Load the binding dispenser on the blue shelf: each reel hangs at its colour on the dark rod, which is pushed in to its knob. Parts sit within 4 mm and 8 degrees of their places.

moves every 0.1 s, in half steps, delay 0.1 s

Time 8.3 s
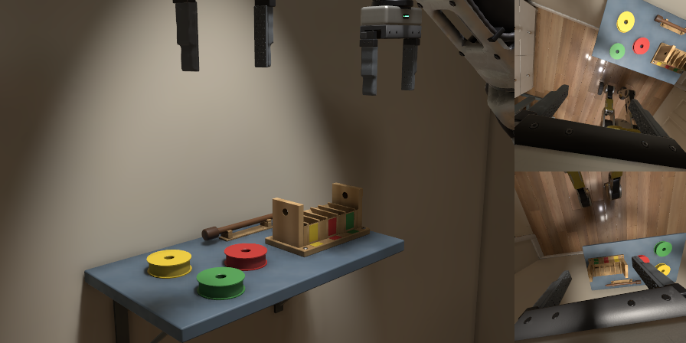C512 R554521487500600500433500426110e619478515 L492508425500600500567500574110e520467360

hold
B501500504
B502500515
B504500529
R498500499 B506500543
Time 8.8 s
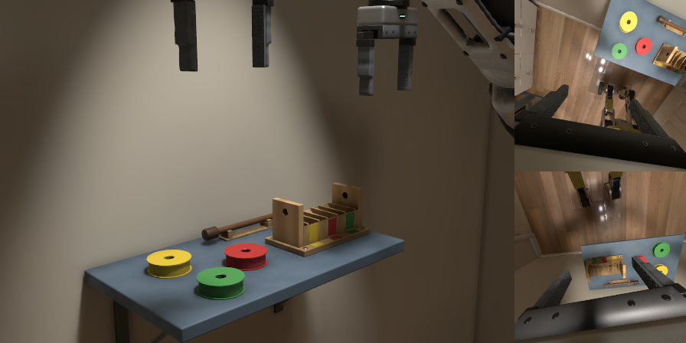C512 R551521485500600500435500424110e616478516 L492508422500600500565500576110e521466358

L499500496 B507500554
B508501563
R499500498 B509501568
B510501571
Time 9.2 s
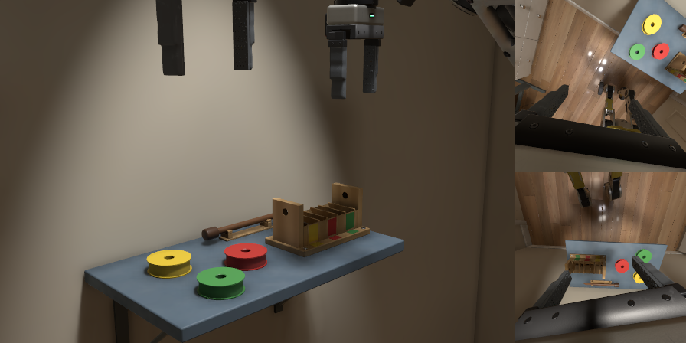C512 R536521474500600500450500414110e597478516 L489508401500600500550500586110e528467345

B510500570
B509500567
B508501560
B506501550
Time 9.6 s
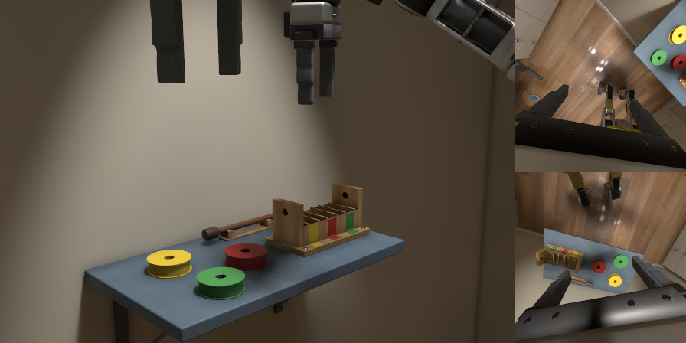C512 R520521458500600500469500405110e571478511 L490508376500600500531500595110e540467330

B505500538
R502500501 L501500502 B503500525
B501500511
R501500502 L499500502
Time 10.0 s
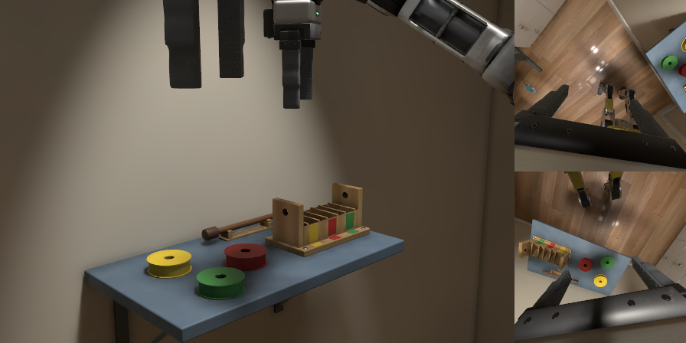C512 R515521448500600500479500402110e557478506 L493508364500600500521500598110e549467322

hold
hold
R500500500
hold
hold
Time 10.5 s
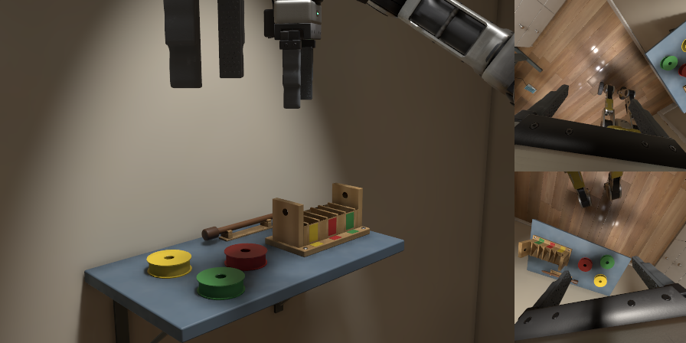C512 R515521448500600500479500402110e557478506 L493508365500600500521500598110e549467322

R482518510503504503478
R461538518507510508500
R451550523510518514500
R449552524514522519500
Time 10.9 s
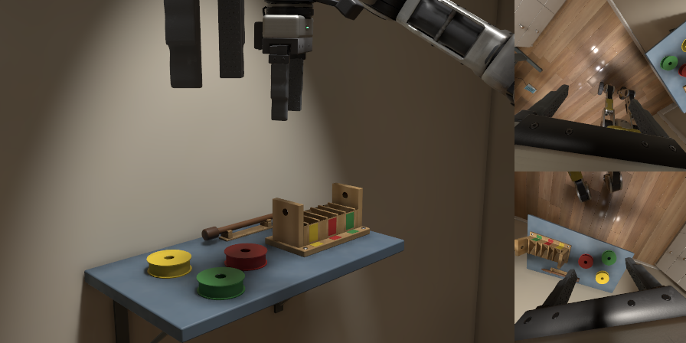C512 R509526451496600504474502404088e556479506 L492508365500600500521500598110e549467322

R449552524515524521500
R447552526515526523500
R447552526517526522500
R449552526517526522500e482506476
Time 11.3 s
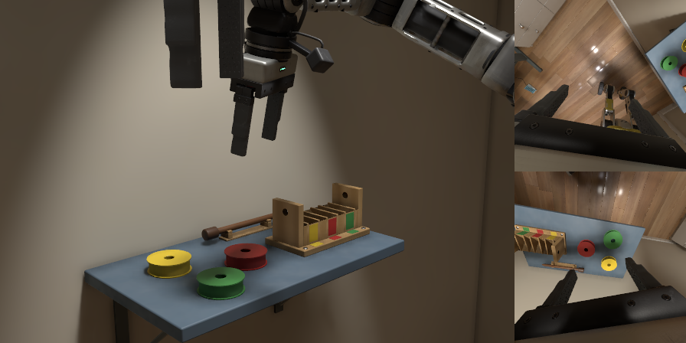C512 R498538457482597517455508411088e553482504 L493508365500600500521500598110e549467322

R449552524515526523500e481508472
R447552524515526523500
R449554526516524520500
R449554526516524520500
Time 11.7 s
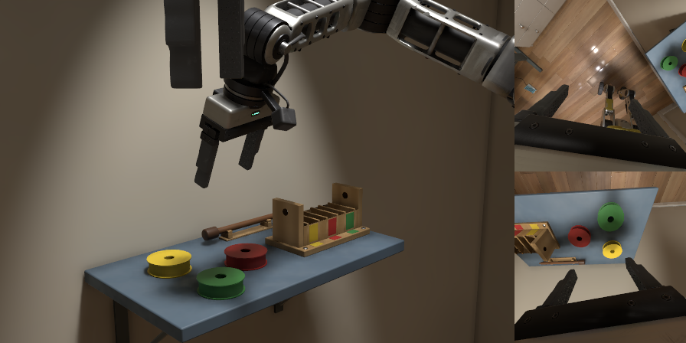C512 R486550462472590534436509423088e548485498 L493508365500600500521500598110e549467322

R449552526515526523500
R451554523515526523500
R451556523517526522500
R452556523516526520500
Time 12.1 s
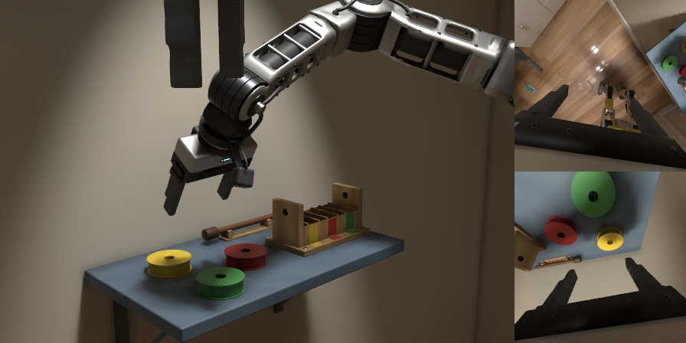C512 R475562468467580550421506439088e542492490 L493508365500600500521500598110e549467322

R456554521514524519500
R458552521511520517500
R467548516508512512500e487562477
R476542511e490552486
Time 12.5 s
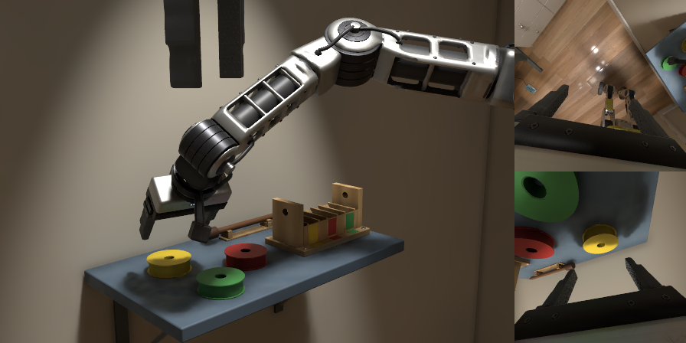C512 R464575473467569564411500454088e535508478 L492508364500600500521500598110e549467322

R487524506e497528497
R496506501e497508497
hold
hold
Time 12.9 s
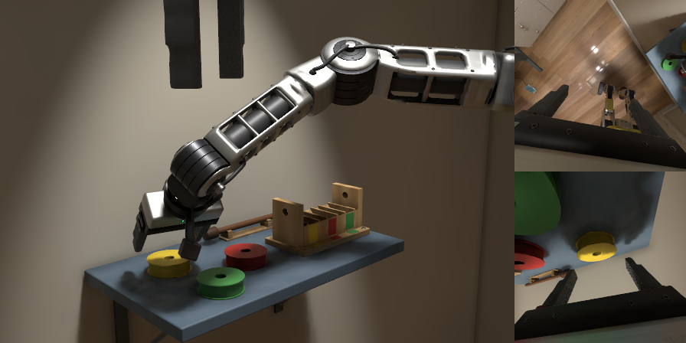C512 R463578474466569565411500454088e535512477 L493508364500600500521500598110e549467322

R500500500500500500500
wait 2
R502518499
R502532499e498526499
R500532500e498530501
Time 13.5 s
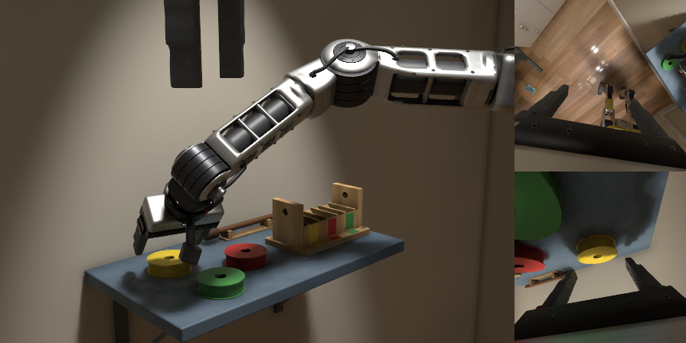C512 R463582474466569565411500454088e535514477 L493508365500600500521500598110e549467322

R500526500e499528502
R500524500
R500522500
R500514500
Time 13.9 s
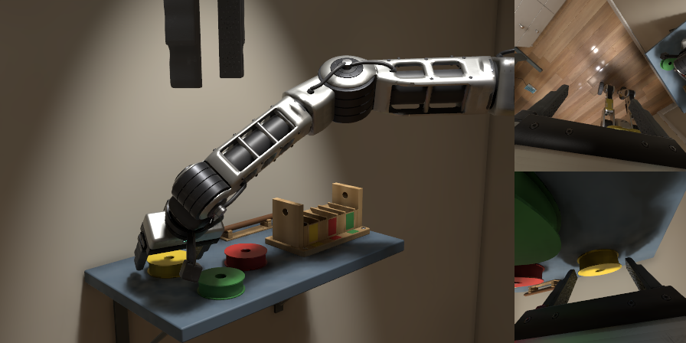C512 R463587474467569565411500454088e534518477 L493508365500600500521500598110e549467322

hold
hold
R500498500500500500460
R500498500500500500460
R500500500500500500460
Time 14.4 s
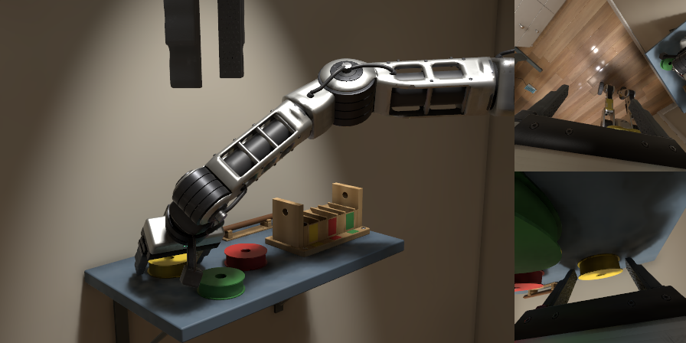C512 R463588474466569565411500454083e534520476 L493508365500600500521500598110e549467322

R500500500500500500490
R500500500500500500490
R500500500500500500490
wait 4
R507476504494504502500
R517454507486508502500
R524446512478514504500
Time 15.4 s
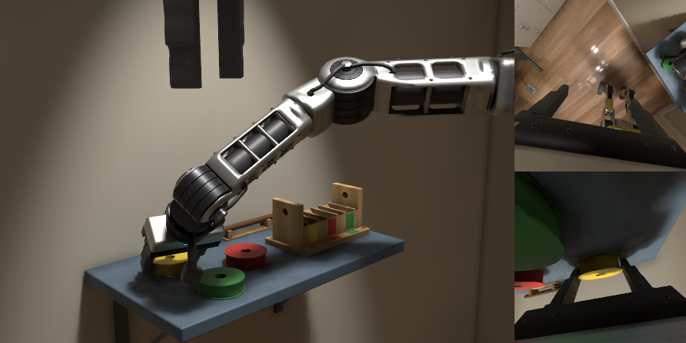C512 R463586474467569564411499455071e535518478 L492508364500600500521500598110e549467322

R527448515472518504500
R530450516468520503500
R532452516468520505500
R534454517468520505500
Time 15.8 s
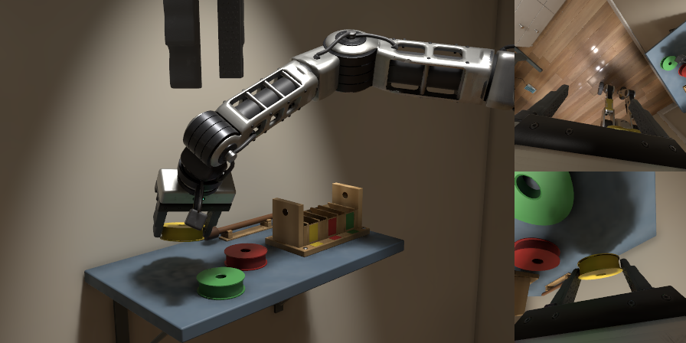C512 R469574477471580552406488467071e538507492 L492508364500600500521500598110e549467322

R537456518468520503500
R537458518468520503500
R537458518468520505500
R539458518468520505500
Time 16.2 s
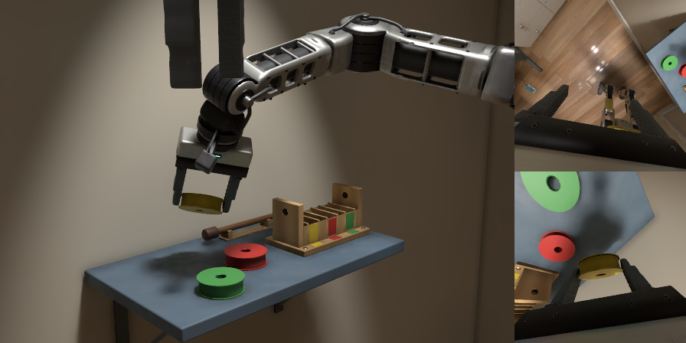C512 R478563481475591533403477489071e548500510 L493508365500600500521500598110e549467322

R539458520468520505500
R539462520468520505500
R539464520468520503500
R542464521470520503500
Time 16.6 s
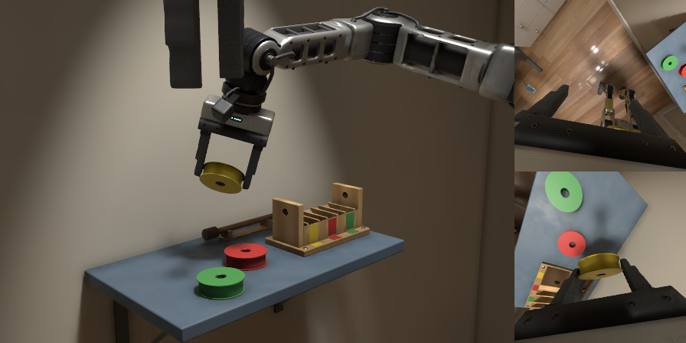C512 R486555485474595516404472507071e557499521 L493508365500600500521500598110e549467322

R544464522470520505500
R546468522468520505500
R547474524468520505500
R549478523468518505500
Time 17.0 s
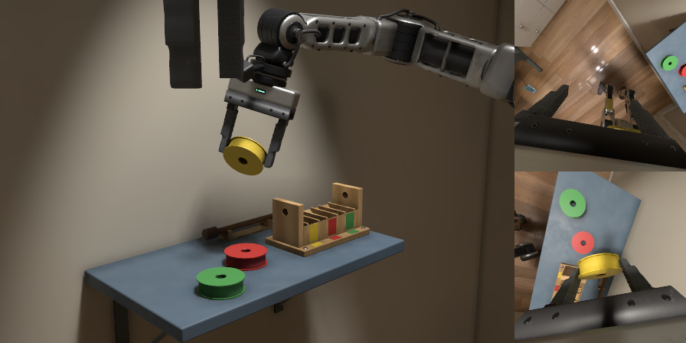C512 R497546490470595495409473531071e575501535 L493508365500600500521500598110e549467322

R551482524468518505500
R551494524468520505500
R549508525468520503500
R546524522468518503500
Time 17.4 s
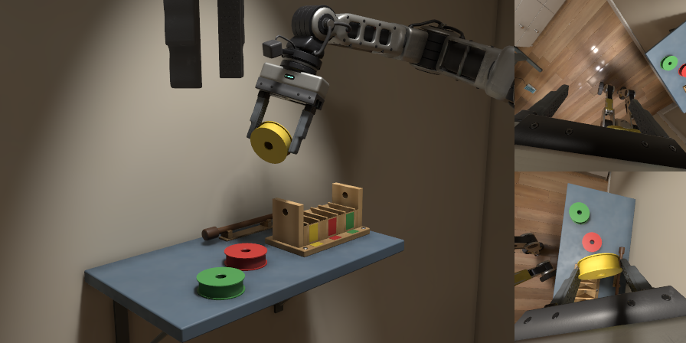C512 R509544496464590477416480551071e593508543 L493508365500600500521500598110e549467322

R539538518468518505500
R529548514468520505500
R520554511470520505500
R512558507472518504500
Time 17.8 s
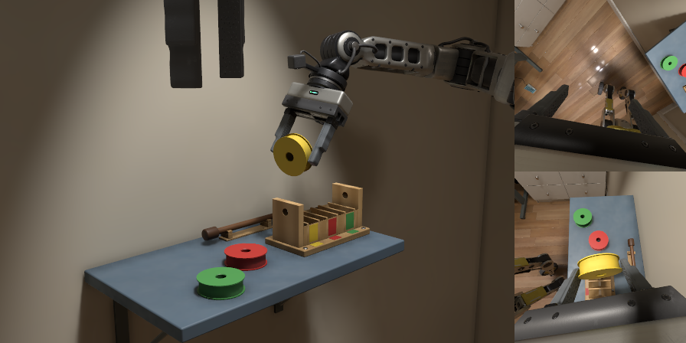C512 R516551499457582463424489564071e606514545 L493508365500600500521500598110e549467322

R509558503474516504500
R505554503484510503500
R502548501494502502500
R502528499
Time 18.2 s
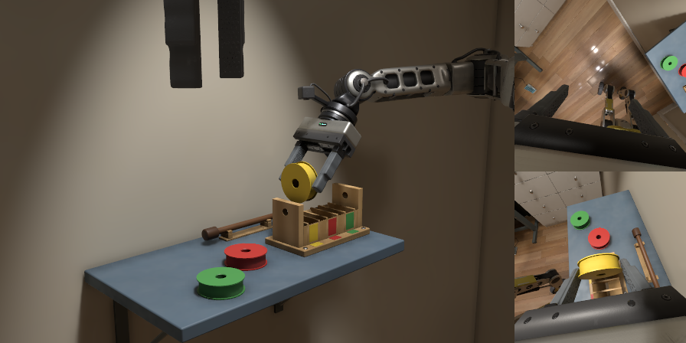C512 R518565500450573454432500574071e615518545 L493508365500600500521500598110e549467322

R500508500500500500500
hold
R500500500
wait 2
R500506500
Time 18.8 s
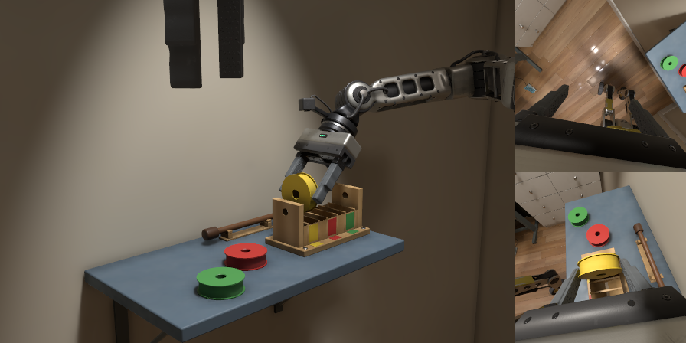C512 R518568500450573454432500574071e615519545 L493508365500600500521500598110e549467322

R500514500
R500520500
R500524500
R502528499500502500500
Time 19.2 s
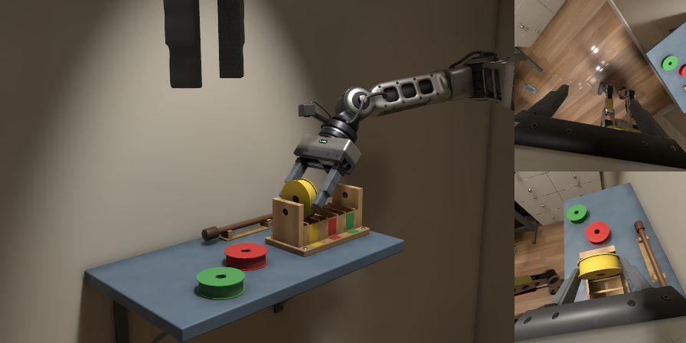C512 R518571500450573454432500573071e614519545 L493508365500600500521500598110e549467322

R500524500
R500514500
hold
hold
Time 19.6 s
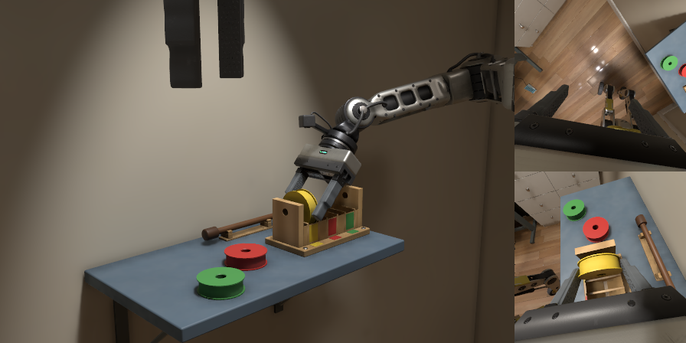C512 R518575500450573454433500574071e613519545 L493508365500600500521500598110e549467322

hold
R500500500500500500517
hold
hold
hold
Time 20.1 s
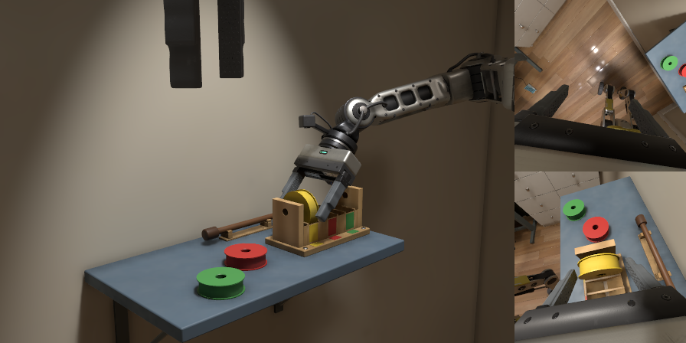C512 R518575500450573454433500574088e613519545 L493508365500600500521500598110e549467322

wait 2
R500474500508496498500
R500450500515492495500
R498442499522488491500e475482501
R498444499530486487500e460476499
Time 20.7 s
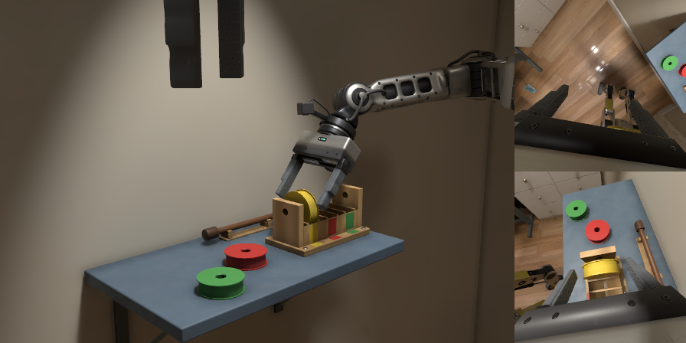C512 R518568500453578458430496571088e613519545 L493508365500600500521500598110e549467322

R495444497532486488500e451474498
R493446496532486488500e446472495
R492446494531484486500
R489446491531484486500
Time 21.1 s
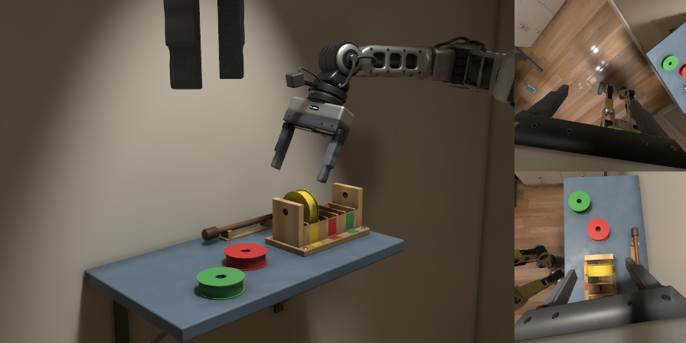C512 R517556500465590474422487561088e603513545 L493508364500600500521500598110e549466322

R486448488532486488500
R481450485532486488500
R475456480530484489500
R470466476530484487500
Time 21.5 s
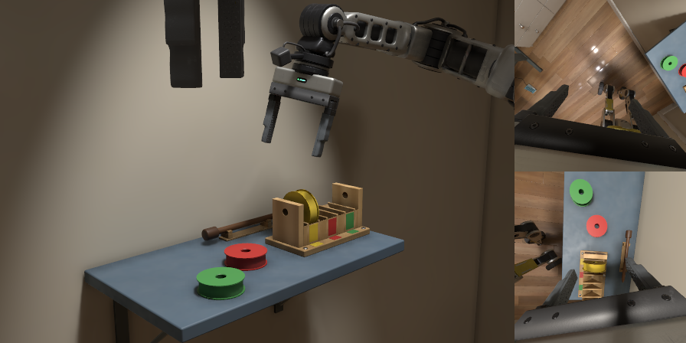C512 R513544497476597493414482547088e588504541 L493508365500600500521500598110e549467322

R464482471531486486500
R461500468532486488500
R464518469532486488500e429474444
R469530472532484488500e435482442
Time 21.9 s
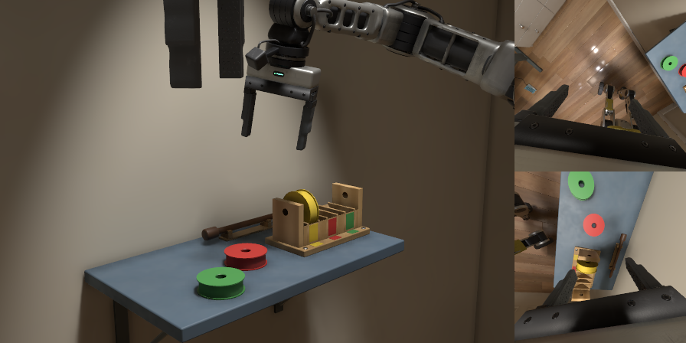C512 R505542490486598515407481533088e570496530 L492508364500600500521500598110e549467322

R472538475530484489500e439492443
R475544480530486489500
R478546483530486489500
R483548484532484488500
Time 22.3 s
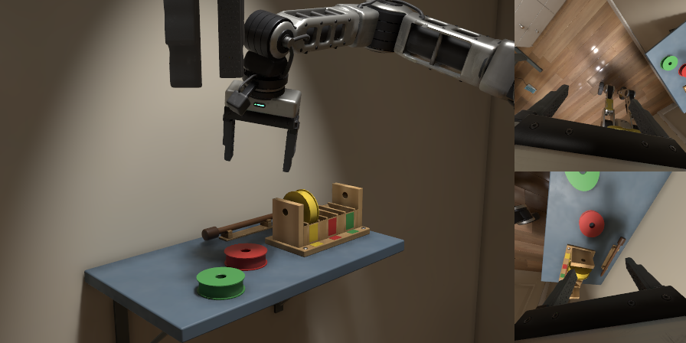C512 R499551485492593536403484517088e556494518 L493508365500600500521500598110e549466322

R486550488532484488500
R486552489530486489500
R489552491530486489500
R491552492530484489500
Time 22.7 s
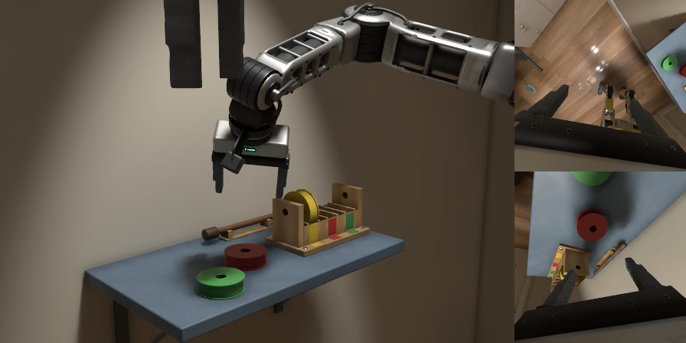C512 R496562482495582557400491503088e546497505 L493508365500600500521500598110e549466322

R493552496528484490500
R495552497526488490500
R497552497517492495500
R499546496
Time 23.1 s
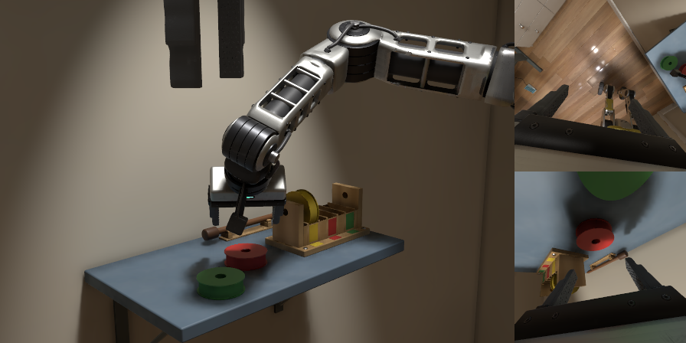C512 R495574481494569572400500492088e539504494 L493508365500600500521500598110e549466322

R500528500
hold
hold
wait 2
R498516499
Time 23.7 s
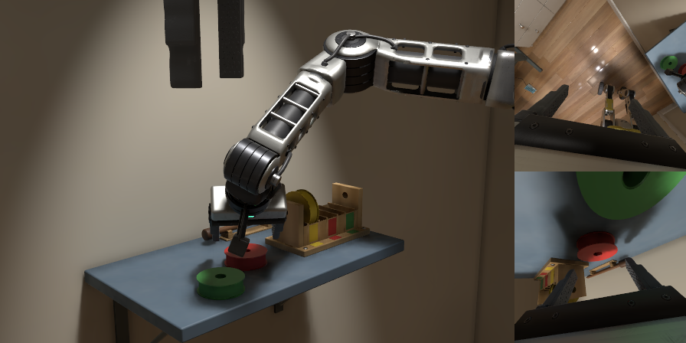C512 R495579481493568573400500491088e538508492 L493508365500600500521500598110e549466322

R498532499
R500532500500502500500
R500526500
R500524500
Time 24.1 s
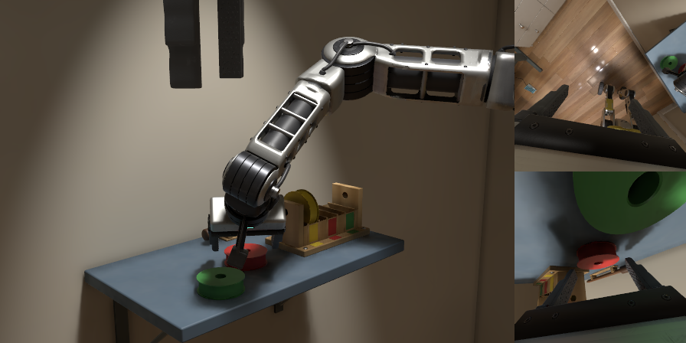C512 R494584481494568573400500492088e537512491 L492508365500600500521500598110e549466322

R500522500
R500514500
hold
hold
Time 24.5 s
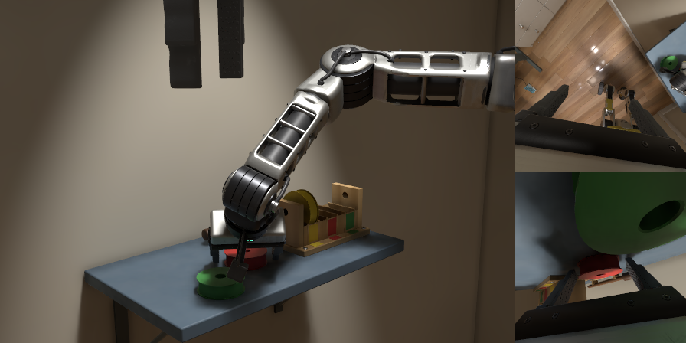C512 R494588481494568573400500492088e537515490 L492508365500600500521500598110e549466322

R500498500500500500460
R500498500500500500460
R500500500500500500460
R500500500500500500490
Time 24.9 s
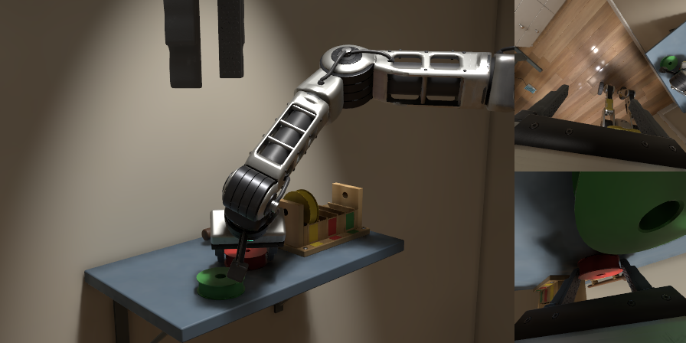C512 R494588481494568573400500492071e537514490 L493508365500600500521500598110e549466322

R500500500500500500490
R500500500500500500490
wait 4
R501476502492502502500
R503454503485506506500
R507448504478512509500
R510450505472514510500
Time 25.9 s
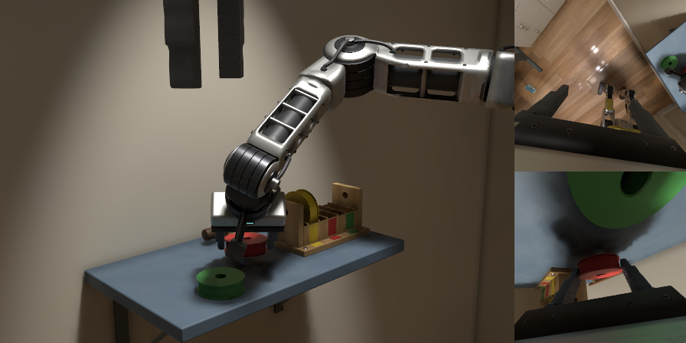C512 R495580482494575566400495497071e539508497 L493508365500600500521500598110e549466322

R511452509468514512500
R514454512468514512500
R517456514470516511500
R519458515470516511500
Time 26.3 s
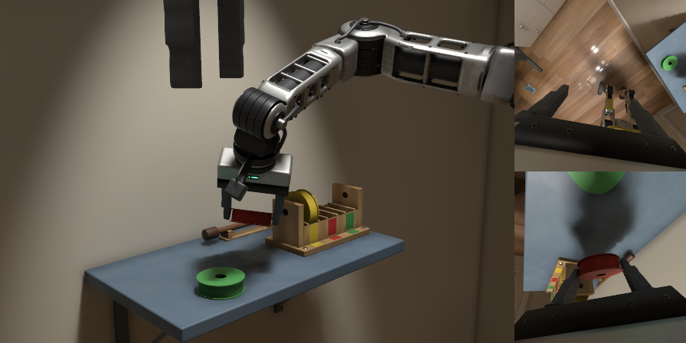C512 R498571484493587549401487508071e546503508 L493508365500600500521500598110e549466322

R520458517468516512500
R522460518468514512500
R523462520470514511500
R525464522470514511500
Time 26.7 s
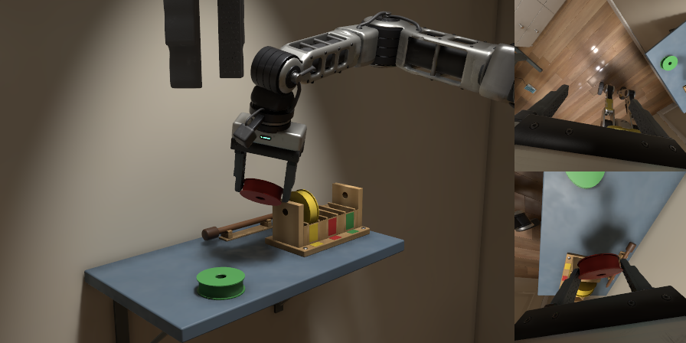C512 R502562488489596527404482523071e557500522 L493508365500600500521500598110e549466322

R528466523468516512500
R528468525468516512500
R530470524470514511500
R531474526470514511500
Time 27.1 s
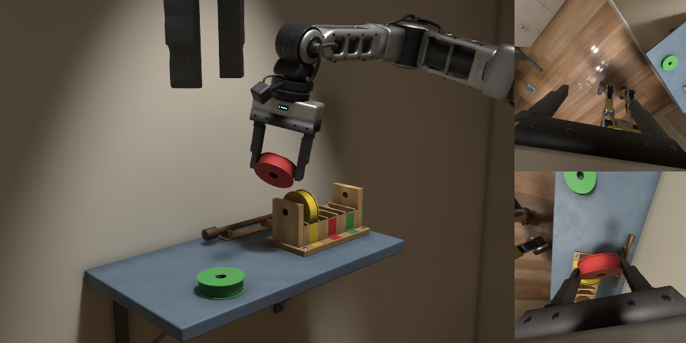C512 R509554493482598506410481539071e573502534 L493508365500600500521500598110e549466322

R533480528468514512500
R536484529468514512500
R536490531470516511500
R537498533470516511500
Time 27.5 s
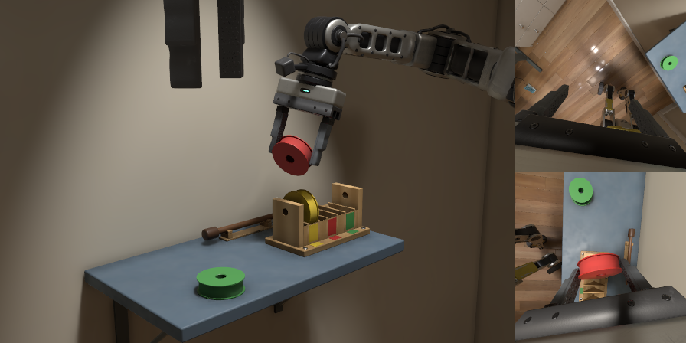C512 R516550499472595485417484553071e591507542 L493508365500600500521500598110e549466322

R534510531468514512500
R531520528469514514500
R528530523470514513500
R522538518470514511500
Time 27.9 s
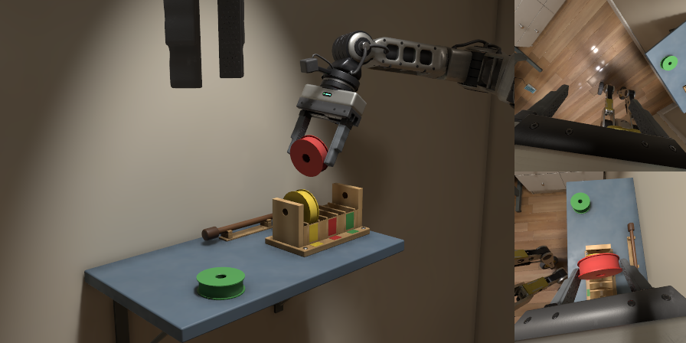C512 R524553506460585467425490565071e612515545 L493508365500600500521500598110e549466322

R516546512469514509500
R511548509474512510500
R506548507483508507500
R503546503
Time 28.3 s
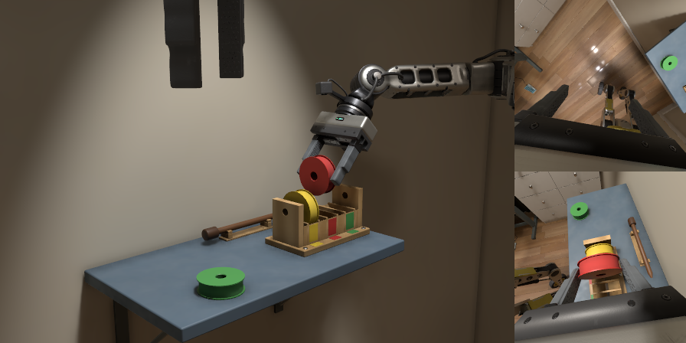C512 R527563508450574455432499573071e625519543 L493508365500600500521500598110e549466322

R502528501
hold
hold
R500500500
hold
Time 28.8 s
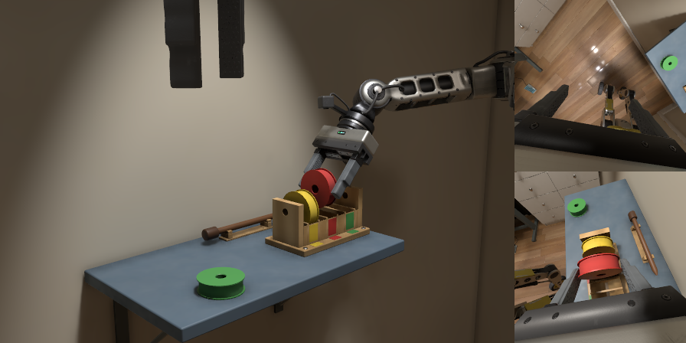C512 R527568509449573454433500574071e626519543 L493508365500600500521500598110e549466322

hold
R499506498
R499514498
R500522500
R501526502
R500526500
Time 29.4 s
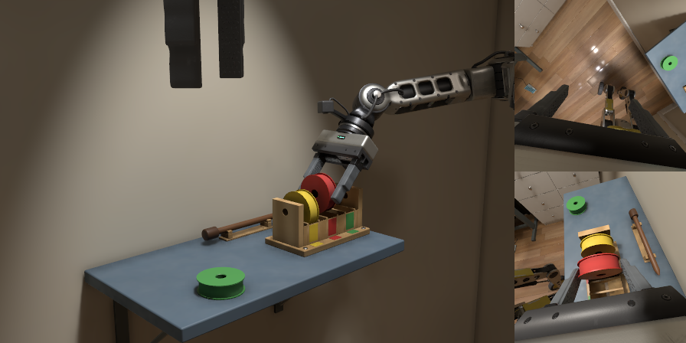C512 R527571509450573454433500574071e625519543 L493508365500600500521500598110e549466322

R500524500
R502514499
R500504500
R500500500
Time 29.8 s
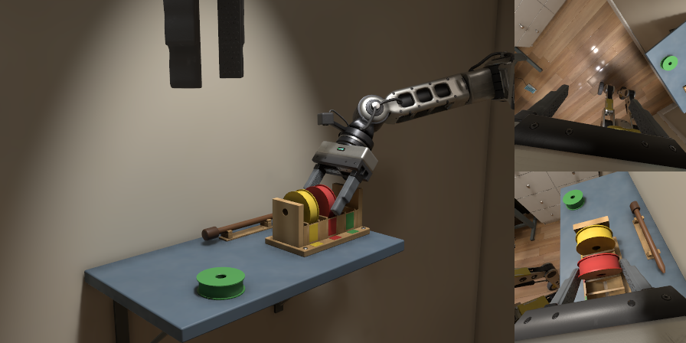C512 R527575509449573454433500574071e625519544 L492508365500600500521500598110e549466322

hold
R500500500500500500517
hold
hold
hold
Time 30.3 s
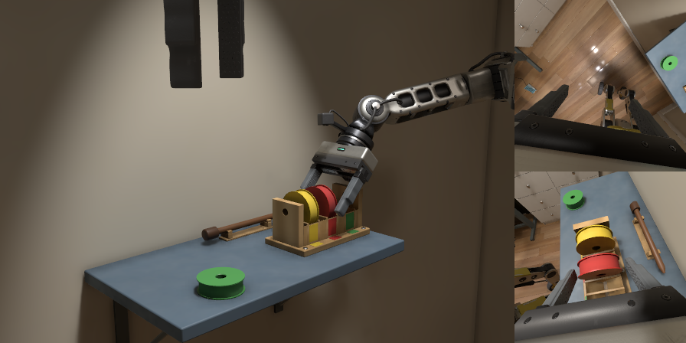C512 R527575509449573454433500574088e625519544 L493508365500600500521500598110e549466322

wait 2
R499470498505500496500
R496440495510500491500
R492424488514500483500
R483418478518500478500
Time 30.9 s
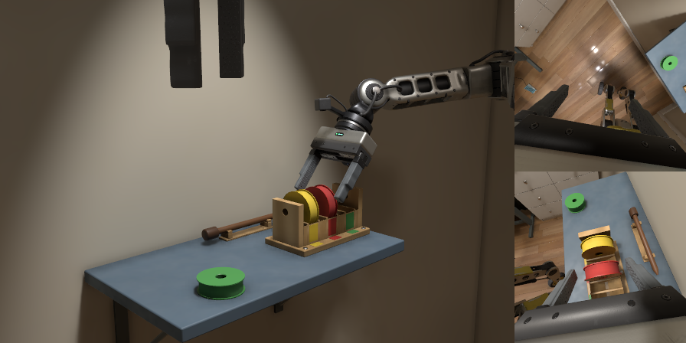C512 R526564507455579459432500574088e622518544 L493508365500600500521500598110e549466322

R472426460522500477500e408472507
R461442445522500477500e387456500
R451466435522500477500
R447488428522500477500
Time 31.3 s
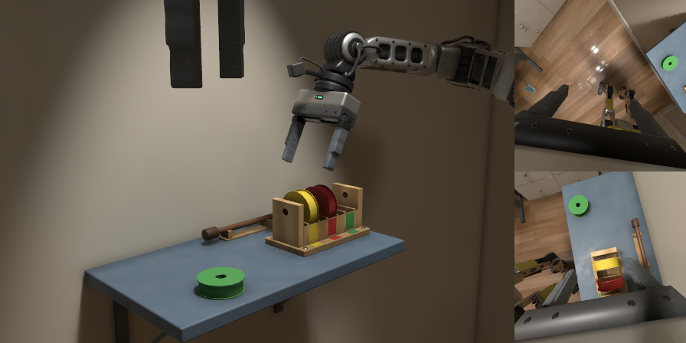C512 R520552498468590472432499574088e605513545 L493508364500600500521500598110e549466322

R446508424520500477500
R447522426520500477500
R447532428522500475500
R449538428522500477500e382478414
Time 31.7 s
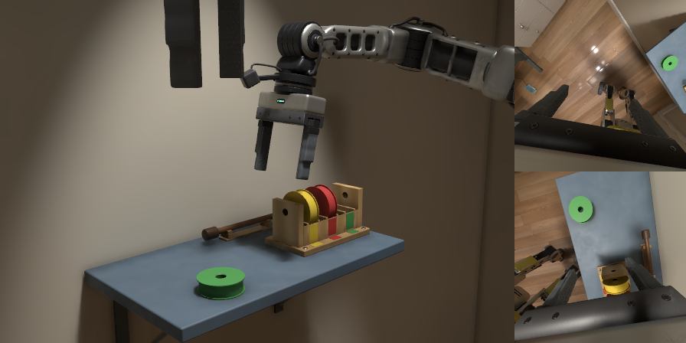C512 R508554482486598487432500574088e575503536 L493508365500600500521500598110e549467322

R452542429520500477500e394486404
R453546433520500477500
R454552437521498479500
R454554438521498479500
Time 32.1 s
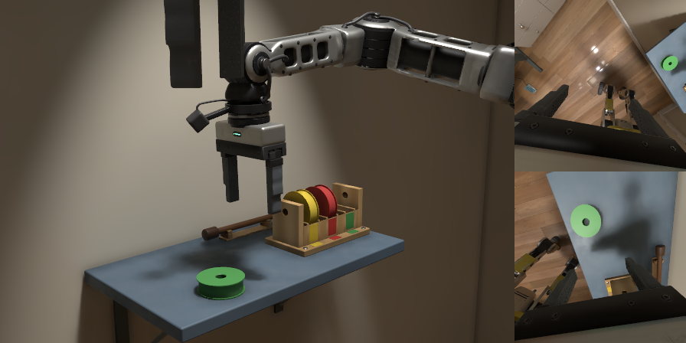C512 R497564467505600504433501574088e551501514 L493508365500600500521500598110e549467322

R460552443519500480500
R467550451516500485500
R475546464510498491500
R482538476
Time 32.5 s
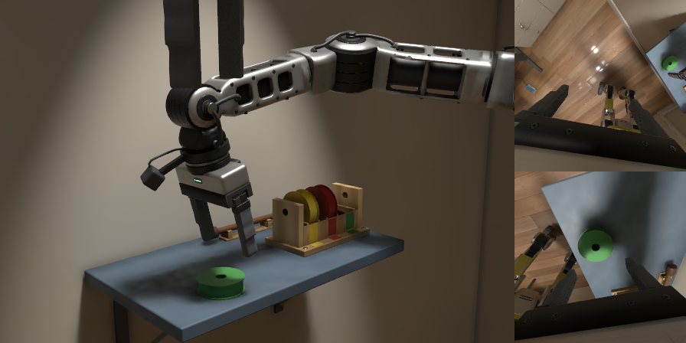C512 R488577454520596518432500574088e536511485 L492508364500600500521500598110e549467322

R490522488
hold
hold
hold
hold
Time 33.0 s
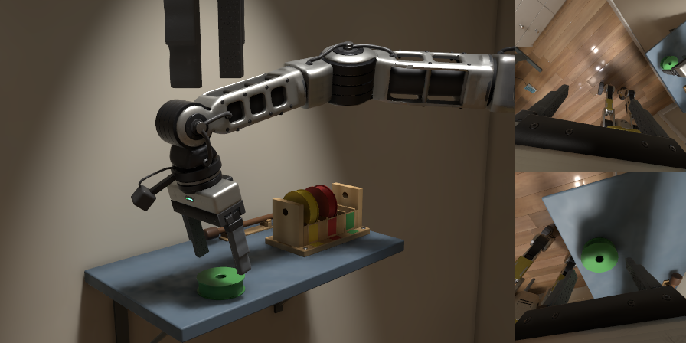C512 R487580453519596518432500573088e535513482 L493508365500600500521500598110e549467322

R498516501
R496532501
R498534501501502502500
R500528500
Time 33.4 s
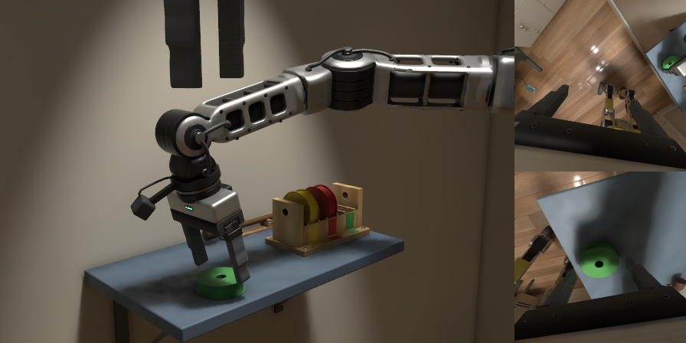C512 R486585453519597518433500574088e535516481 L492508365500600500521500598110e549467322

R500524500
R500522500
R500514500
hold
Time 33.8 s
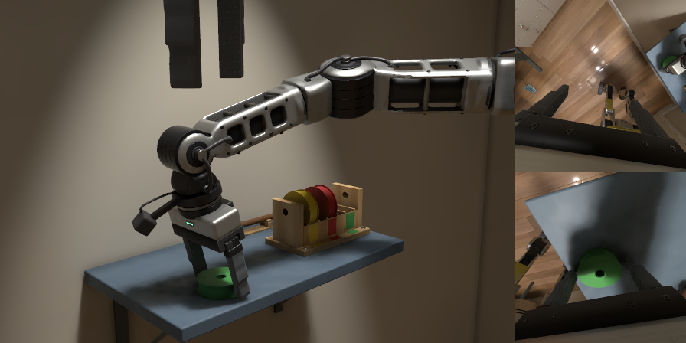C512 R486589453519597518433499574088e535518481 L492508365500600500521500598110e549467322

hold
R500500500500500500460
R500500500500500500460
R500500500500500500460
R500500500500500500490
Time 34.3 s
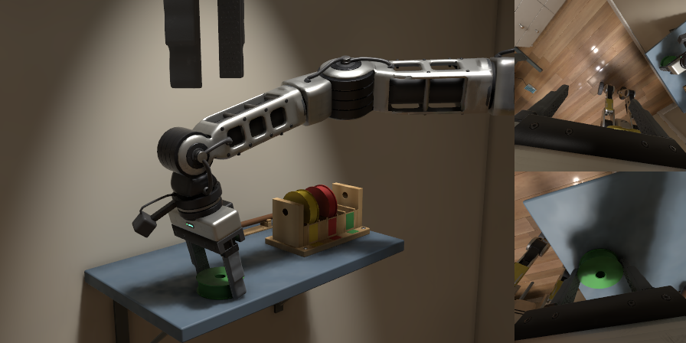C512 R486589453519597518433499574071e535518481 L493508365500600500521500598110e549467322

R500498500500500500490
R500498500500500500490
hold
R500500500
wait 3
R507476508495500504500
R515454521490500509500
R522444533484500517500
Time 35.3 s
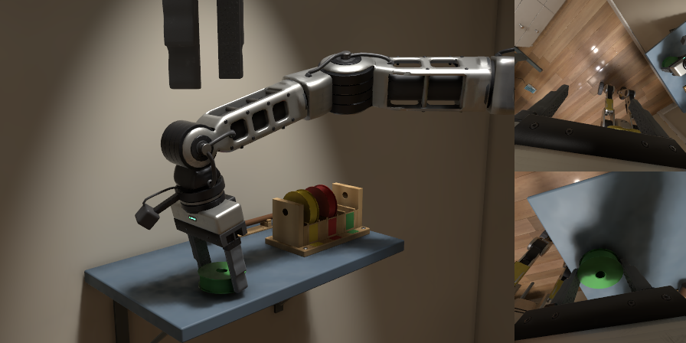C512 R487586454516597515433499574071e535517484 L492508364500600500521500598110e549467322

R530444539478500523500
R536446544474500526500
R537448545474500526500
R537452547476500524500
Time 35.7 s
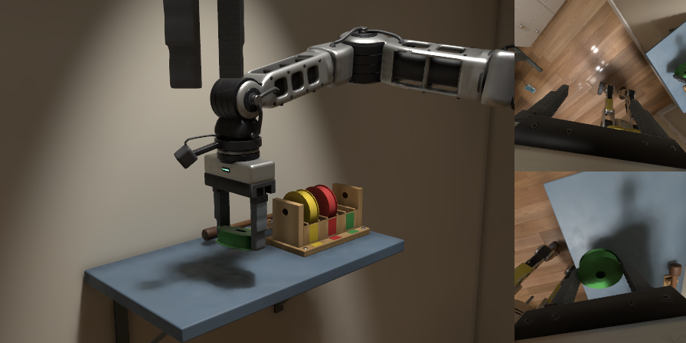C512 R494574463498600499433499574071e546507509 L493508365500600500521500598110e549467322

R538454549476500524500
R538456551474500526500
R538456551474500526500
R541458553476500526500
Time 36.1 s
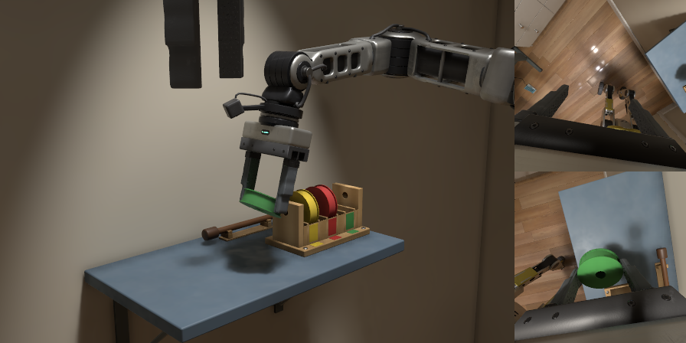C512 R503563474477595480433499574071e566506531 L493508365500600500521500598110e549467322

R541462554476500526500
R541464554474500526500
R541468554474498526500
R542470556476498526500
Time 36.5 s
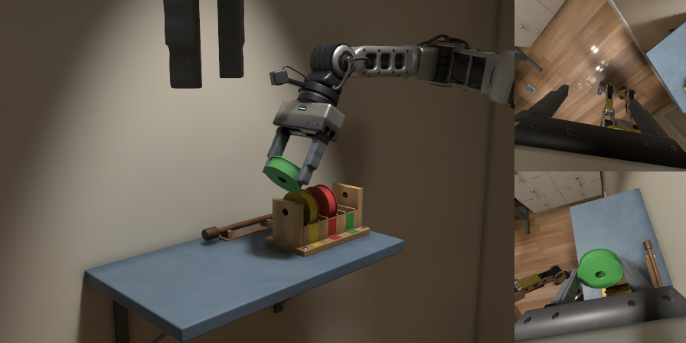C512 R512555486459583463433499574071e593511543 L493508365500600500521500598110e549467322

R544474558476500524500
R547480559476500524500
R546484562474500526500
R545494560474500526500e601524474
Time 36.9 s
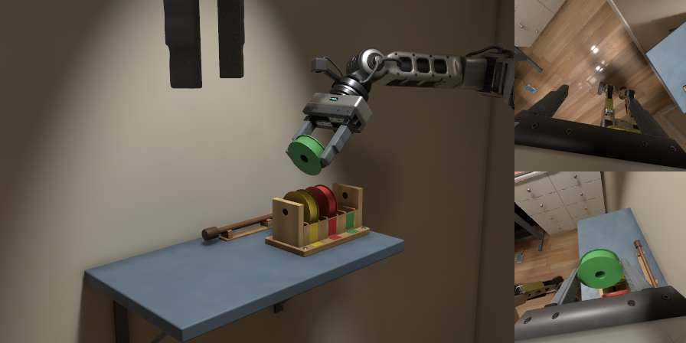C512 R522549499444565449433500574071e620518544 L493508365500600500521500598110e549467322

R545504560476500526500e588526472
R542522556477500528500e567528472
R538540549477498528500e551526476
R527552536478498525500e526532484
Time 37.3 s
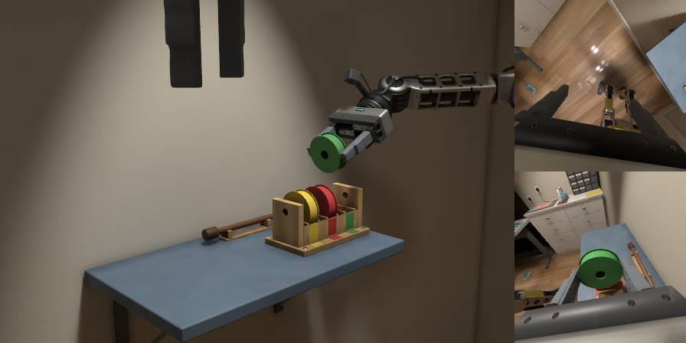C512 R532552512432542439433500574071e639523538 L493508365500600500521500598110e549467322

R517558522481500520500e508530491
R509556510489500512500e494516500
R504548505e491502505
R501528502e490492507
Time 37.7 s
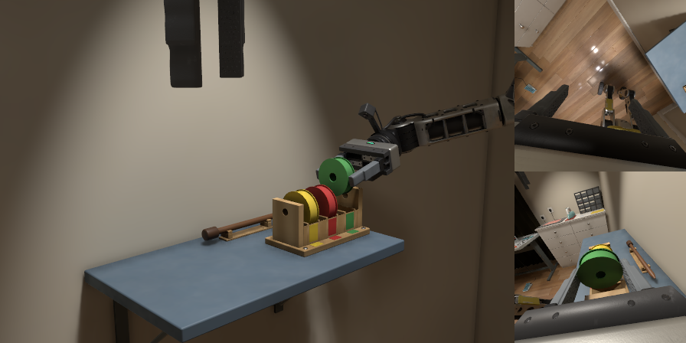C512 R535564516428525435433500574071e642529536 L493508365500600500521500598110e549466322

Re497494503
hold
hold
hold
R501506498
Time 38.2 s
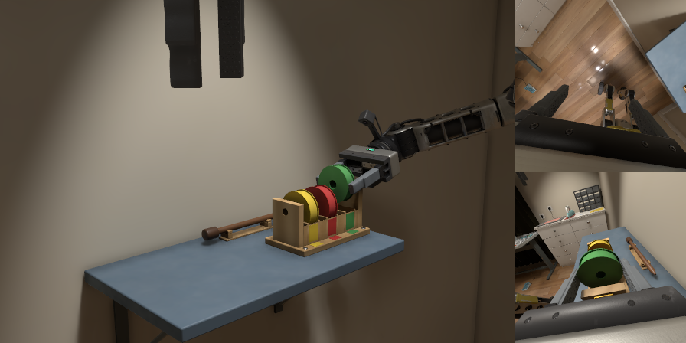C512 R535566516428526435433500574071e641528537 L493508365500600500521500598110e549467322

R501514498501500502500
R500522500e489496505
R500526500e484488509
R500528500e484488509
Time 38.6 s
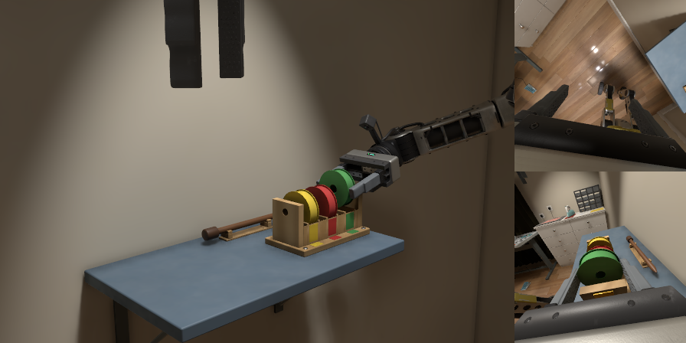C512 R536569516428525435433499574071e640528538 L493508365500600500521500598110e549467322

R500524500
R500514500
hold
hold
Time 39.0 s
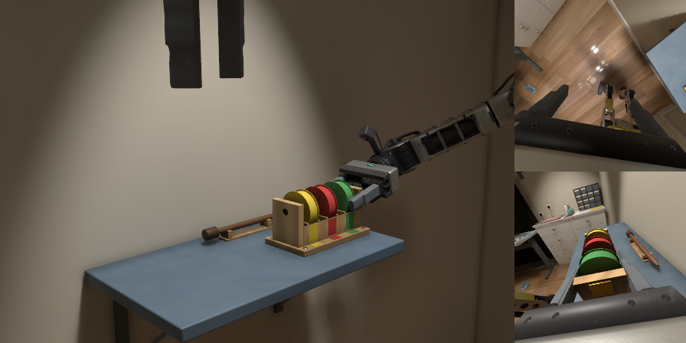C512 R536574516428525435433499574071e637526539 L493508365500600500521500598110e549467322

R500502500500500500517
hold
R500500500
hold
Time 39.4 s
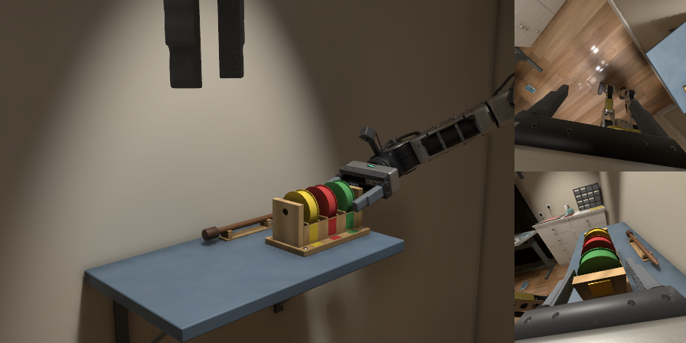C512 R536574516428525435433499574088e637526539 L493508365500600500521500598110e549467322

hold
hold
R498472501505500494500e511488497
R496442499512502490500e523474493
R493428496519504486500e525468493
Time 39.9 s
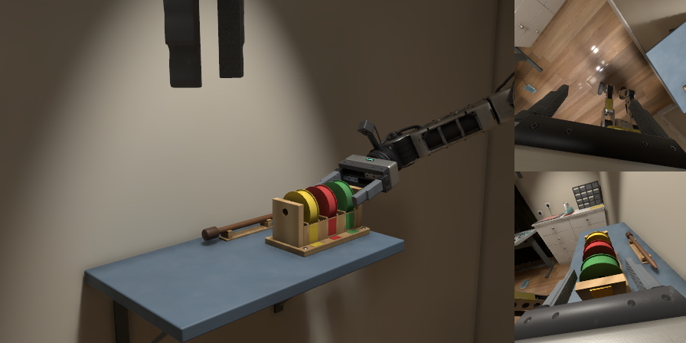C512 R535568516429531437433499575088e640524538 L493508365500600500521500598110e549466322

R486422494526506482500e515472495
R475422495527506479500e495474506
R467424493527506479500e473480514
R455432488527506479500
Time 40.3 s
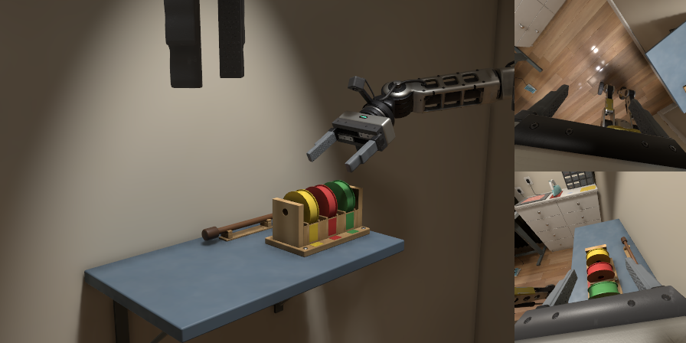C512 R531553515432550446435494576088e641519538 L493508365500600500521500598110e549467322

R444442486529506479460
R435456484529506479460
R428466482527508479461
R423482481527508479500
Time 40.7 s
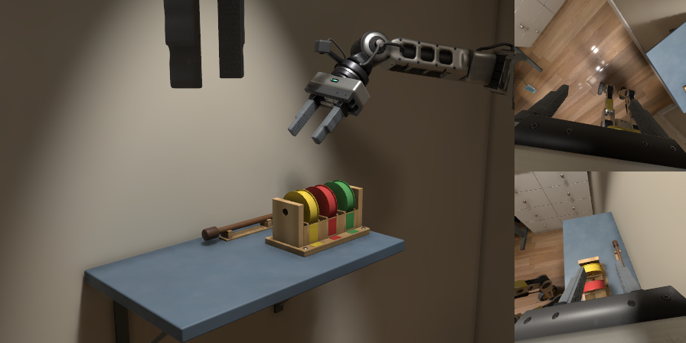C512 R518542512440571463437487577045e624516544 L493508365500600500521500598110e549466322

R421498480527508479500
R423514479527506479500
R425526479530506481500
R430538481530506481500
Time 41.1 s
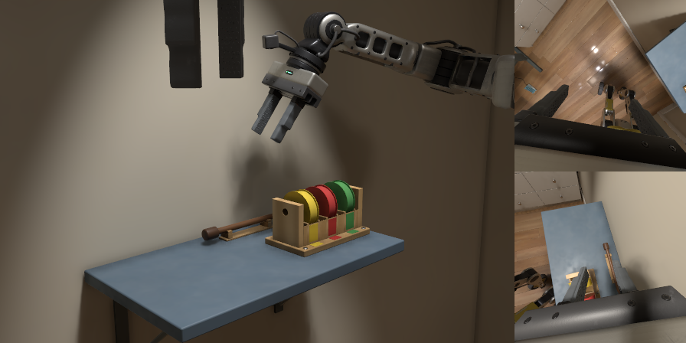C512 R501542507452586482438481576044e595515544 L493508365500600500521500598110e549466322

R434548482529506479500
R441556484529506479500
R448564486530506481500
R457572490530506481500
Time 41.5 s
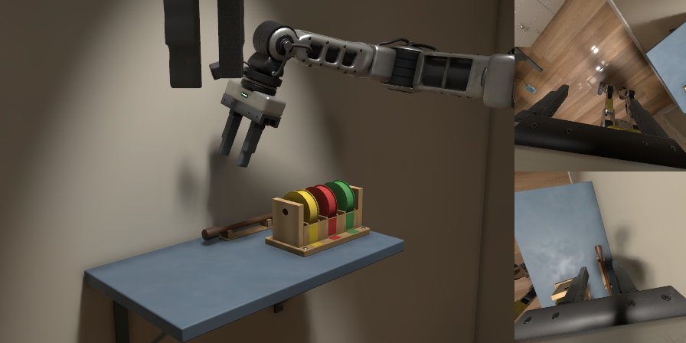C512 R487553503466594504438474574044e571514535 L492508365500600500521500598110e549466322

R467576493527506479500e434506447
R476578497525506480500
R484574496523504485500
R493564498512502492500
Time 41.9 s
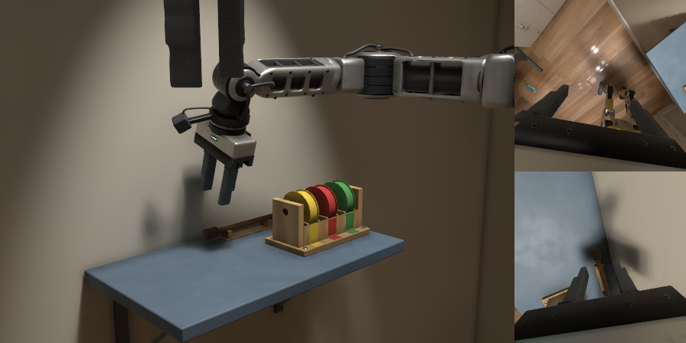C512 R480571501482595527437468571044e553517520 L493508364500600500521500598110e549466322

R498548499503500497500
R498526501
hold
R500500500
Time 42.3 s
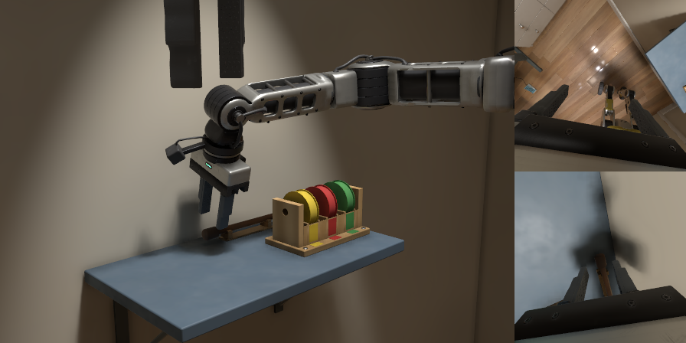C512 R479578501484594528437468570044e552520519 L493508365500600500521500598110e549466322

hold
hold
R497516505
R492530509
R492532509502498501500
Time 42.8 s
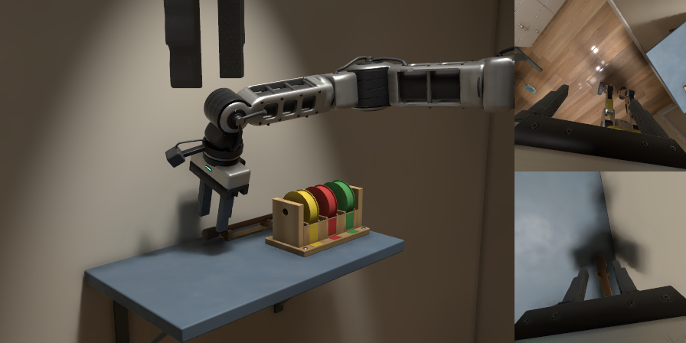C512 R479580502484595528437468570044e552520519 L493508364500600500521500598110e549466322

R494526508
R493522506
R495520506
R499514502
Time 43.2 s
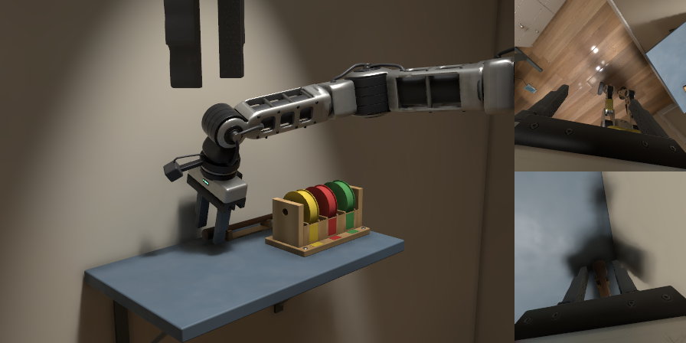C512 R477586504483594529436467569044e551523518 L493508365500600500521500598110e549466322

hold
hold
R500498500500500500460
R498498501500500500460
R498500501500500500460
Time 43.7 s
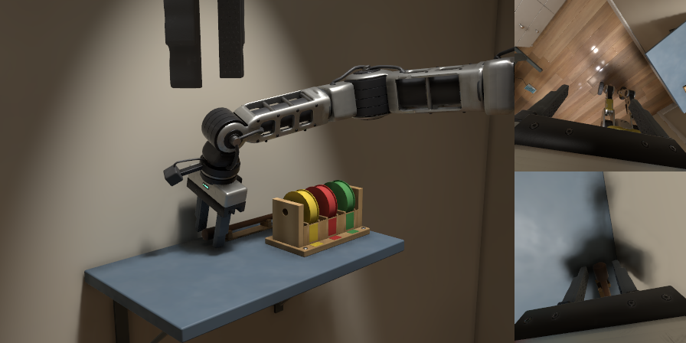C512 R477587504483594529436467569043e551524518 L493508365500600500521500598110e549466322

R500500500500500500490
R502500499500500500490
R500500500500500500490
hold
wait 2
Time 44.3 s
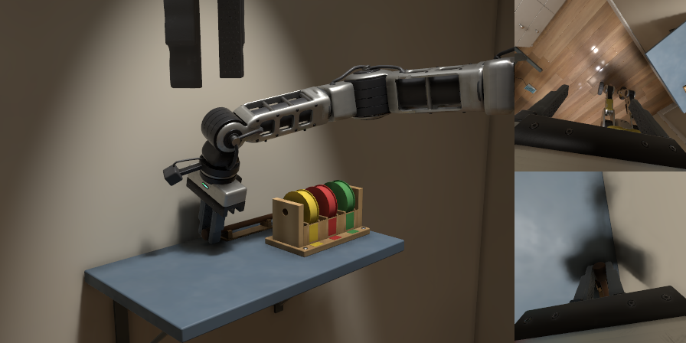C512 R477587504483594529436467569021e551524517 L493508365500600500521500598110e549466322

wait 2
R498474492
R492450481498500499500
R481454451497500497500
R470472421496500495500
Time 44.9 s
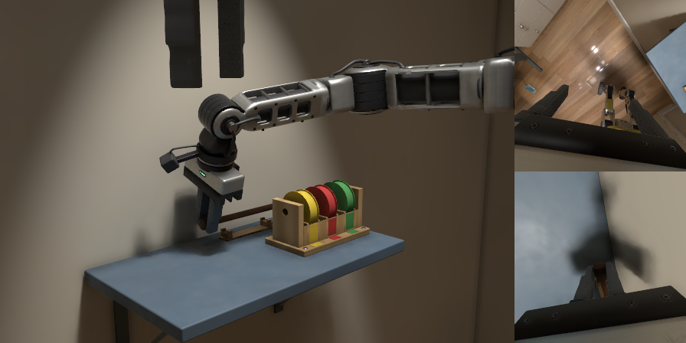C512 R476580501483595528436468570021e550522517 L493508365500600500521500598110e549466322

R463480405494500495500
R464482400494500495500
R472486400494500495500
R483488403497500497500
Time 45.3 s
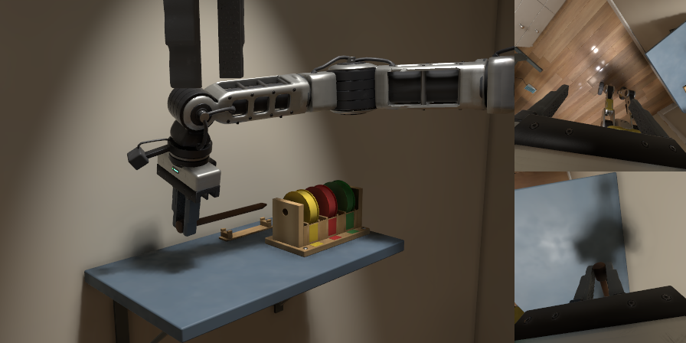C512 R468576480488596524435474571021e541520501 L493508365500600500521500598110e549466322

R508492414498500499500
R531496430
R540500459
R535500485
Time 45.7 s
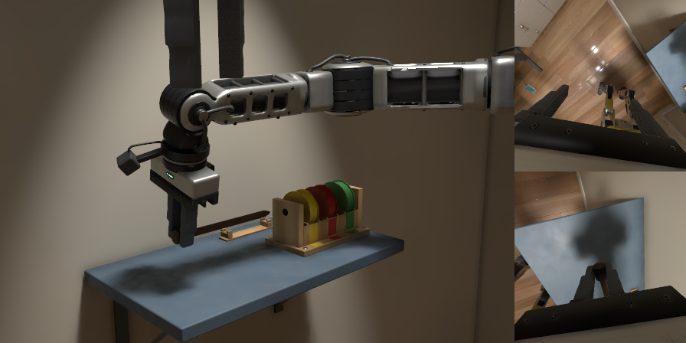C512 R471574462488597523434475571021e537519490 L493508365500600500521500598110e549466322

R522502498
hold
R501500502499500498500
hold
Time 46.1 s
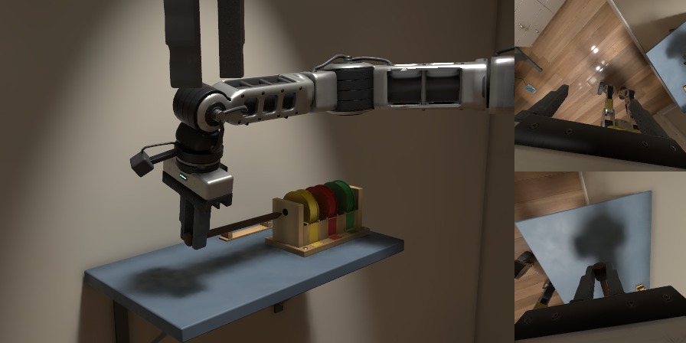C512 R475575461489597523434476571021e538519493 L493508365500600500521500598110e549466322

R500500500
hold
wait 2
R504502505
R509502510
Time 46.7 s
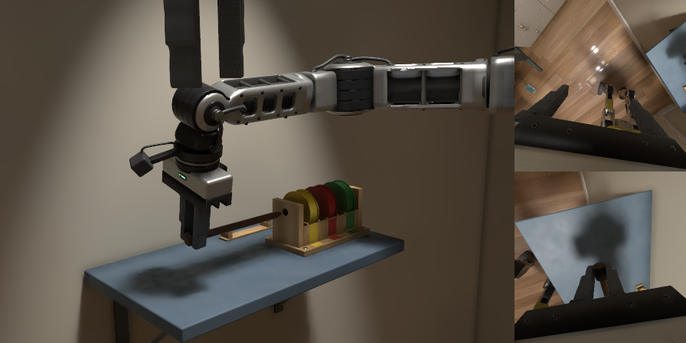C512 R475575461489597523434476571021e538519493 L493508365500600500521500598110e549466322

R513502515
R517500516
R523500522
R529500527
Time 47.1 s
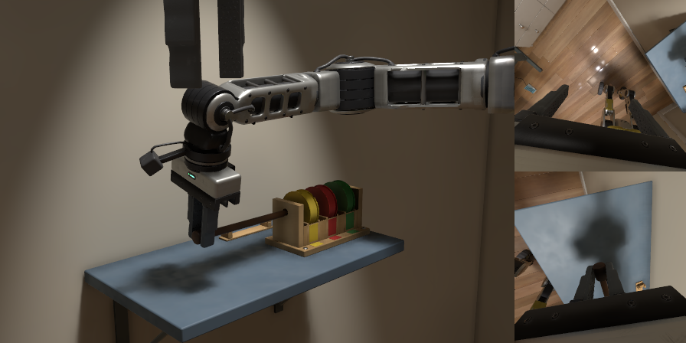C512 R478575465489597523434476571021e539519498 L493508365500600500521500598110e549466322

R535502533
R543502539
R546500543
R549500544
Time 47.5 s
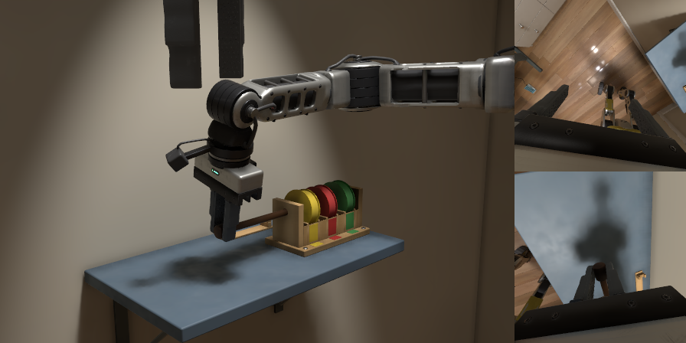C512 R487575473488597522434476571021e544519508 L492508364500600500521500598110e549466322

R549500546
R549500546
R546500543
R543500539
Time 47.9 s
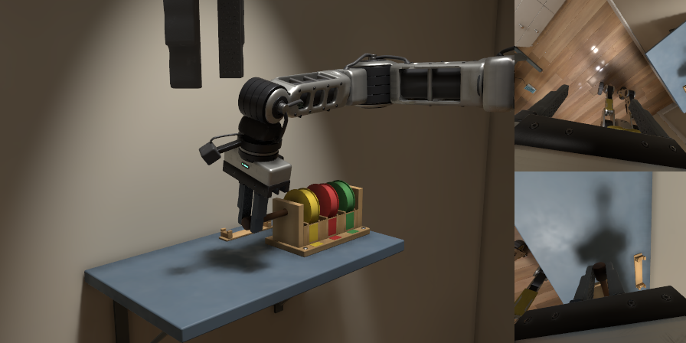C512 R498575482489597522434476571021e553519520 L493508365500600500521500598110e549466322

R537500535
R531500528
R526502524
R521502521
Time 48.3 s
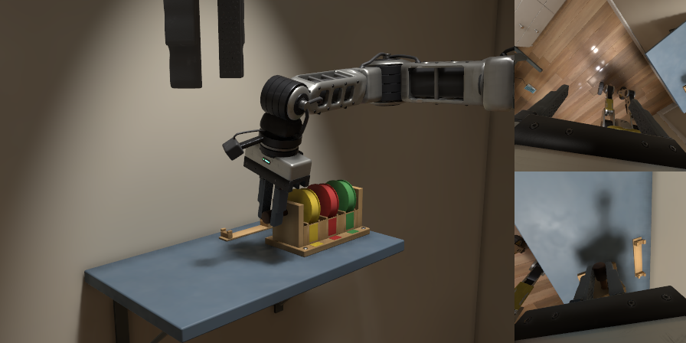C512 R505575489489597522434476571021e561519528 L493508364500600500521500598110e549466322

R518504518
R515504514
R509504510
hold
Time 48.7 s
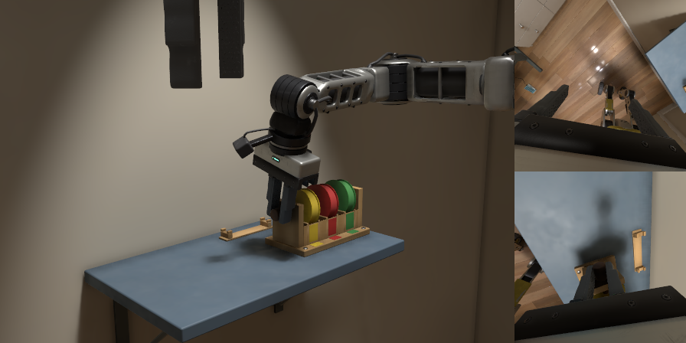C512 R509575492489597522434476571021e565519531 L493508364500600500521500598110e549466322

hold
hold
R503504503500500500523
hold
hold
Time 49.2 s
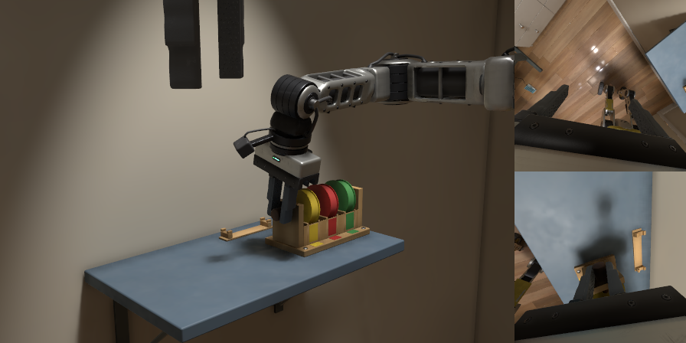C512 R509575493489597522434476571035e566519532 L492508364500600500521500598110e549466322

hold
R489492491
R474480476
R467464460500500500526
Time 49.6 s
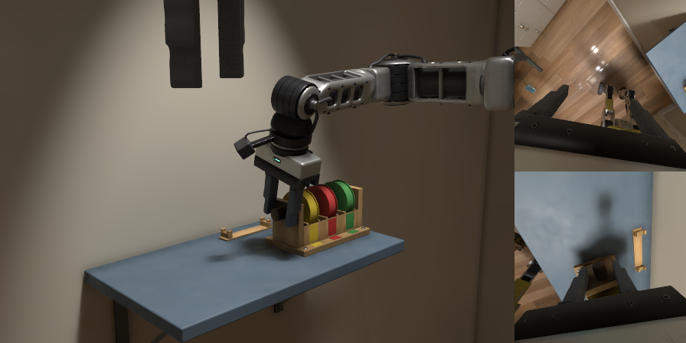C512 R508575492489597522434476571044e565519531 L493508365500600500521500598110e549466322

R471446450
R478434448
R488428447
R495434454e474458468
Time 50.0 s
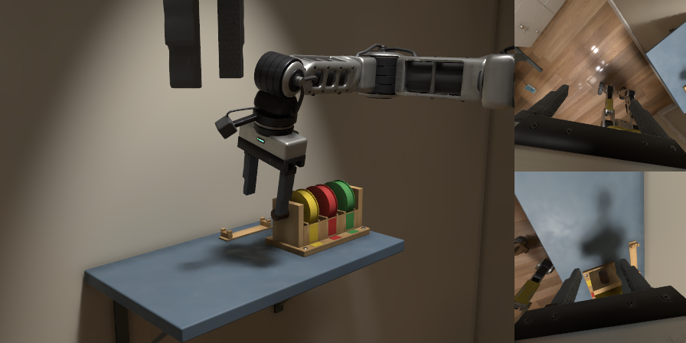C512 R502564482489597522434476571070e556515524 L493508365500600500521500598110e549466322

R495446464e481452472
R497466476e490462482
R499486490
hold
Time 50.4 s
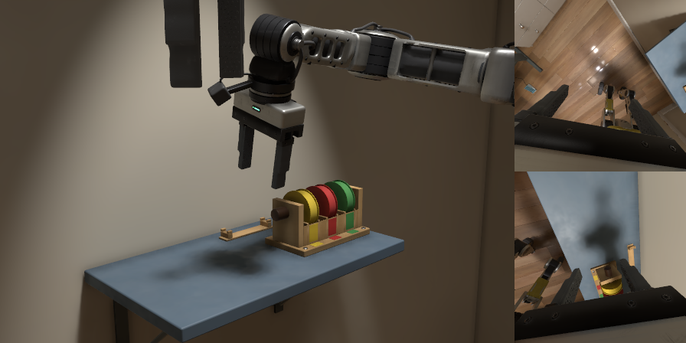C512 R501552474489597522434476571070e552506518 L493508364500600500521500598110e549466322

R500500500
hold
hold
hold
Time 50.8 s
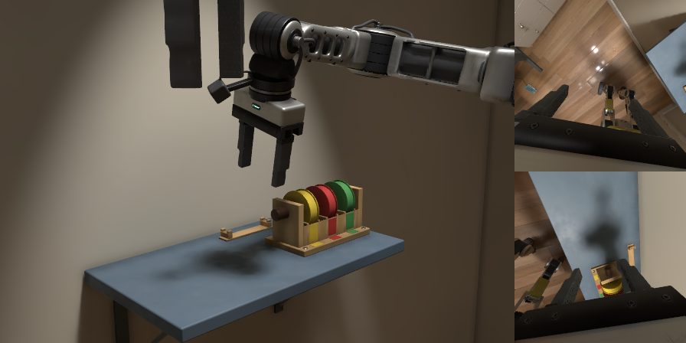C512 R501551474489597522434476571070e552505518 L493508365500600500521500598110e549466322

hold
hold
hold
hold
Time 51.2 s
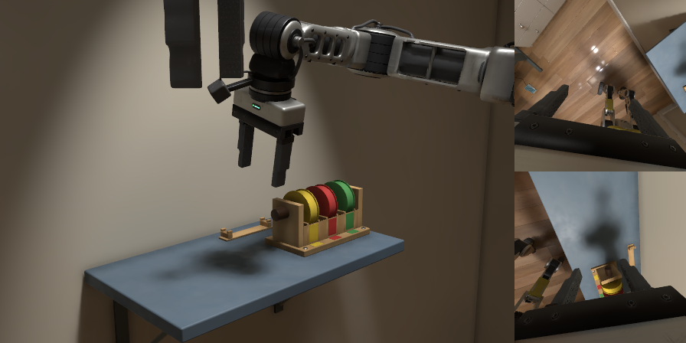C512 R501551474489597522434476571070e552505518 L493508365500600500521500598110e549466322

hold
hold
hold
hold
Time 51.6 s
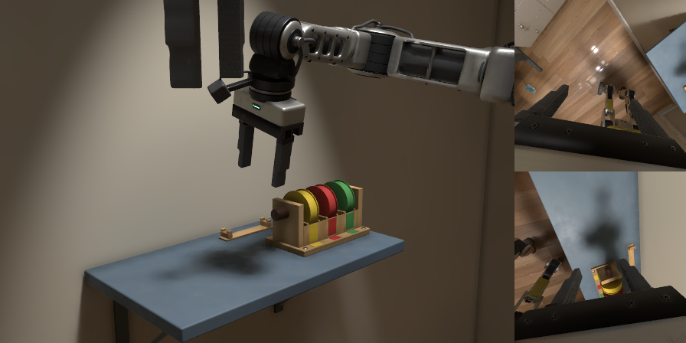C512 R501551474489597522434476571070e552505518 L493508365500600500521500598110e549466322

done
